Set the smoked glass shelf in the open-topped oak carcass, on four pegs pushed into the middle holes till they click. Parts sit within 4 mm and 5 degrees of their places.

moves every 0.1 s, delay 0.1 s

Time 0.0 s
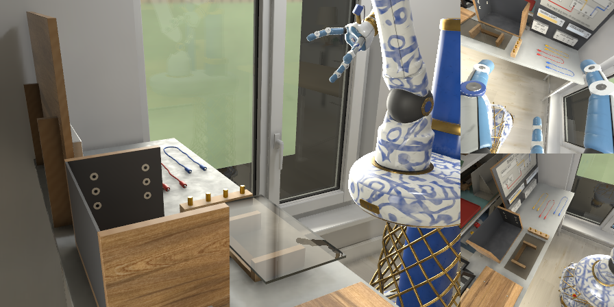C519 R573539563422552465467513594142t500418647i571541647m429541647e588484514

hold
R499500499t500506500i495497500m505497500
R498500498t500512500i490494500m510494500
Rt500511500i490494500m510494500
Rt500509499i491495499m509495499
Rt500506500i491495500m509495500
Rt500505500i490495500m510495500
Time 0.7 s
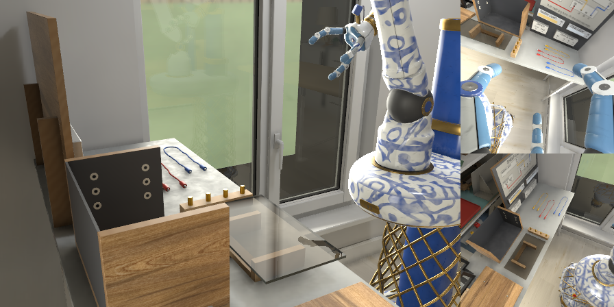C519 R573539563422552465467513594121t500431647i559534647m441534647e587484513

Rt500506500i490494500m510494500
Rt500507500i490494500m510494500
Rt500508500i490494500m510494500 B503502500
Rt500508500i490494500m510494500 B511506500
Rt500508500i490494500m510494500 B522512500
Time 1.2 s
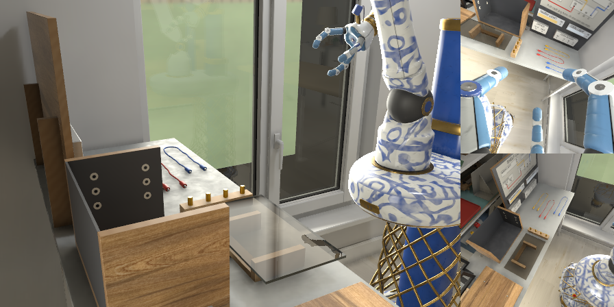C519 R573539563422552465467513594092t500441647i545526647m455526647e587484513

Rt500508500i490494500m510494500 B532517500
Rt500509500i489494500m511494500 B538521500
Rt500510500i489494500m511494500 B540523500
Rt500512500i489494500m511494500 B539522500
Rt500512500i489494500m511494500 B534519500
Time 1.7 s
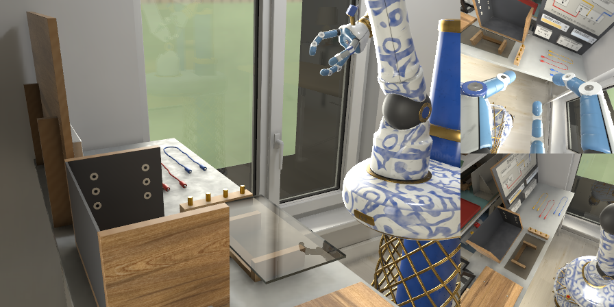C519 R564539546422552465467513594060t500454647i530517647m470517647e578484497

Rt500512500i490494500m510494500 B525514500
Rt500513500i495497500m505497500 B513507500
Rt500513500i496497500m504497500
Rt500507500i498498499m502498499
Rt500507497i487493494m513493494
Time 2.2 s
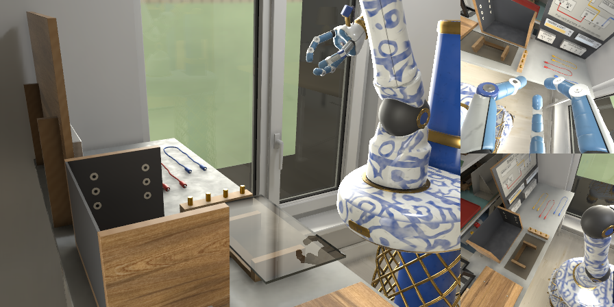C519 R558539535422552465467513594030t500474647i518511647m482511647e572484486

Rt500503500i499500500m501500500
Rt500505498i495497498m505497498
Rt500498501i505503502m495503502
Rt500501501
Ri504502502m496502502
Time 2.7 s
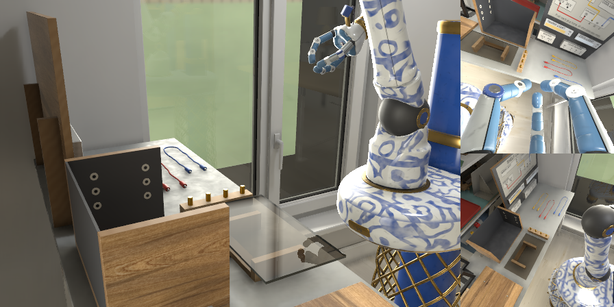C519 R558539535422552465467513594016t500481645i513507645m487507645e572484486

hold
hold
hold
R496503501503498500500
R488508504510493500500
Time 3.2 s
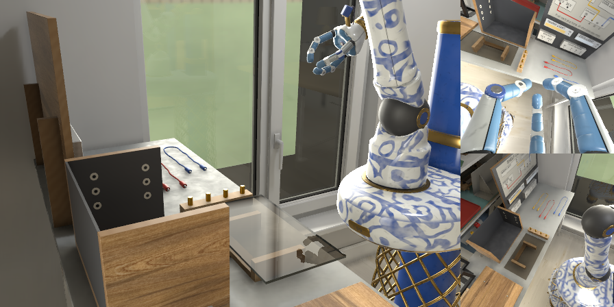C519 R558539535422552465467512594022t500481647i517509647m483509647e572484486

R476516506518486500500e495503495
R464523507526479500500e491505493
R452529506533473502500e489506490
R440535502539466504500e488507486
R430540494543460506500e488510481
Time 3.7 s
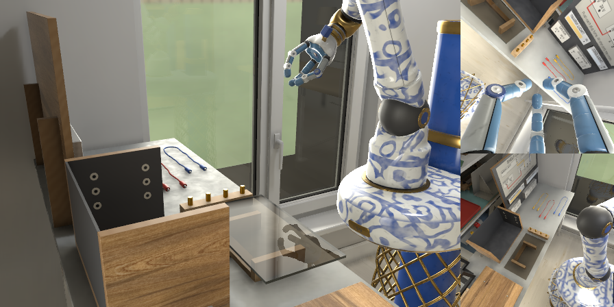C519 R541550539434566465436475573022t500481647i517509647m483509647e570485484

R423543482545455508500e488512477
R420545468545451510500e489513473
R421546455544449512500e491513471
R426546442541450513500e495513470
R436545432537452514500e498512471
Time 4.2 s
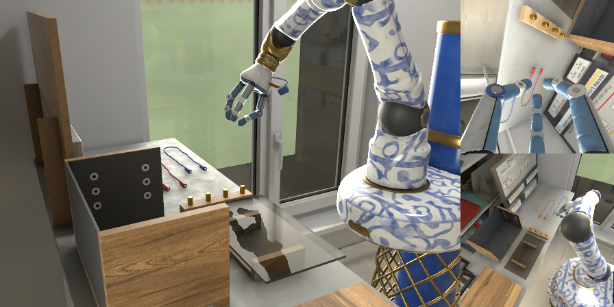C519 R501574525450582473424443469022t500481647i517509647m483509647e564491474

R449542427532455513500e501511473
R463538429528460511500e504509477
R475532435523467509500e505507480
R485524446517474508500e505505485
R492517462511482506500e504504490
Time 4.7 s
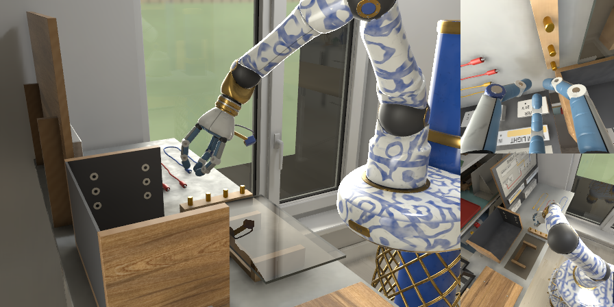C519 R478593490451585480480466408022t500481647i517509647m483509647e563497462

R497509479506490503500e503502495
R499503492
hold
hold
hold
R500504499
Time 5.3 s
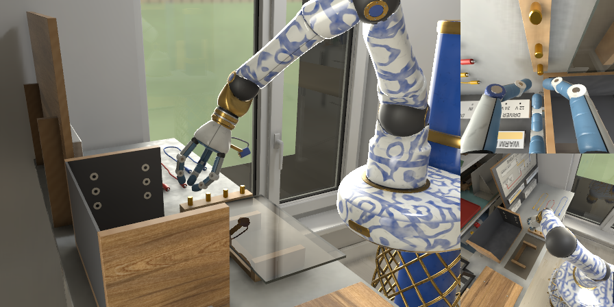C519 R477597482451585480493473404022t500481647i517509647m483509647e564498459

R500509497
R500513497
R500513497
R501512498
R501511499
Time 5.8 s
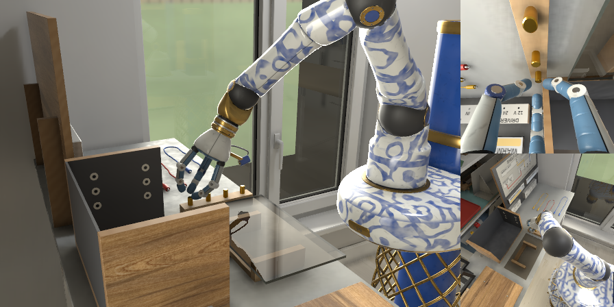C519 R477602481451585480493473404022t500481647i517509647m483509647e562500458

R500508500
R500506500
hold
hold
hold
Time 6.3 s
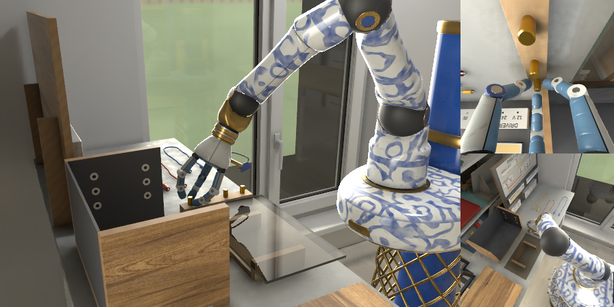C519 R477605481451585480493473404022t500481647i517509647m483509647e560502457

Rt500506500i495497500m505497500
hold
Rt500506500i495497500m505497500
Rt500506500i495497500m505497500
Rt500506500i495497500m505497500
Rt500502499i498499499m502499499
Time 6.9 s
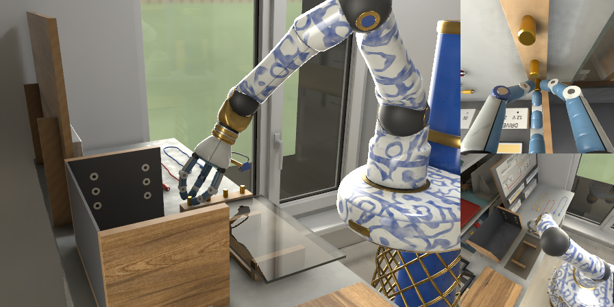C519 R477605481451585480493473404009t500488647i512507648m489506648e560502457

Rt500506497i492495495m508495495
Rt500510493i486491490m514492490
Rt500514492i482490488m518490488
Rm517491489
R500499500t500513493m516491490
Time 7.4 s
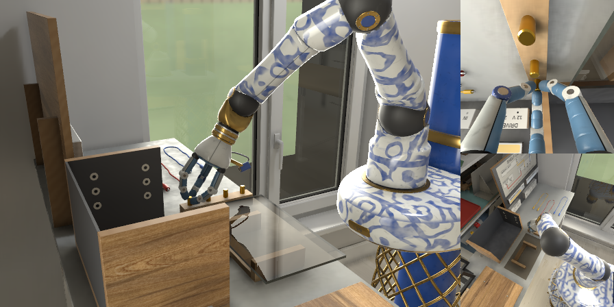C519 R477605481451585480493473404006t500489646i510506647m490505646e560502457

R500497500
R500494500
R500491500
R500489500
R500487500
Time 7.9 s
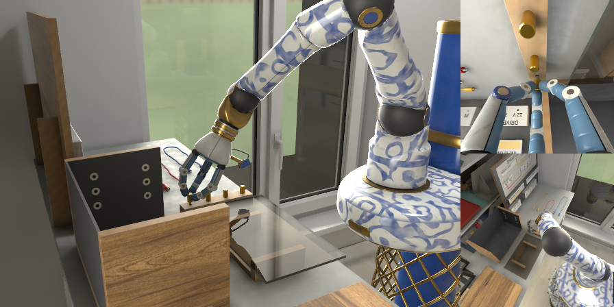C519 R477603481451585480493473404006t500489646i510506647m490505646e561500457

R500489501
hold
hold
hold
R501496498503499501500
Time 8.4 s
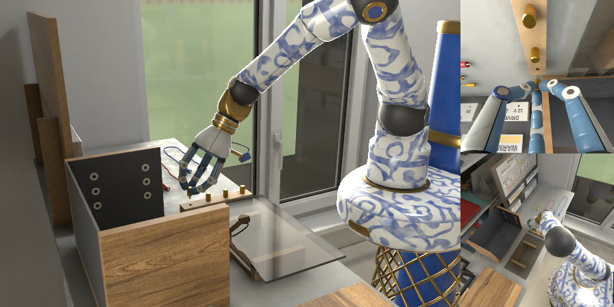C519 R477599481451585480493473404006t500489646i510506647m490505646e563498459

R502492497507497501500
R504490495512496502500
R505491493515495503500e522501482
R505491491517495503500
R504492490518494503500
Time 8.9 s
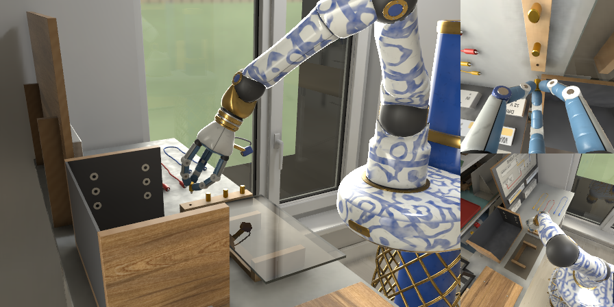C519 R478596479449586492500491400006t500489646i510506647m490505646e570497454

R503493490519494504500
R503494489519494504500
R502494487519494504500
R501494486518494503500e523528465
R500494487519494503500e522533465
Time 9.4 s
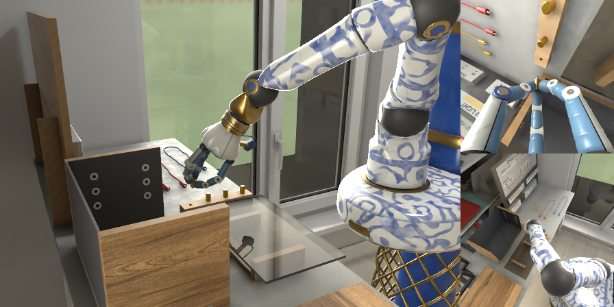C519 R480592474444582515511524404006t500489646i510506647m490505646e582503441

R499495486519494504500e522536467
R498495486519494504500i484490489m516492490e520538470
R497496486518494504500e519541472
R496496485518493504500
R495497485519494504500
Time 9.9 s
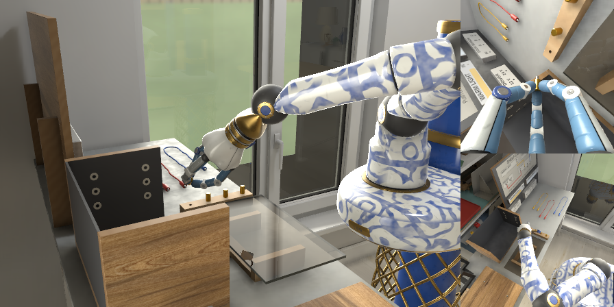C519 R478589467437570533519555419006t500489646i510505646m490505646e592522424

R494497484519494503500
R492497484519494503500
R491498485518494504500
R490498485518493504500
R489498485518493504500e504544493
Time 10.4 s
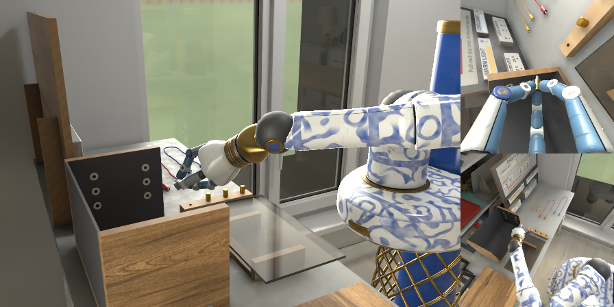C519 R474588459429553547523580444006t500489646i510505646m490505646e598544415

R487499486518494504500e500545495
R486501487518494504500
R485501490516494503500
R486502494512496502500
R487503497508497502500
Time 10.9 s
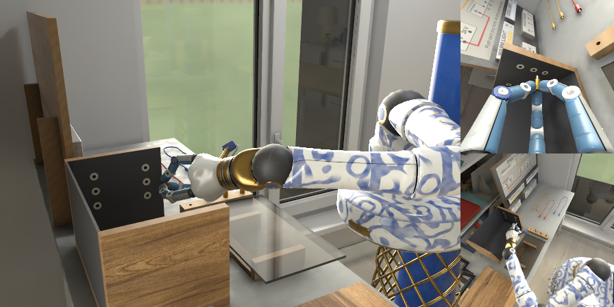C519 R467587453422534552523594474006t500489646i510505646m490505646e598564413

R492502500504498501500
hold
hold
hold
R496502502501500500500
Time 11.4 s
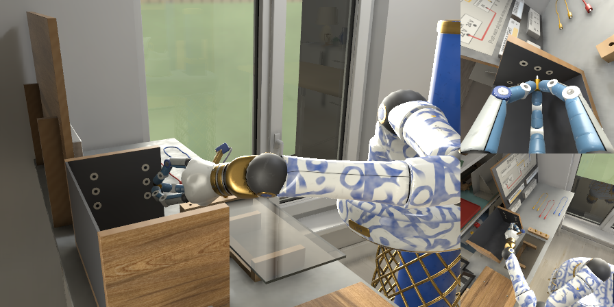C519 R464588453420530552523595479006t500489646i510505646m490505646e595568413

R493503505
R490504506501501501500
R490504506
R492503505
R495501506
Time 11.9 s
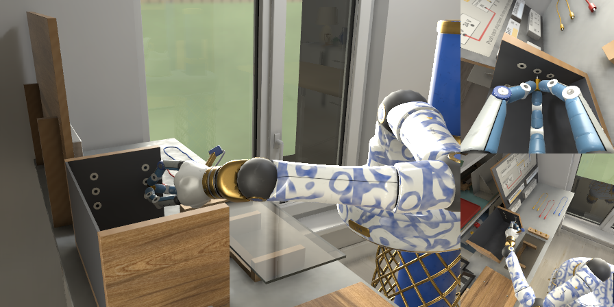C519 R460589456421529554522596481006t500489646i510505646m490505646e592570414

R497500505
R498500505
R498499504
R498499504
R498499505
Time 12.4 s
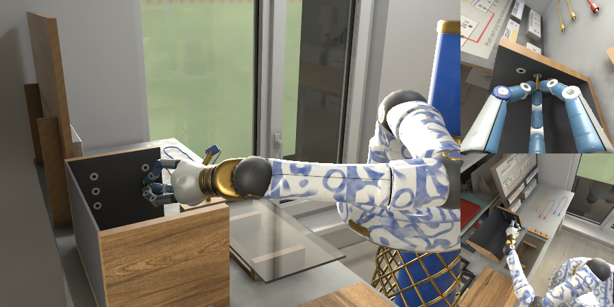C519 R459589458421529553522596480006t500489646i510506646m490505646e590569414

R498500506e496502501
R498500507
R497500508i485490490m517493490
R497499508
R497499509
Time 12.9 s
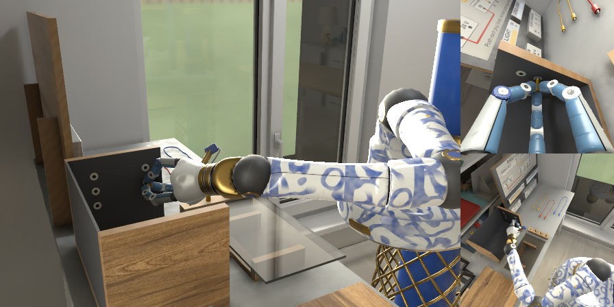C519 R458589459420529553522596481006t500490646i509506646m489505647e589569414

R497500508i486489491m518493490
R496501507
R495501507
R495502507
R495501508
R496501507
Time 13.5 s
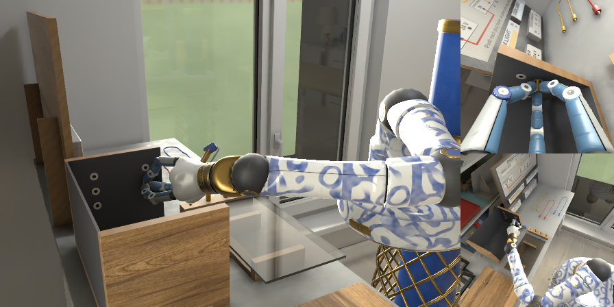C519 R458589460420529553522596480006t500490646i509507646m489506646e588568414

R498501505t500511494i485489490m517490489
R499501502
R500501499
R501501497
R501500498i485490490m517492490
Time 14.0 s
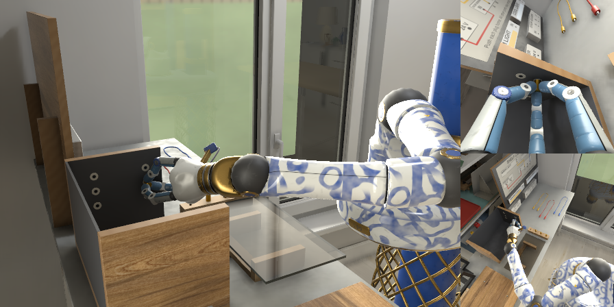C519 R458589460421529554522596480006t500490646i509506646m489505646e588569414

R501500498
hold
hold
Rt500509496i489494494m508497496
Rt500503499i496498499m503499499
Rt500499500i501500500m500500499
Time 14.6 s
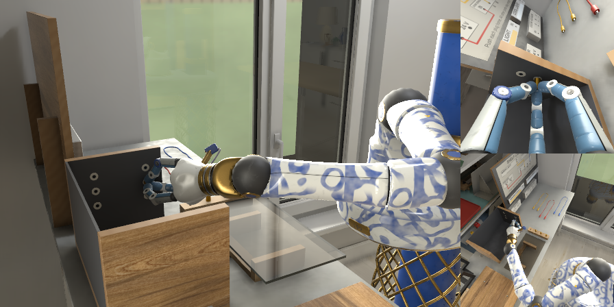C519 R458589459421529554522596480003t500490646i509506646m492504645e589569414

Rt500498500i501501500m499500500
Rt500498499i502501499m498501499
Rt500498499m497502500
Rt500494500i505503500m494503501
Rm494504502
Rm495504502
Rt500498501i502501501
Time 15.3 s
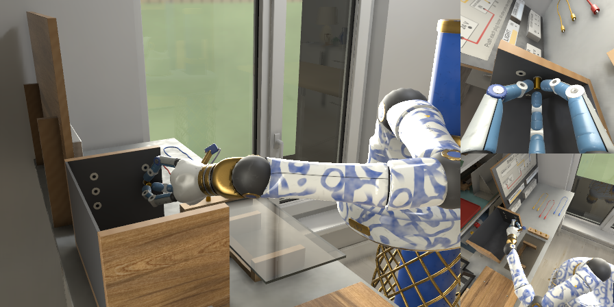C519 R458589459421529553522596480015t500483646i514508646m487506645e589569414

Rm498502501
Rt500499500
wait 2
R504499496
R508498493500501500500
R513497495496503501500
R516496499492506502500
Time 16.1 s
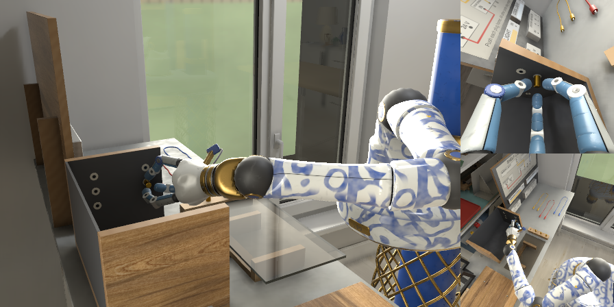C519 R460589457421529554522596480021t500481646i516509647m484509647e591570414

R520496505489508503500e511500499
R522496508487510503500
R522496511485511504500
R522496513484512504500
R522497514485512504500
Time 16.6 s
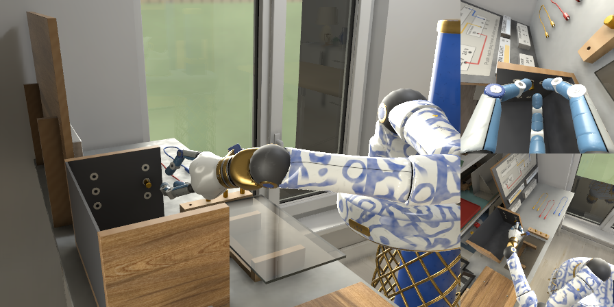C519 R470587460427536558512590459021t500481646i516509647m484509647e597568413

R521497514485512503500e506492498
R519497515485512503500
R519497516485512504500
R519497516485512504500
R518498516485512504500
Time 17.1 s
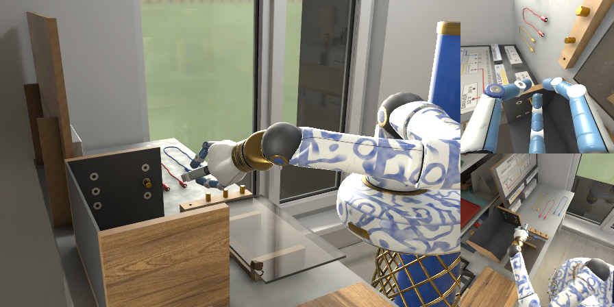C519 R482586467437547561494576435021t500481646i516509647m484509647e601562413

R516499516485512504500e503489500
R516499516485511504500e500488501
R516499516485511503500e501485501
R515500516485512503500
R514499515485512504500
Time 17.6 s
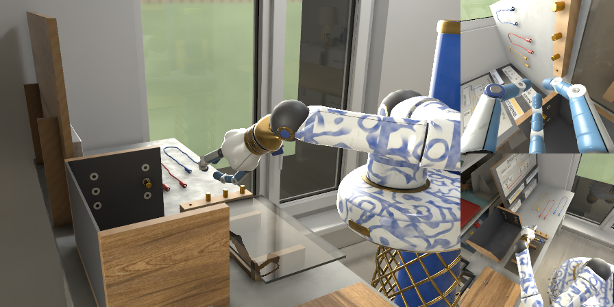C519 R491586475445559559474555421021t500481646i516509647m484509647e603555413

R513499515485512504500
R513500516485511504500
R513502516485511504500e496484503
R512502515485512504500e495485503
R511501514485512504500e494483504
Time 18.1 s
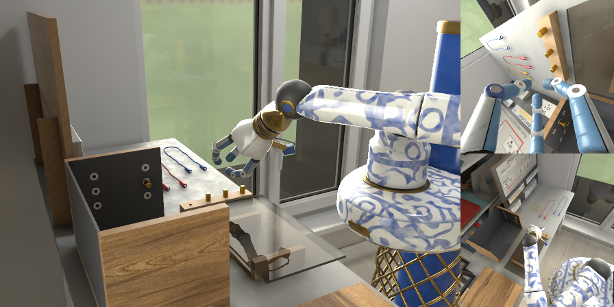C519 R499587483451570552453529417021t500481646i516509647m484509647e603546415

R510502514485511504500e493482505
R510503514485511504500e493482505
R509505513485511504500e491482506
R508506513484511503500e489481506
R507507512485511503500e488482507
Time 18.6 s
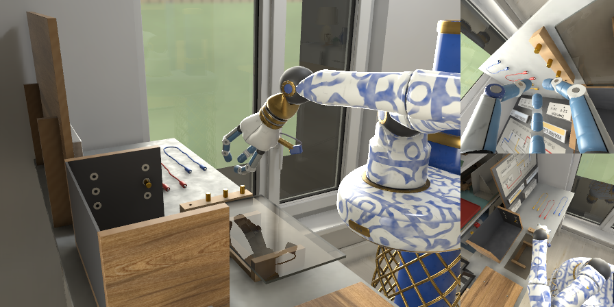C519 R504588490455579541435502424021t500481646i516509647m484509647e599537417

R506509511485512504500
R505511510486511504500
R503513509487510504500
R502515506490507502500
R502516503494504501500
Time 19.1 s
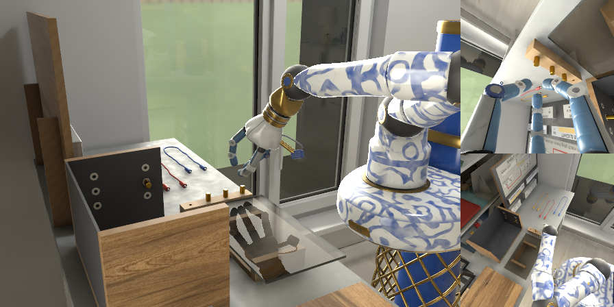C519 R507594495456585528422479441021t500481646i516509647m484509647e593528421

R501510502
hold
R500500500
hold
R500501500
R500506500
R501512501e496506498
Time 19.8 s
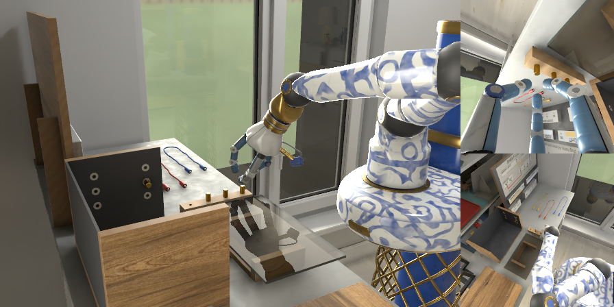C519 R508599495456586525420475445021t500481646i516509647m484509647e590526422

R501516501e494508497
R500516500
R500512500
R500508500
R500504500
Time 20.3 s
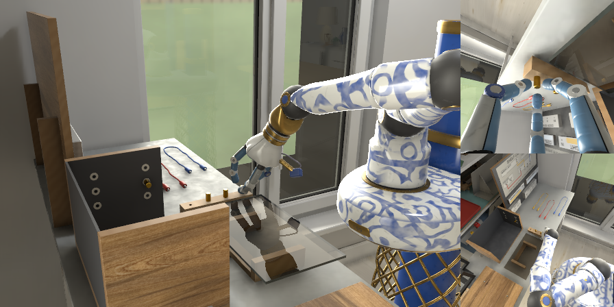C519 R508606496456586526420475445021t500481646i516509647m484509647e588530421

hold
hold
Rt500502500i497498500m502499500
Rt500504500i495497500m504498500
Rt500504500m504497500
Rt500504500i495497500m504497500
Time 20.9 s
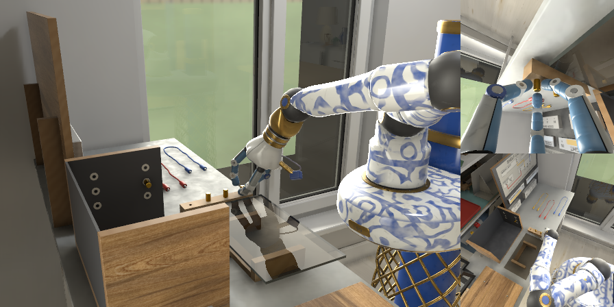C519 R508607495456586525420475445016t500483646i513507647m486508647e587530421

Rt500504500i495497500m504497500
Rt500505500i495497500m505498500
Rt500501500i498499499m502500500
Rt500505497i492495494m507496495
Rt500510494i486491490m513492491
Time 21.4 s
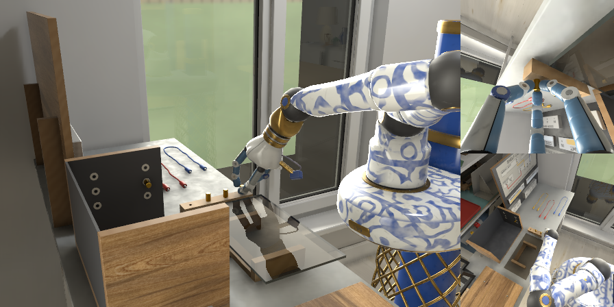C519 R508607495456586525420475445010t500486647i511506648m489506648e587530421

Rt500511494i484491490m514492491
Rt500509496i488493493m511494494
R500498501
R500496501
R500493500
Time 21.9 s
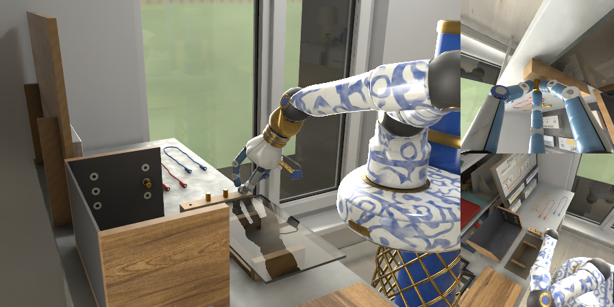C519 R508606496456586525420475445007t500487646i510506647m490505646e587530421

R500490500
R501488500
R501487500
R500491500
hold
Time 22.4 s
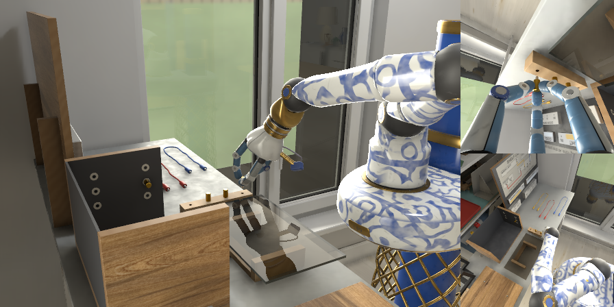C519 R508601496456586525420475445007t500487646i509506647m490505646e590527422

hold
hold
R498495495497501499500
R494489489493501497500i489492493
R489485481489500495500e490484510
R485484473486500493500e486482513
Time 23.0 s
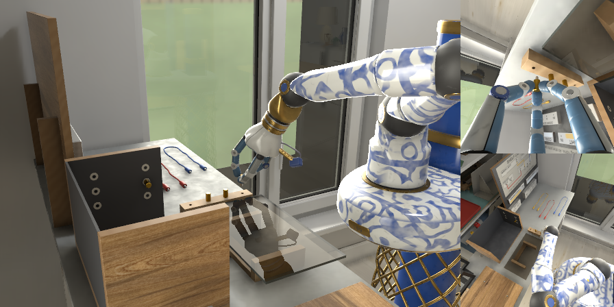C519 R507598493457588522419474447007t500487646i510506647m490505646e589524423

R482484466483500492500t500510495i488492493e483481515
R480484462482500491500t500511494i486491491m513493492e480481517
R478485459482500491500t500512493i485490490m514492491e477483518
R477486457481500491500t500513493i484489490m515492491e476485518
R476488456481500491500e474488518
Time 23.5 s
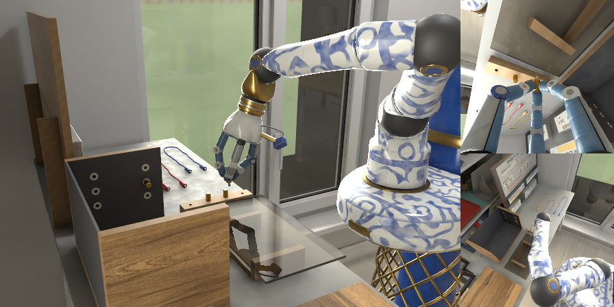C519 R497590475470595496415472455007t500487646i510505647m491505646e581516430

R476490456481500491500e473491518
R476491455481500491500e472494517
R476492454480500492500e471498516
R476494454480501492500e471502515
R477495454480501492500e470506515
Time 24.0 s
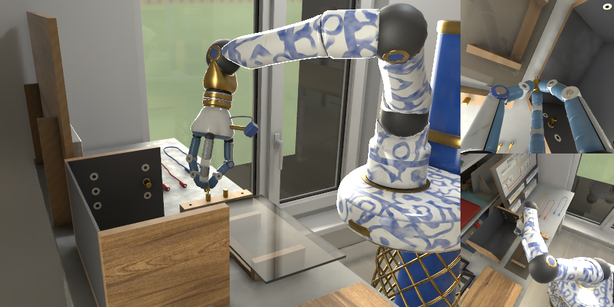C519 R485585452485593465410473465007t500487646i510505647m491505646e567513439

R477496453480500492500e469509514
R476498453480500492500e469512514
R476500453480501491500e469516513
R477501454480501491500e469520513
R478503455480501492500e470523512
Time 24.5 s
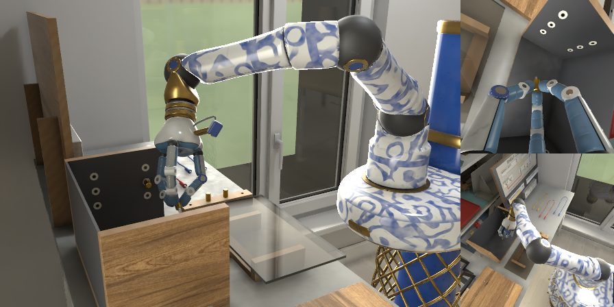C519 R473582427498578437406477475007t500487646i510505647m491505646e552518446

R479505455481501492500e472526512
R481507458481501492500e474528512
R484508462482501493500e477529511
R488508470486501495500
R492507478491501497500
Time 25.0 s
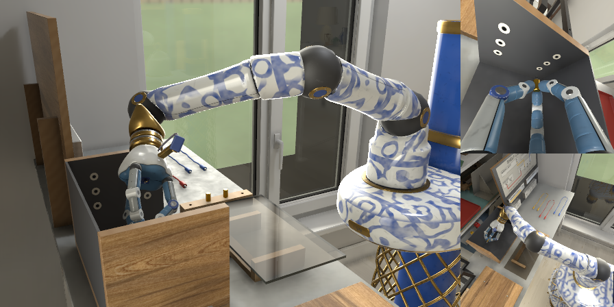C519 R462584404507554416403484482007t500487646i510505647m491505646e537532452

R496504488495501499500
hold
Rt500510495i486490491m511493493
R500500500499501500500t500509496i489492493m509494495
hold
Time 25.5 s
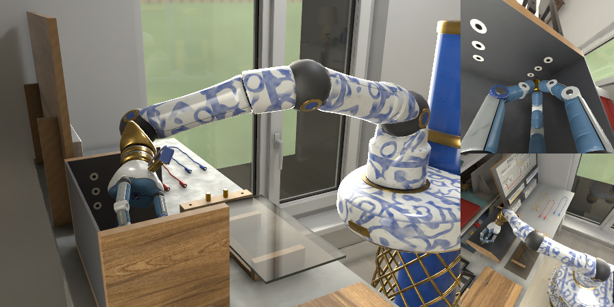C519 R460586399508547412402485483007t500487646i510505647m491505646e534537454

hold
R501501496498499500500
R501503491497498499500
R500505489496497498500
R499506490495497498500
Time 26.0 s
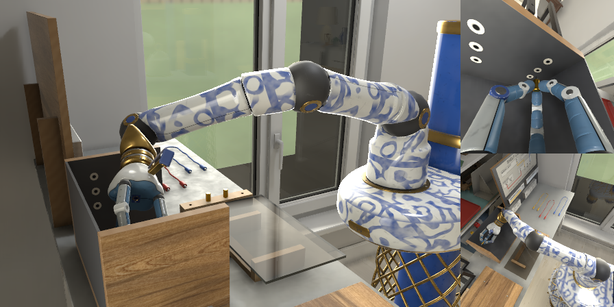C519 R460586397509545411402486483007t500487646i510505647m490505646e534538454

R500504493t500510495i488491492m510494494
R502501494t500509495i489492493m509494495
R503499495499500500500
R502500495
R502501496
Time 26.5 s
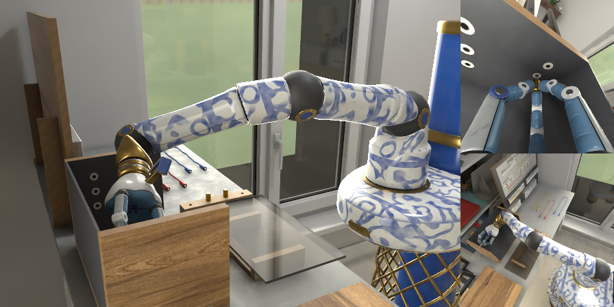C519 R461588393512540409403486481007t500487646i510505647m490505646e532542455

R503500496
R503500495t500510495i489491492m510494494
R503500494t500511495i487490492m512493493
R503501493t500512494i486489491m514492492
R503501493t500513494i485489490m515492491
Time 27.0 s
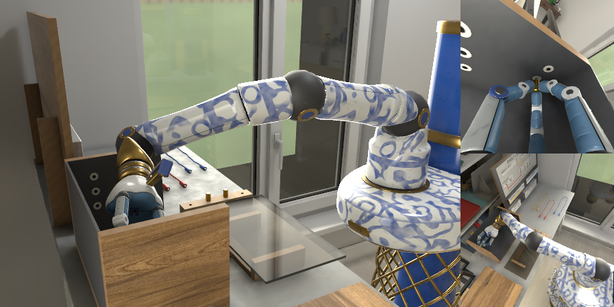C519 R461588391512540409403486481007t500487646i509505646m490505646e532542454

R503501492
R503501492i486488490
R504501492
R504500493
R505499492
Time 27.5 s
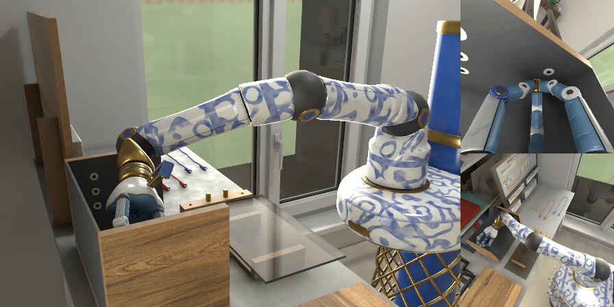C519 R462588390512540409403486481007t500487646i509506646m490505646e533542454

R506499492
R505499492
R504500493
R502501496m517490489
R500501499
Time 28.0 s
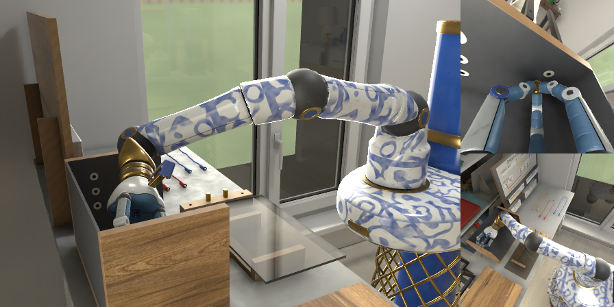C519 R462588389512540409403486482007t500488645i508507646m489506647e533541453

R499501501
R498501503t500511494i488486491
R499501503
hold
hold
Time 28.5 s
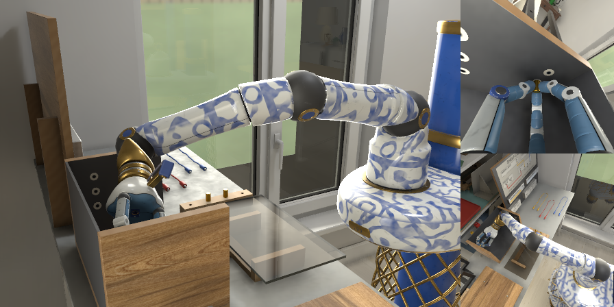C519 R462588390512540409403486481007t500487646i509506646m490505647e532542454

R500500500500500500500 B500500500
hold
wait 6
Rt500509496i491491494m512494493
R499500502t500503499i497497499m504498498
R498501503501500500500t500499500i501500500m499500500
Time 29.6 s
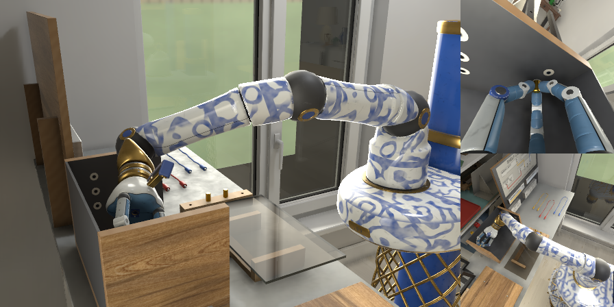C519 R462588390512539409403486481007t500487646i509506646m490505647e532542454

R498501503t500499500i501501500m499501500
Rt500498499i501501499m498501500
Rt500498499i501501499m497502500
Rt500495500i505503499m495503500
Rm495503500
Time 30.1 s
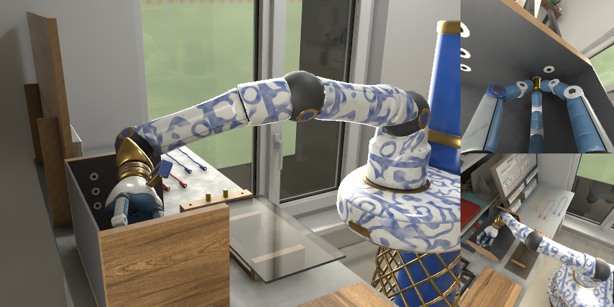C519 R461588391512540409403487481013t500484646i512507646m487506647e532542455

Rt500498501
Ri502501501
Rm500501500
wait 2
R499499505
R498498511501500500500
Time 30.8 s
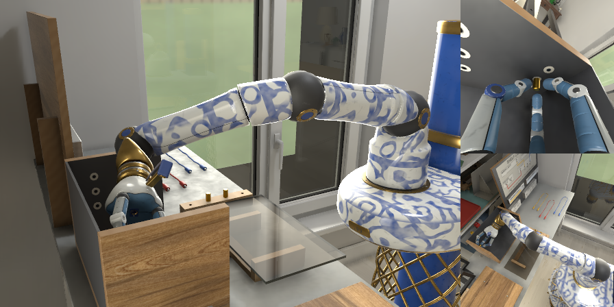C519 R462588391512540409403487481022t500481647i517510647m484509647e532542455

R501497518505500503500
R505497523510500505500
R510497530514500508500
R512498538517499509500
R515498542518499509500e524473487
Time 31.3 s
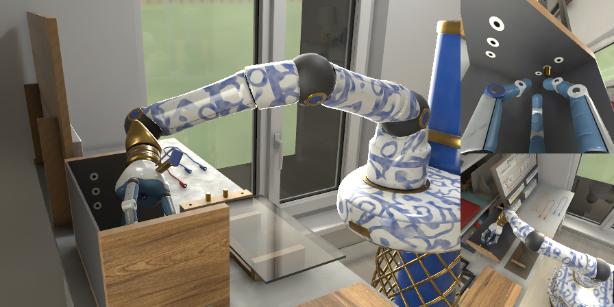C519 R464587403508554416404482479022t500481647i517510647m484510647e536534453

R515498544519499509500e526476486
R516499544519499510500e526478486
R517500545519499510500e527479487
R518501545519499510500e527482488
R518501545519499509500e527485488
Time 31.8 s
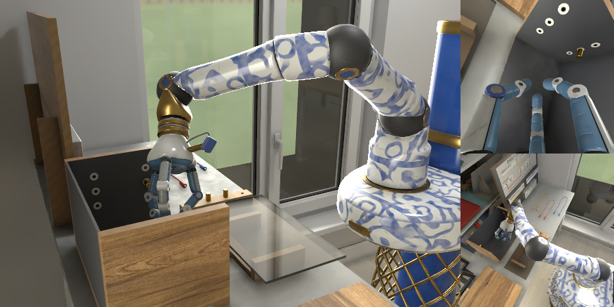C519 R472588426497578438408473471022t500481647i517510647m484510647e549521446

R518502545519499509500e527489487
R517502545519499510500
R518503545520499510500
R518503545520499509500
R518503544519499509500e526501484
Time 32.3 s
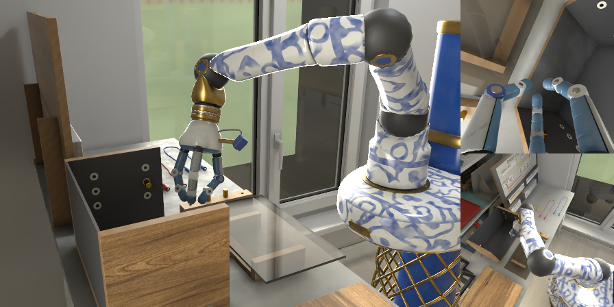C519 R482590450483592465413469461022t500481647i517510647m484510647e563514440

R517504544519500510500
R517505543520500510500
R517506543520500509500
R516507542519500509500e522513483
R516508540519500510500e521517482
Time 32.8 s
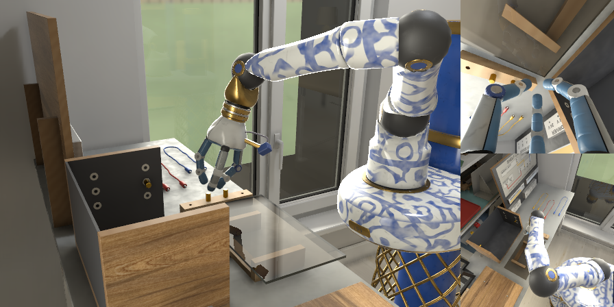C519 R490593473467594496419470450022t500481647i517510647m484510647e576515433

R515509536519500510500e520519483
R513510531517500509500e517519484
R509511522513500507500
R505511514509500504500
R503507508505500502500
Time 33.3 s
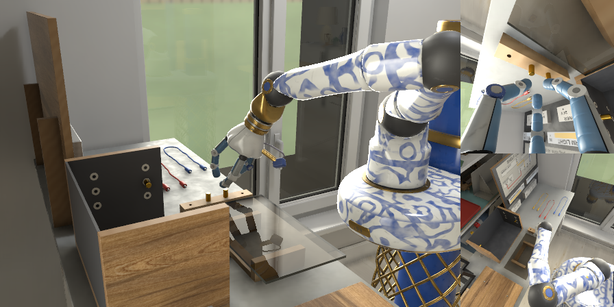C519 R497599489454587520423473442022t500481647i517510647m484510647e584523425

hold
hold
hold
R500506500
R500511500
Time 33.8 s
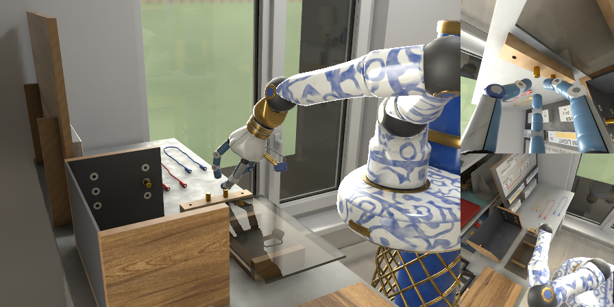C519 R497600490453586522424474441022t500481647i517510647m484510647e585525424

R500513501
R501512501
R501510500
R500507500
hold
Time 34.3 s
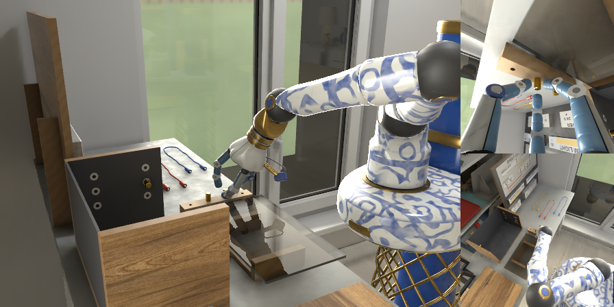C519 R497606491453586522424474441022t500481647i517510647m484510647e583527423

R500501500
hold
Rt500505500i495497500m505497500
hold
Rt500506500i495497500
Rt500505500i495497500m505497500
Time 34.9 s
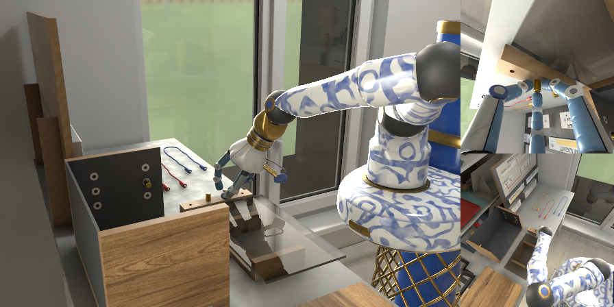C519 R497607491453586522424474441014t500485647i513508647m487507647e583527423

Rt500506500i495497500m505497500
Rt500500499i499499499m503498499
Rt500506497i493495495m507496496
Rt500511494i486491491m513493492
Rt500513494i484491491m514492491
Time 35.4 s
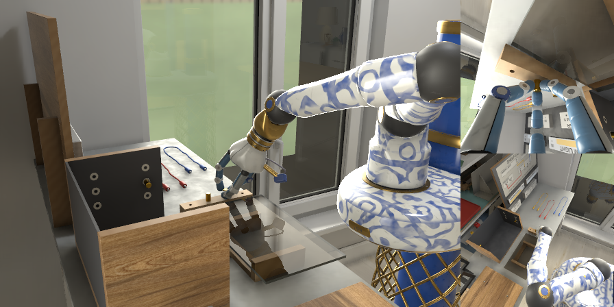C519 R497607490453586522424474441009t500487647i511507647m490506647e583527423

Rt500510495i487493493m511494493
R499499500
R499497500i488492492
R500494500
R500491500
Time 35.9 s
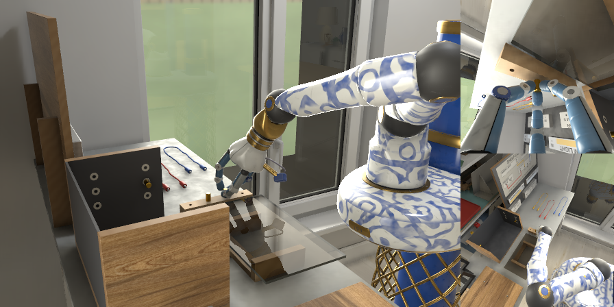C519 R497606490454586522424474441007t500488647i511506647m491506646e583527423

R500488500
R500487500t500511494i487492492m511493493
R500489500
Ri486491492
Rm512493493
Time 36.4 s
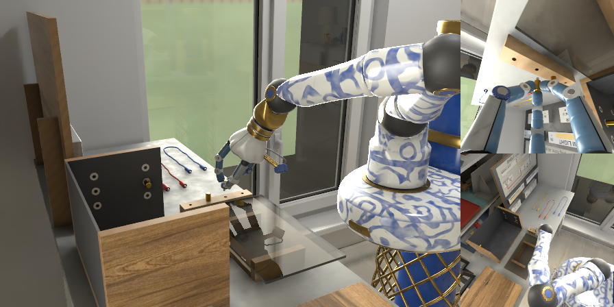C519 R497601490453586522424474441007t500488646i511507647m491506646e585524424

Rt500511494
Ri485490491m512492492
R499498499499500500500t500512494
R498494498496500499500i485490490m513492492e496495504
R496491495492499497500e491487510
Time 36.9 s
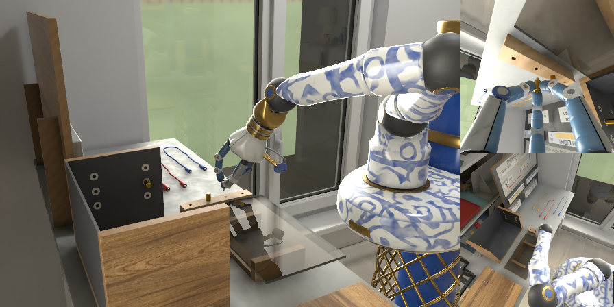C519 R497600490453586521424473441007t500488646i510507647m491505646e585524424

R493491491487497496500t500513493i484489490e485478517
R491491487484496495500e481474522
R491491484482496494500m514492491e480475524
R491491481482496494500
R491492479481496494500
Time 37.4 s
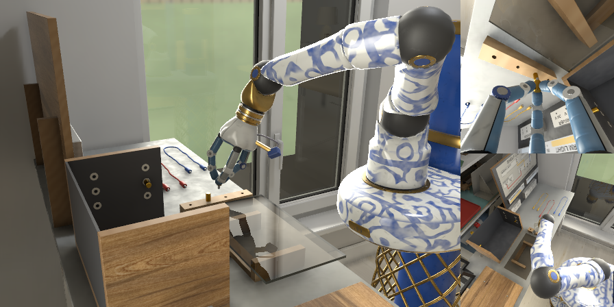C519 R493595483460592496424465445007t500488646i510506647m491505646e578514433

R492493477481497494500
R493494474481497494500
R493494472481496495500e483491518
R493494471481496495500
R494495468481496494500
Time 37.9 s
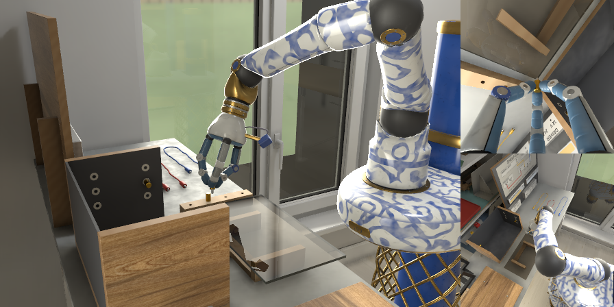C519 R489592469470588464423455454007t500488646i510506647m491505646e569506444

R495496467481496494500
R496496465481496494500
R496496464481497495500e484504509
R496496462481497495500e484507505
R497497461481496494500e483508505
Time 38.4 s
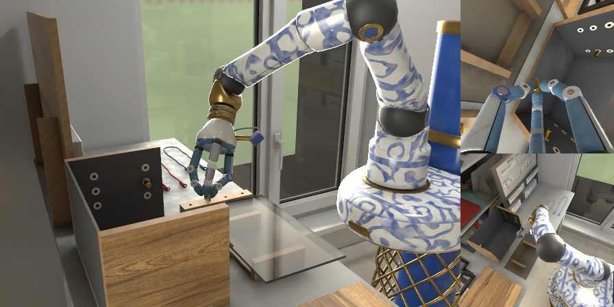C519 R487589451481574436421449465007t500488646i510506647m491505646e561505452

R498498460481496494500e483509504
R499499458481497494500i484488489m513492492e485511502
R499499456481497495500e485513500
R500500456481497495500e485515499
R500501457481497495500e485517498
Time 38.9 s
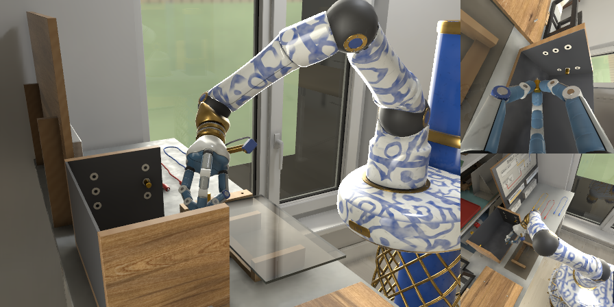C519 R486586428492550414418447477007t500488646i511506647m491505646e553510453

R500502459482497495500e486518497
R500503465485497496500
R500504473490499497500
R500503482494500498500
R500502491
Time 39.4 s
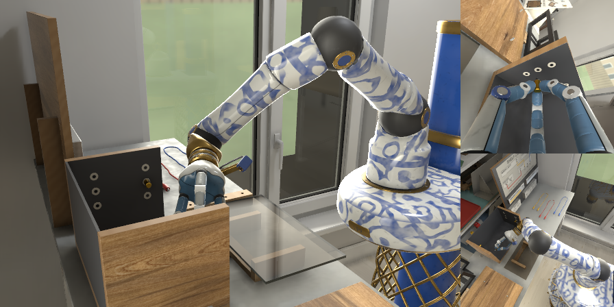C519 R485586410499528404415449486007t500488646i511506647m491505646e547518452

R500501498
hold
hold
R499503495497496499500
R498505490495493497500
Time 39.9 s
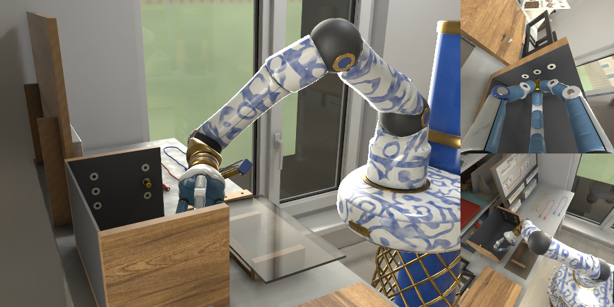C519 R485587409499526404415449487007t500488646i511506647m491505646e546519451

R498506489495494497500t501514493m512492493
R500503491497496499500
R502501494
R502501495
R503500495
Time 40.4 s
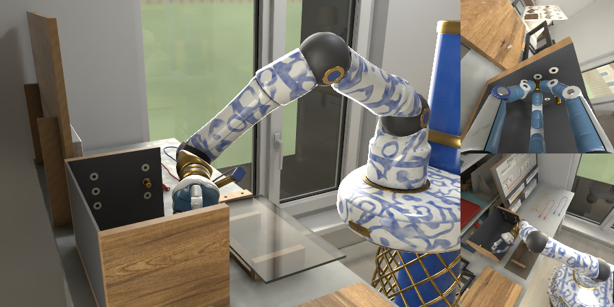C519 R485589404508521402415450483007t500488647i511506647m491505646e542525452

R502500496
R502500496
R502500495
R503500494
R504500494
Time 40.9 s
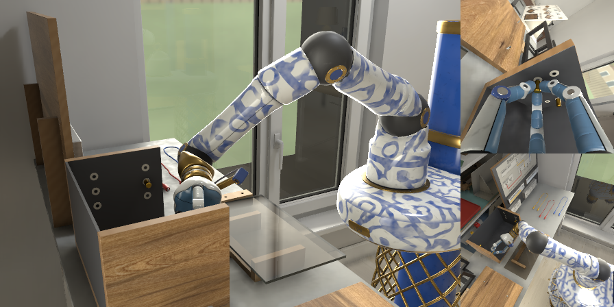C519 R486588402508521402415450483006t500488646i510506646m491505646e543524451

R504500493
R504499493
R504500492t501513493i486486490m514493492
R503501491
R503501490
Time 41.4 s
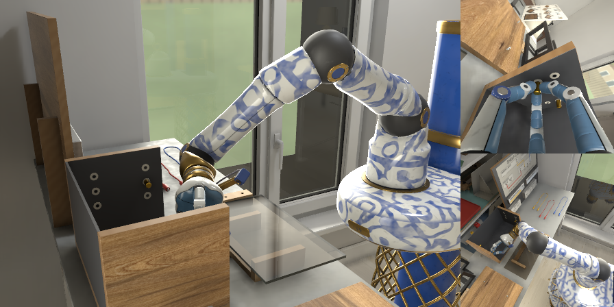C519 R487588402507521402415450483006t500489646i508508645m490505646e543524451

R503501489t501513493i488485491
R503501492
R503500494
R502500496e501503496
R500500499i488484491m515494491
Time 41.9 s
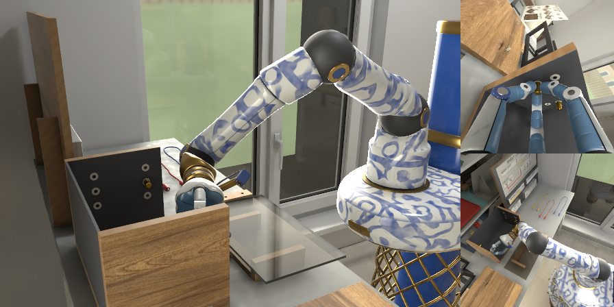C519 R487588401507521402415450483006t500490646i509508645m490505647e543524450

R499501502
R498501504
hold
R499500503
hold
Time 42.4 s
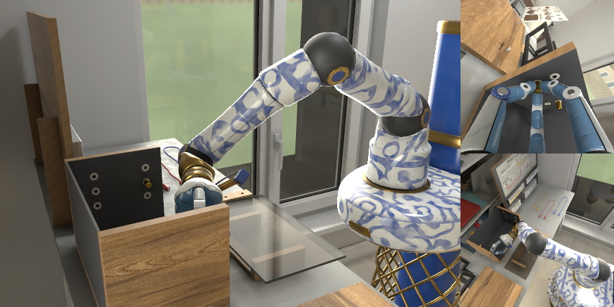C519 R486588401508520402415450482006t500489646i510507646m490505647e543525450

hold
R500500501500500500500 B500500500
hold
R500500501
hold
R500500500
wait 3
Rt501512494i487487491
R499500502t500506497i494493496m507497496
R498501503t500499500i500499500m499500500
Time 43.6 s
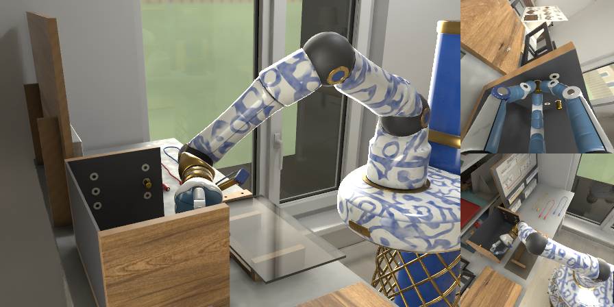C519 R486588401508520402415450483007t500489646i510507646m491506646e543525450

R498501504i501500500
Rt500499500i501501500m499501500
Rt500498499i501501499m498501499
Rt500497500i502501499m497502500
Rt500495500i504502499m495503500
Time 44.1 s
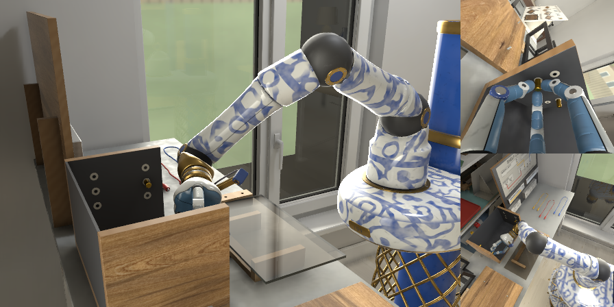C519 R486589402508520402415450482012t500486646i513508647m489507646e542525451

hold
Rt500497500i503501500m497502500
hold
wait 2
R499499505
R498499511501500500500
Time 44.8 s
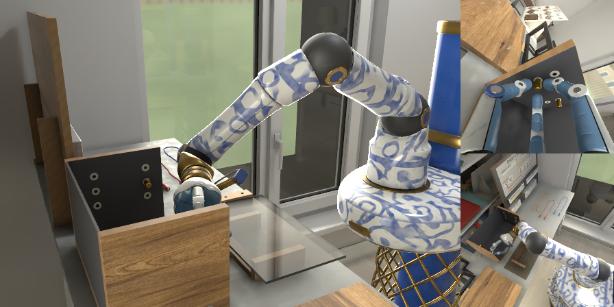C519 R486589402508520402415450483022t500481646i517510646m484509646e542525451

R498498516505501502500
R499498519510502503500
R501497523514503505500
R501498528516503506500
R501498531518503507500e519481496
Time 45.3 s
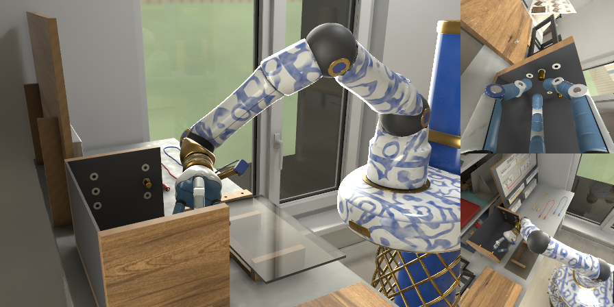C519 R485588411504533406417449479022t500481646i517510646m484510646e545520452

R501498533519504507500e521482495
R501499533519504507500
R501500533518503507500
R501500534519503506500
R501500534519504506500
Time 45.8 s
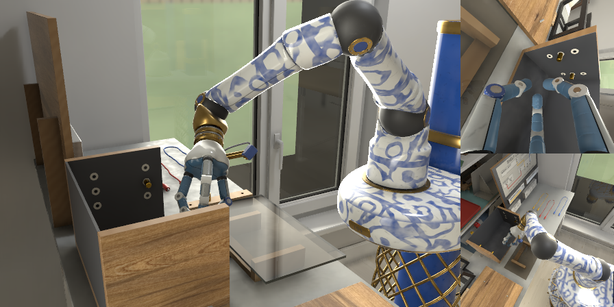C519 R486589428493560421421448468022t500481646i517510646m484510646e555510450

R501500533519504507500e521492492
R501501533519504507500e520495490
R501501533519504507500e519497489
R501502533519504507500
R500503533519504507500
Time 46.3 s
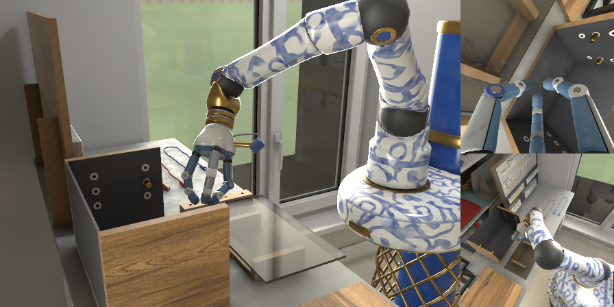C519 R486590447480581445424451457022t500481646i517510646m484510646e565506447

R500503532519504506500
R500503532519504506500
R501503532519504507500e516511482
R501504531519504507500
R501505530520504507500
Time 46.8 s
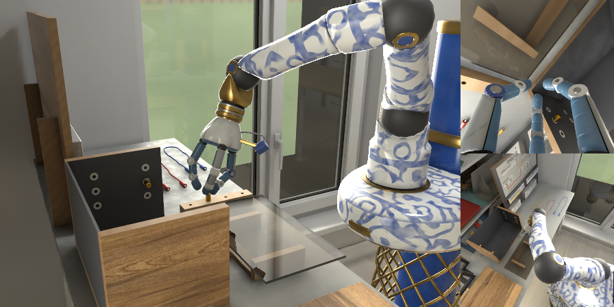C519 R487592465467591475426459447022t500481646i517510646m484510646e573508440

R501506529520504507500
R501507528519504507500
R500509525518504507500e510525478
R500510521516504506500e508528479
R500511515513503505500
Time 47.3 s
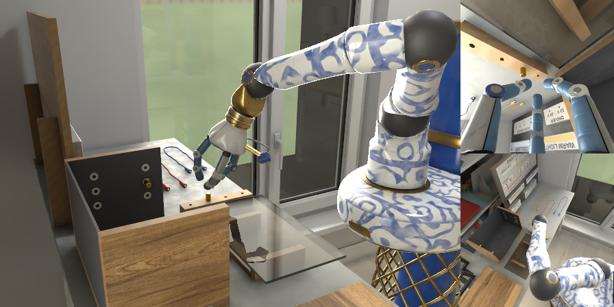C519 R487596480456589508426469440022t500481646i517510646m484510646e579517430

R500510510509502504500
R500507505505501502500
hold
R500500501
hold
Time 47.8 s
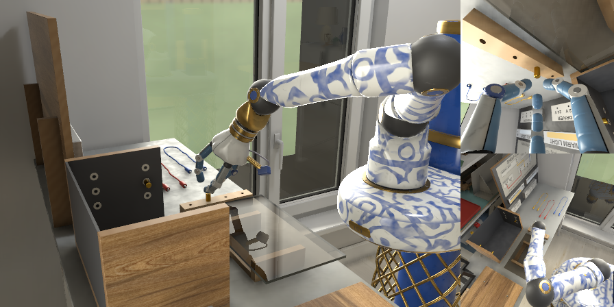C519 R487600485452585521426474439022t500481646i517510646m484510646e580524425

R500501500
R500505500
R500510501
R500512501
R501512500
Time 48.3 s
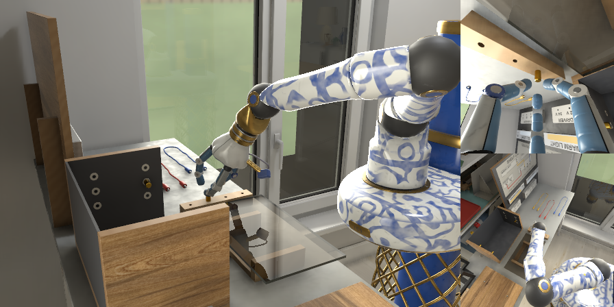C519 R487603486452585522426474439022t500481646i517510646m484510646e580525425

R501509500
R500506500
R500503500
hold
hold
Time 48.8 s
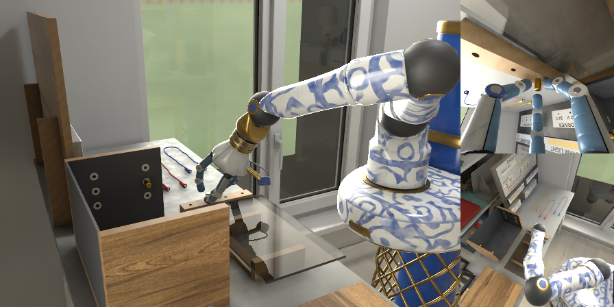C519 R487606486452585521426474439022t500481646i517510646m484510646e578526425

Rt500502500i498499500m502499500
Rt500505500i497498500m504498500
Ri497498500
Rt500505500i496498500m504497500
Rt500504500i496498500m504497500
Rt500504500i496498500m504497500
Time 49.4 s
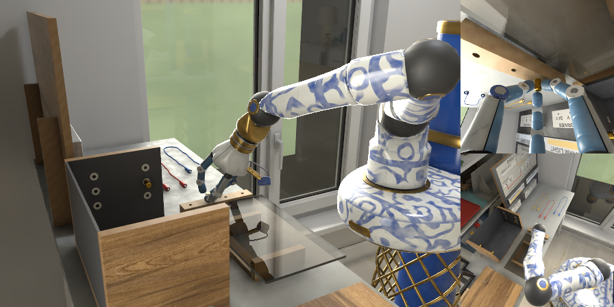C519 R487606486452585521426474439012t500487646i513508646m488507647e578526425

Rt500505500i496497500m504497500
Rt500503499i497498498m504498498
Rt500507496i490494494m510494494
Rt500511493i485491490m516491489
Rt500512493i484490490m516491489
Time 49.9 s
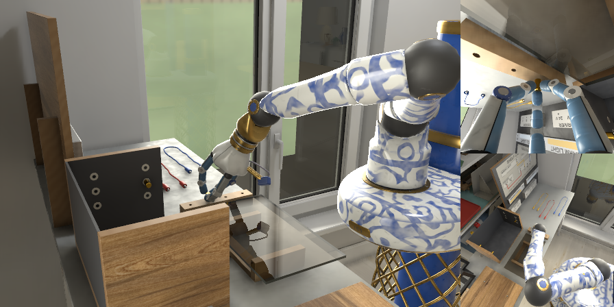C519 R487606486452585521426474439007t500489647i511507646m490505647e578526425

R500498500i485491490
R500495500m514492491
R500492500
R500490500
R500488500
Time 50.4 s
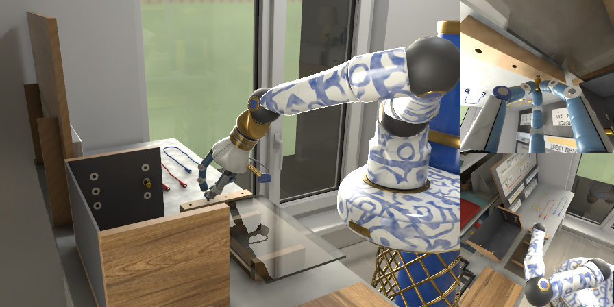C519 R487604486452585521426474439006t500489646i511507646m491505646e579525425

R500487500e504499499
R500492500e502501499
hold
hold
hold
R500495497502498499500
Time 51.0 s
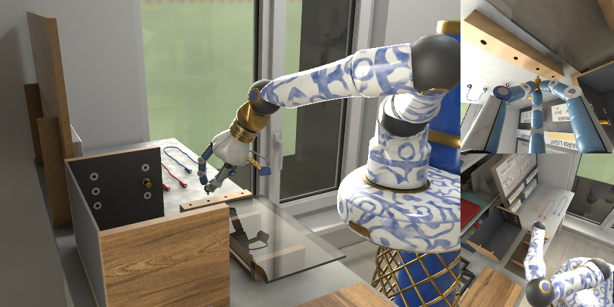C519 R487600486452585521426474439006t500489646i511507646m491505646e580524425

R500491494505495497500
R500489490508492495500
R499489487510490494500
R498489484512488494500
R497490483513487493500
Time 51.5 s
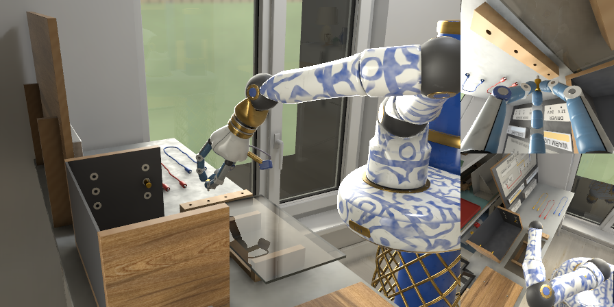C519 R487596482455586525431485429006t500489646i511507646m491505646e583525424

R496490482513487493500
R495490482512488492500e503512494
R494491481513487492500e502513494
R493491481513487493500e501512495
R492492482512487493500e500510496
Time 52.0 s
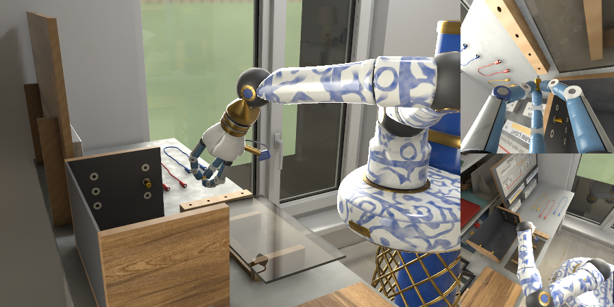C519 R485591473460585535450511414006t500489646i511507646m491505646e586531421

R492493483512487493500
R491493483513487493500
R490493482513487493500
R489494483513487493500
R488495484512487493500
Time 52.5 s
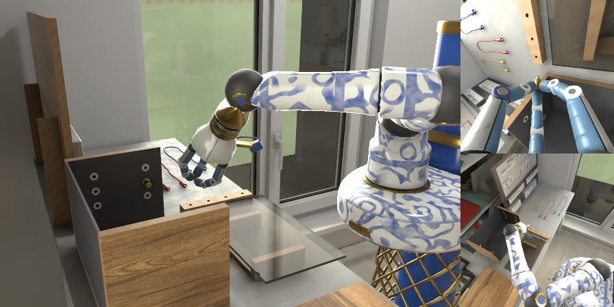C519 R480586464461581545474537411006t500489646i511507646m491505646e585536419

R487496484512487493500
R487496484512487493500
R486496485513487493500e489512499
R485497485513487493500
R484498486513487493500
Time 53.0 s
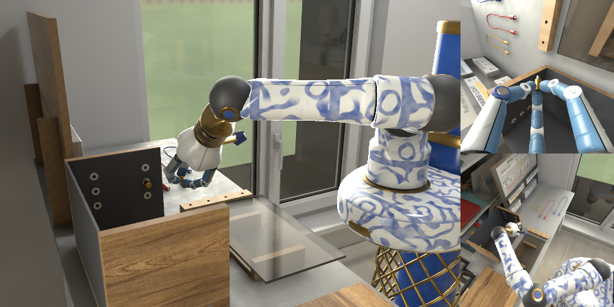C519 R473584456460575553501558419006t500489646i511507646m491505646e580540419

R483498487512487493500
R482498487512487493500
R482499487512487493500
R481500488513487493500
R480500489513487493500
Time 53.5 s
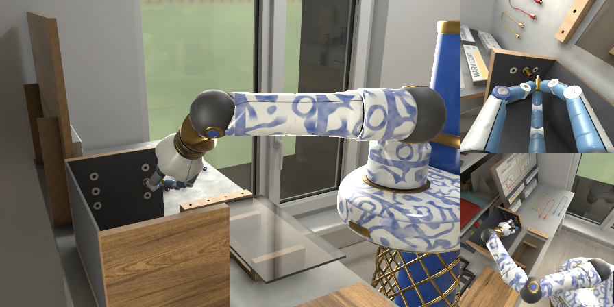C519 R464583449457568560527573437006t500489646i511507646m491505646e572543421

R480500490512487493500
R480501491512487493500e484511505
R478502492512486493500e483511506
R477503492512486493500e483511507
R477503493512486493500
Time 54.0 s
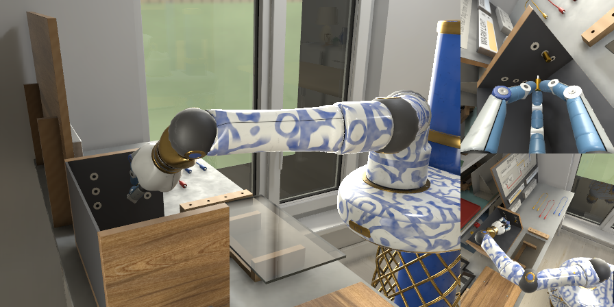C519 R453583444451560564549579464006t500489646i511507646m491505646e563549424

R477504494513487494500
R478505497512487494500
R480507499511488494500
R483506500508491495500
R486506502505494497500
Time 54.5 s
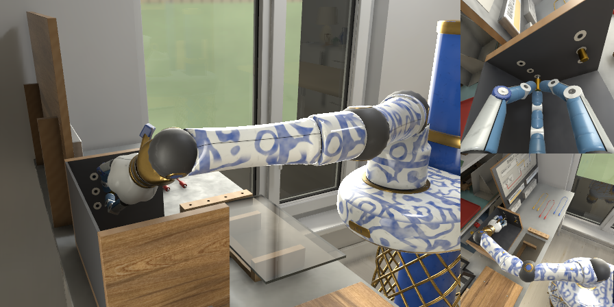C519 R441585442444552564564576494006t500489646i511507646m491505646e553553429

R492504502
hold
hold
R500500500
R499500501501500500500t500512493i486490491
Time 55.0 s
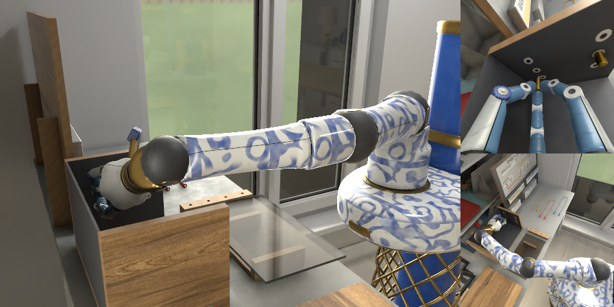C519 R437586443442551563567575501006t500489646i511507646m491505646e550555431

R497502503503500501500
R494505504504501503500
R493505504504501503500
R494503505
R496501506501500501500
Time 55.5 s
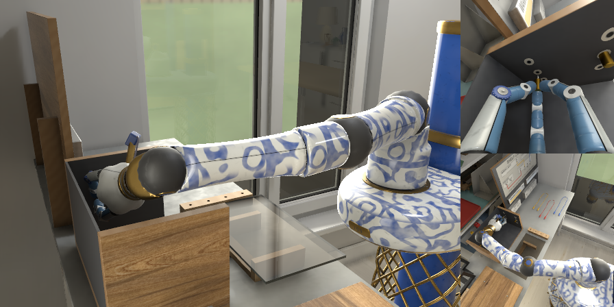C519 R435588444441547566565576504006t500489646i511506646m491505646e548558433

R498500505
R498500504
R498499504
R497500505
R497500505
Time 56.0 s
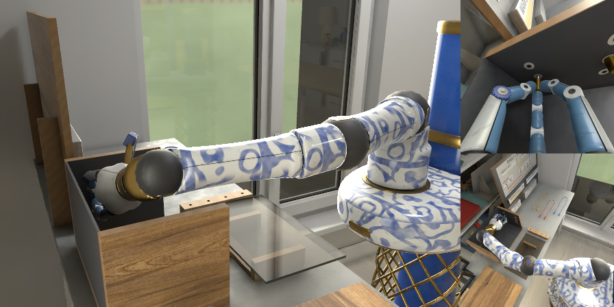C519 R434588446441545567564577504006t500490646i511506646m491505646e548559433

R497500506
R497499507
R497498508
R497498508
R496500509
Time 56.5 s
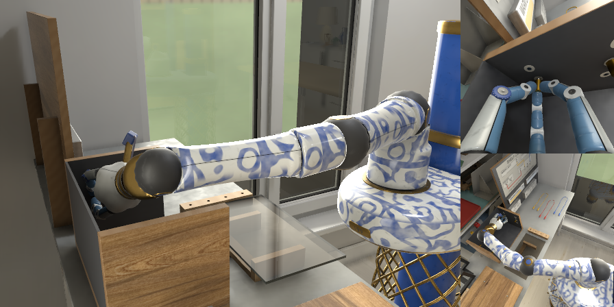C519 R434588447441546566564577505006t500490645i510507646m490505646e548558433

R496501508
R496502507
R495502508
hold
R496501508
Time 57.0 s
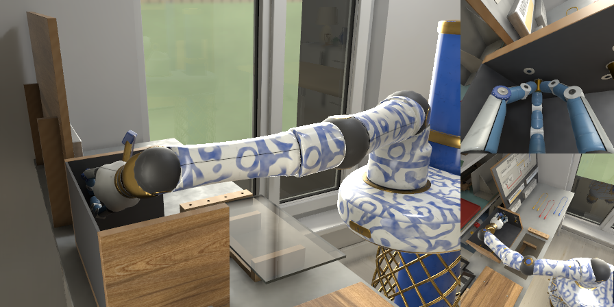C519 R433588448441546566564577505006t500490645i510508645m490505646e547558433

R498501505t500510495i488488492m516493491
R499501502
R500501499
R501501498
R501500498
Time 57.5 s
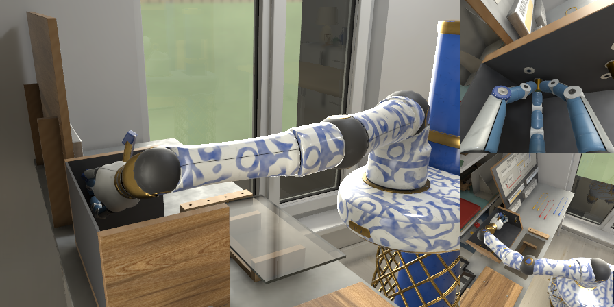C519 R433588448441545567564577504006t500490646i511507646m490505646e547558433

hold
hold
Rt500506497i493495496m508497496
Rt500500499i499500500m499500500
Rt500499500i501500500
R501500499t500498500i501501499m498501500
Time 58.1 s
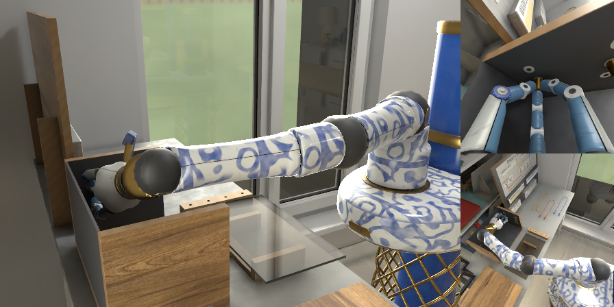C519 R433588447441545567564577504008t500488646i513507647m490505646e547559433

Rt500498500i501501499m498501500
Rt500497500i502501499m497502500
Rt500495500i504502500m495503500
Ri503502501m495503501
hold
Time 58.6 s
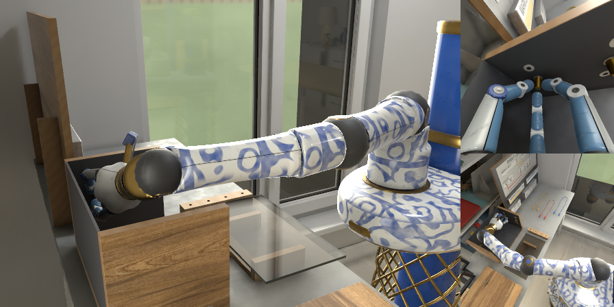C519 R434588447441545567564577504017t500484646i516509646m486507646e547559433

Rt500498501
hold
Rt500499500
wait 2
R503499496t500495500i504502500m495503500
R506498492499499500500t500493500i505503500m494504500
R511496491498495502500i505503500
R515496494496491504500e541494472
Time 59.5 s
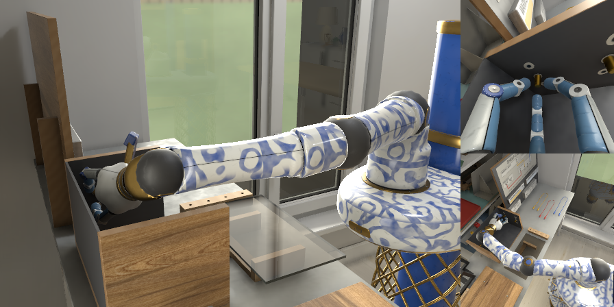C519 R435588445441546566564577504029t500477646i519511647m481511647e549558432

R521496495495488506500e554490470
R525495495494485507500e558482474
R528497496493484507500e556479480
R529498497493484507500
R529499498493484507500
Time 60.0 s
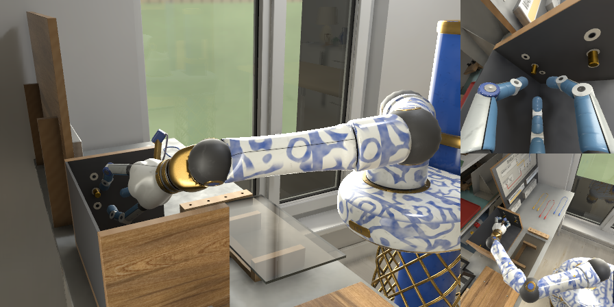C519 R445587441423545546554583510035t500474646i522513647m478513647e574551418

R529500498493483507500
R528500499493484507500
R527500499493484507500
R527501498493483507500e512462515
R528501498493483507500e507469514
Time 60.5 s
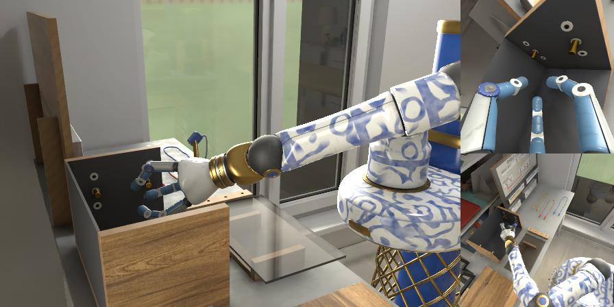C519 R460587439408537515539591513035t500474646i522513647m478513647e591531420

R527502497493483507500e501475513
R526501498493483507500
R525502499493483507500
R525502499493483507500
R522501500493483507500
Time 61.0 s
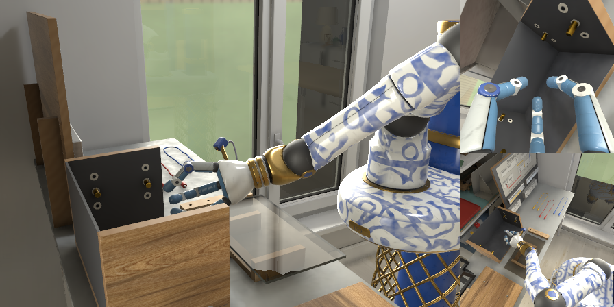C519 R474587436405525482523597511035t500474646i522513647m478513647e592519426

R520501500493484506500
R515501501495488505500
R510501501497492503500
R504501501498495502500
hold
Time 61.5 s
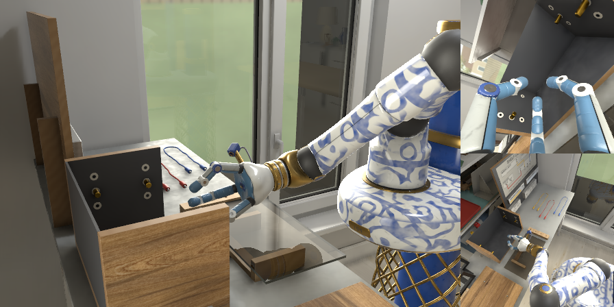C519 R485587435410513459512599506035t500474646i522513647m478513647e587522425

hold
hold
hold
hold
B497500500
B488502500
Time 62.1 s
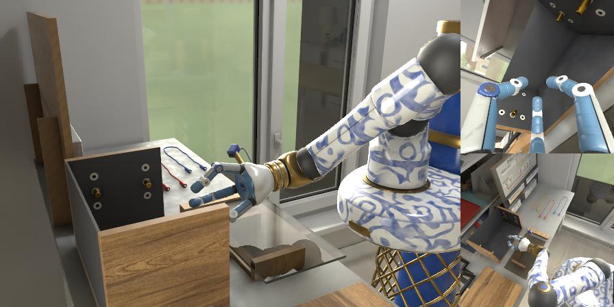C519 R485587435410512457511599505035t500474646i522513647m478513647e585524424

B475504500
B462505500
B451506500
R501499501 B443508500
B438509500
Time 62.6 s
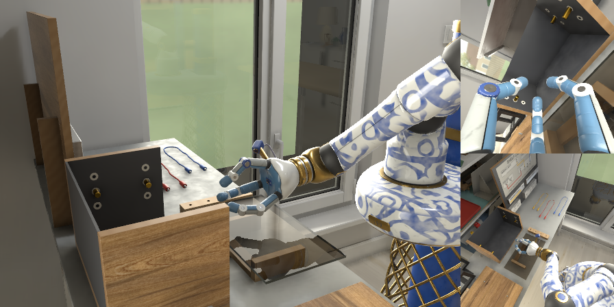C519 R501588443410512457511599505035t500474646i522513647m478513647e599524431

B436509501
B437508501
B441508500
B448507500
B458506500
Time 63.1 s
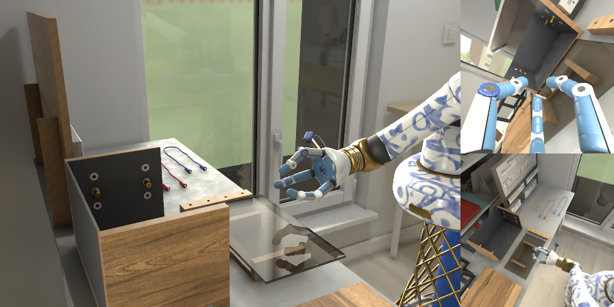C519 R531587456410512457511599505035t500474646i522513647m478513647e629524444

B470504500
B484502500
hold
hold
hold
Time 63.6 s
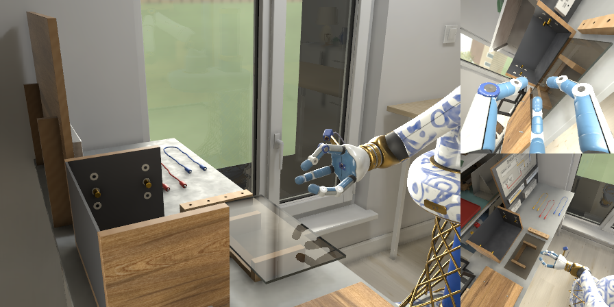C519 R540587461411512457511599505035t500474646i522513647m478513647e641524450

hold
hold
R500501500
R501508498
R502517495
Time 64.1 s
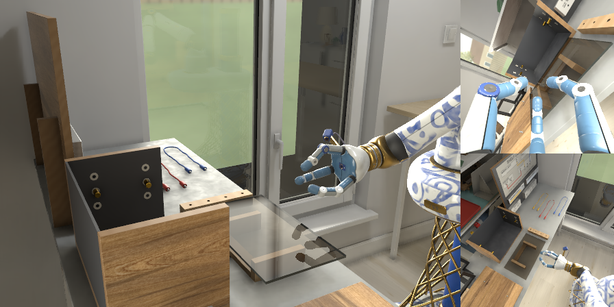C519 R540588461411512457511599505035t500474646i522513647m478513647e641524450

R503527493
R504532492499499501500
R503534491
R501532492499499502500
R497525493
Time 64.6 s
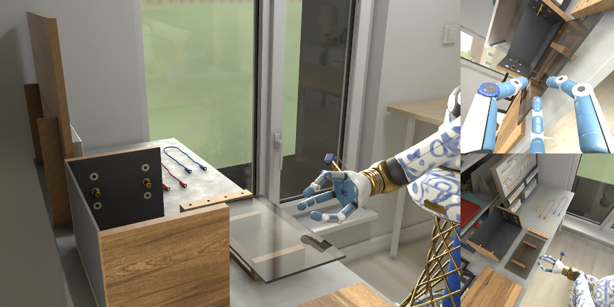C519 R541603456411510456509599504035t500474646i522513647m478513647e639537445

R493517494
R491509494499500500500
R489503494
R486500493
R483499491e491497503
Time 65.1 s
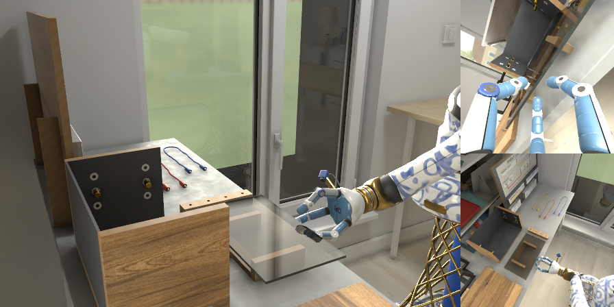C519 R537609453411508456508600503035t500474646i522513647m478513647e635546443

R478500488
R473500486
R471500484
R471500485
R476500488
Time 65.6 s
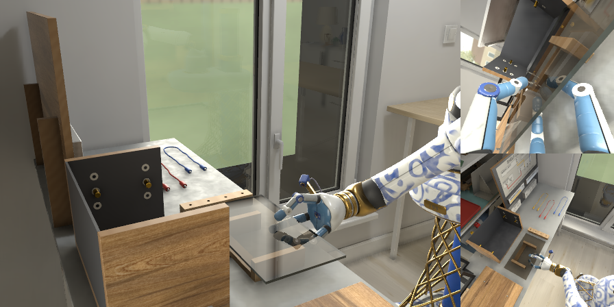C519 R524609446411508456508600503035t500474646i522513647m478513647e630546445

R483500492
R491500495
hold
R500499500
Rt500502500i497498500m503498500
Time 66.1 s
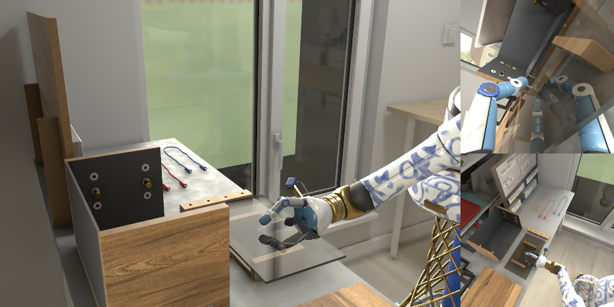C519 R517609443411508456508600503035t500474646i522513647m478513647e626548446

Rt500504500i495497500m504497500
R500500500t500504500m504497500
Rt500504500i495497500m505497500
Rt500504500i495497500m505498500
Rt500504500i495497500m505498500
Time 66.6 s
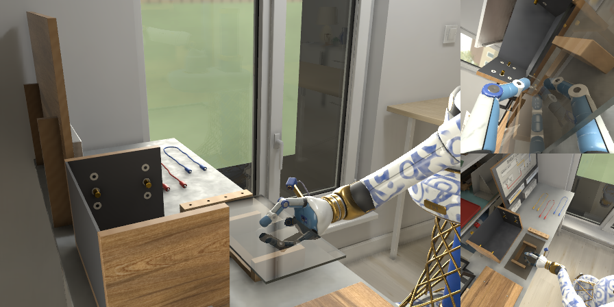C519 R517609443411508456508600503024t500479646i517510647m483510647e626548446

Rt500504501i495497500m505497500
Rt500504501i495497500m505497500
Rt500505500i495497500m505497500
Rt500506500i495497500m505497500
Rt500506499i495497499m505497499
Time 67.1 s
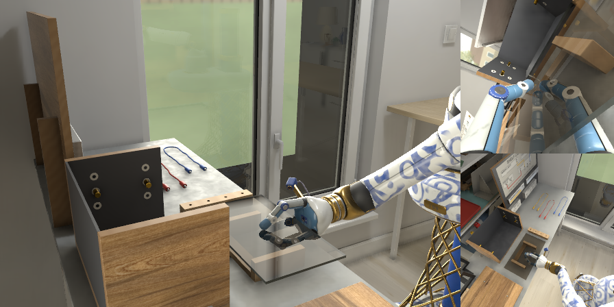C519 R517609443411508456508600503009t500486647i510506647m490506647e626548446

Rt500501499i494496499m505497499
Rt500506497i493495496m507496496
Rt500517491i481488486m519488486
Rt500526484i471482473m529482474
Rt500528481i468481469m531481470
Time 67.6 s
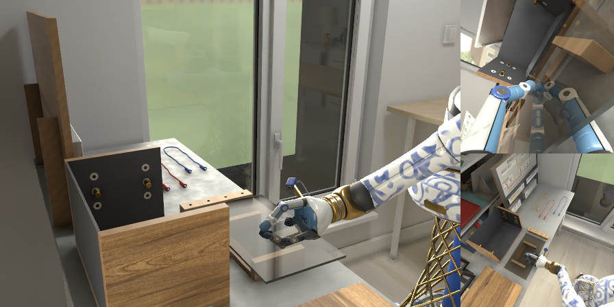C519 R517609443411508456508600503001t500488646i506504646m494504646e626548446

Ri469481470
R501498501
R501496501
R501492500
R500487500500500500500t500526483
R500482500
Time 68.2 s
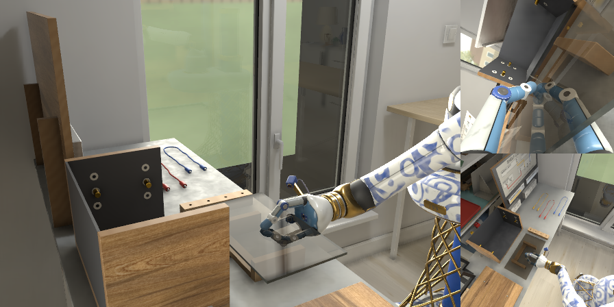C519 R517607443411509456508600503000t500490645i505505646m495505645e627547446

R500480501
R501486500
hold
R500498500
hold
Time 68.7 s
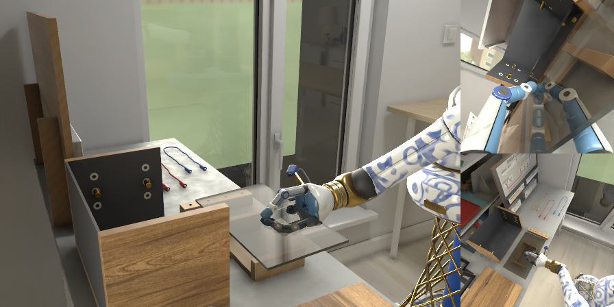C519 R517602443411509456508600504000t500491645i505505646m495505646e628541446

hold
hold
R501498501
hold
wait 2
R496492500498500500500
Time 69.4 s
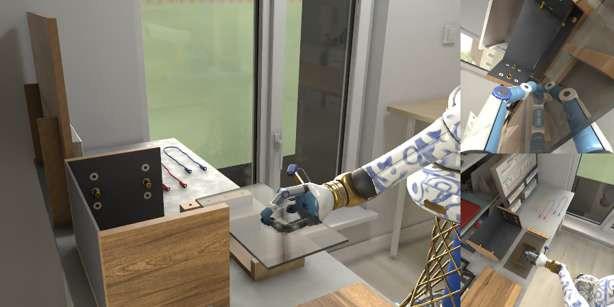C519 R518602443411509456508600503000t500491645i505505646m495505646e628541446

R492485500497500499500e493485507
R490478501495500498500e493480509
R490473502494500498500e494478510
R488468503492500497500
R486465503491500497500
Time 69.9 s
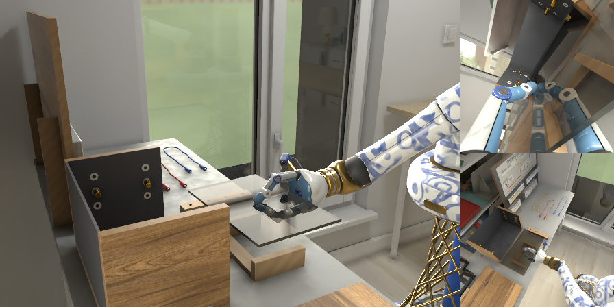C519 R513592444411508455511599496000t500491645i505505646m495505646e626535450

R485464503491500497500
R484464502492500497500
R479468499492500497500
R474474494494500497500
R470486488496500498500
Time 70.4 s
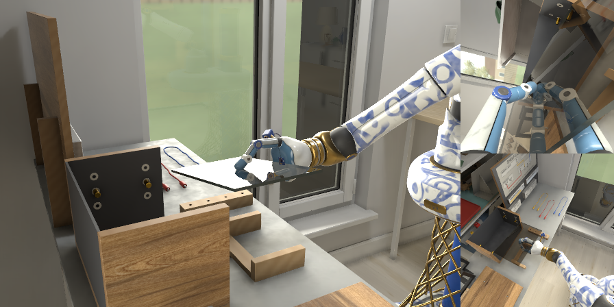C519 R503575444411506454516597481000t500491645i505505646m495505646e622522457

R468494484
R466499482
R466500481
R466500481
R466500481
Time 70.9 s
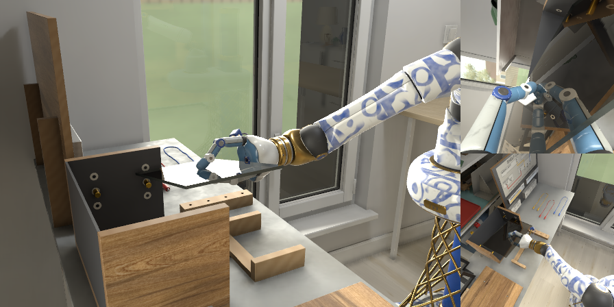C519 R485572436411506454517596478000t500491645i505505646m495505646e613528460

R466500482
R467501482501500501500
R469506482504500502500
R472512484506500503500
R479516488508500504500
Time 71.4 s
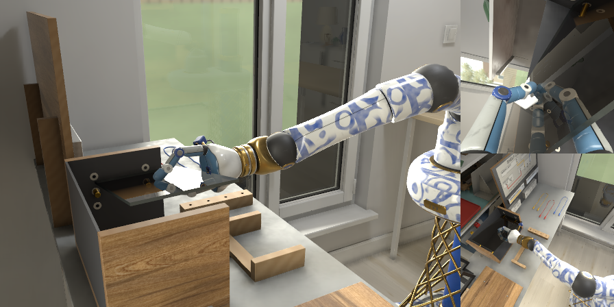C519 R467574427411506455516597482000t500491645i505505646m495505646e600541464

R485517491509499505500
R491516493508499505500
R495515496507500505500
R498513498507500504500
R500510499506500503500
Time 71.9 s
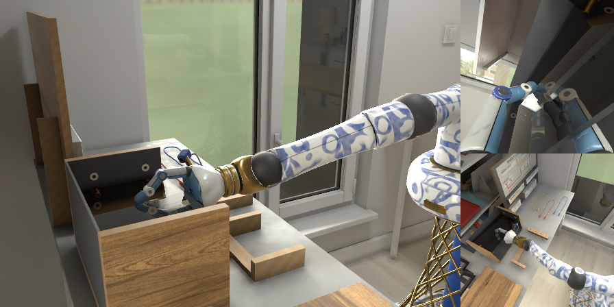C519 R460582424411506456508600496000t500491646i505505646m495505645e593556468

R501507500504500502500
R501504499502500502500
hold
hold
R501500500501499500500
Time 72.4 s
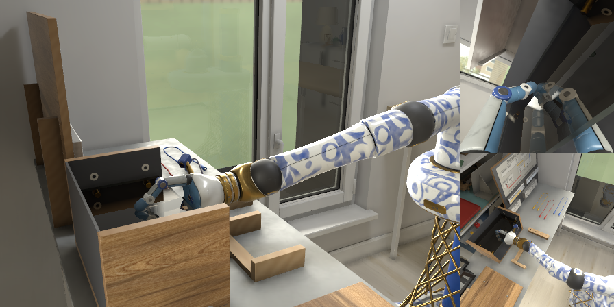C519 R460585424410506456506600501000t500491646i505505646m495505645e593561468

hold
R501499499500500500500
hold
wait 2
R500499500
R500500501
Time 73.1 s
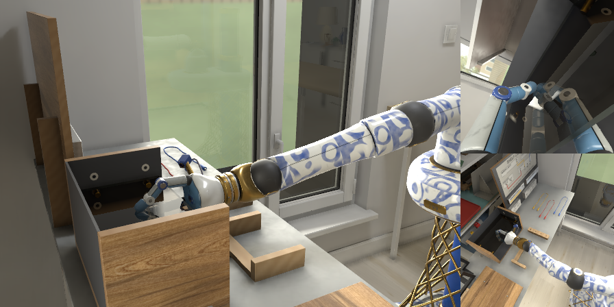C519 R460585424410506456506600502000t500491646i505505646m495505645e593561468

R500502502
R500502502
R500502502
R500502501
R500498501
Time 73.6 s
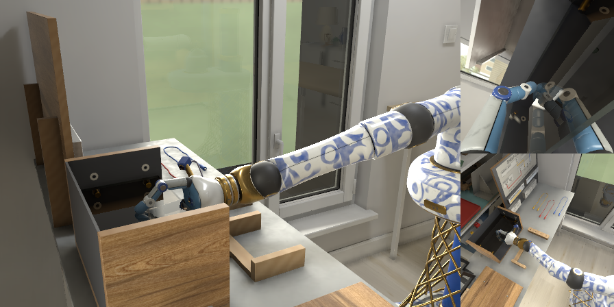C519 R460587424411506456505600502000t500490646i505505646m495505645e593561468

Rt500526482
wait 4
R501499500t500515491i481488485m518488486
Rt500501499i498499499m502499499
R500499501t500499500i501500500m499500500
Rt500499500i501500500m499500500
Rt500498499i501500499m499500499
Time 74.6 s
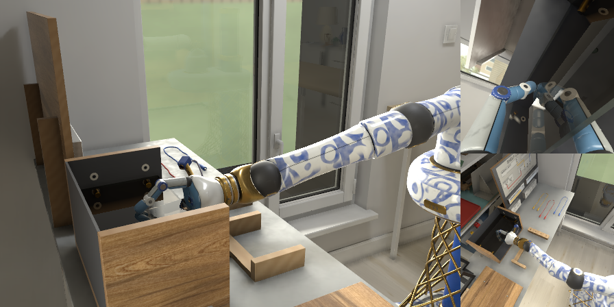C519 R460586424410506456506600502003t500489646i506507647m494507646e593561468

Ri502500499m498500499
Rt500491500i510504499m491503499
Rt500487501i516506499m484506500
Rt500490501i516506499m483506500
Ri508503501m491503501
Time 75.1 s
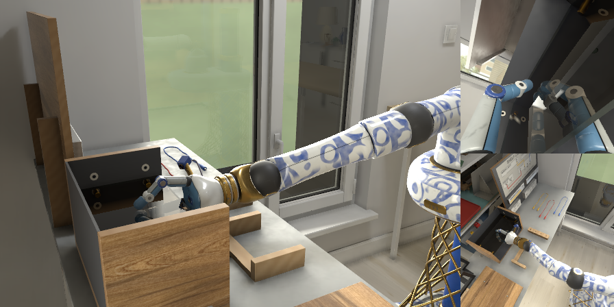C519 R460586425410506456505600502019t500480646i514510646m486510645e592561468

Ri502501501m498501501
Ri499499501m502499501
hold
Ri499499500
R504499502
R513499507
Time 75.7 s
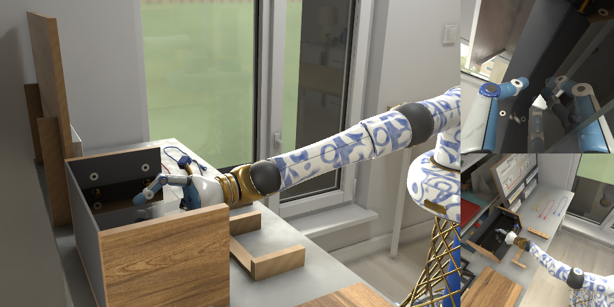C519 R460586425410506456506600502033t500476646i522512646m479512647e593561468

R523499512
R531498516
R536498519
R539498521
R538499521
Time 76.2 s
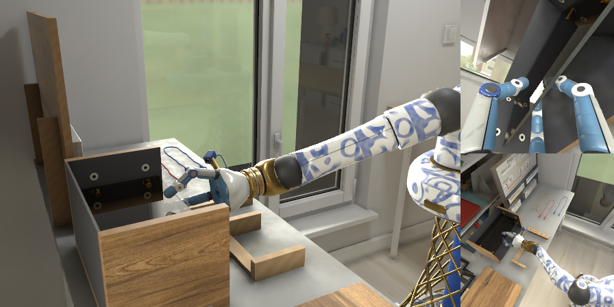C519 R474586432411506455506600502032t500476646i521512646m479512647e604552458

R537499520
R534499518500500501500
R528499515
R519500510e511492496
R509500505e505494499
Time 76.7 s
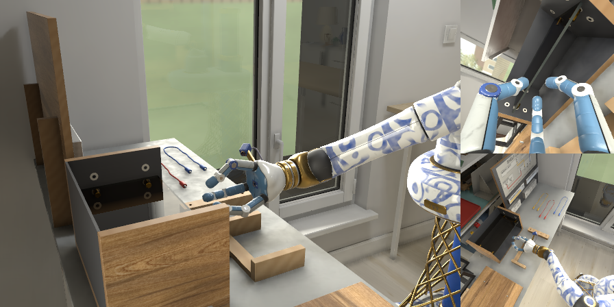C519 R492586440411506455505600502032t500476646i521512646m479512647e616544451

hold
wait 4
R500500499
hold
hold
hold
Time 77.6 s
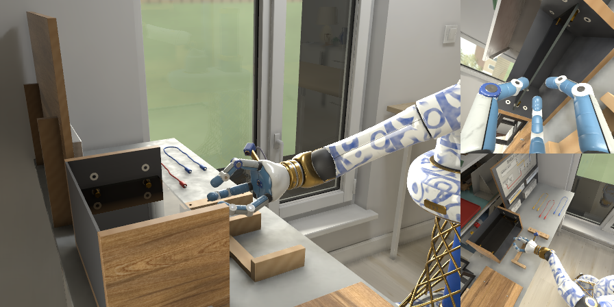C519 R493587441411506455505600502032t500476646i521512646m479512647e617543451

hold
hold
hold
hold
hold
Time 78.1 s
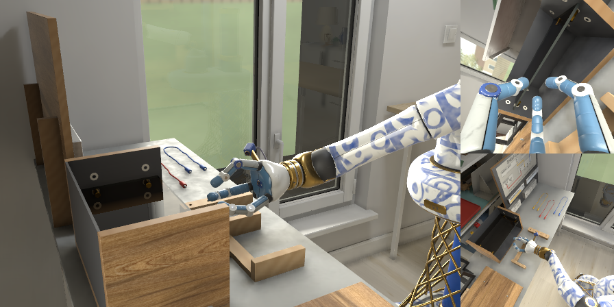C519 R493587441411506455505600502032t500476646i521512646m479512647e617543451

hold
hold
hold
hold
hold
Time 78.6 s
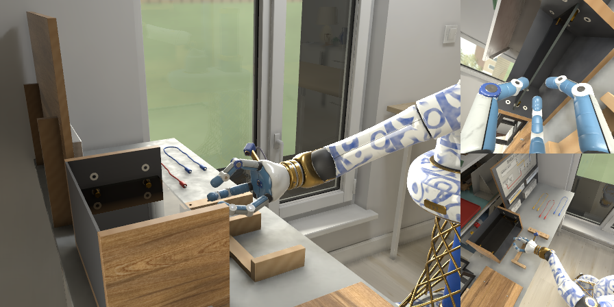C519 R493587441411506455505600502032t500476646i521512646m479512647e617543451

done
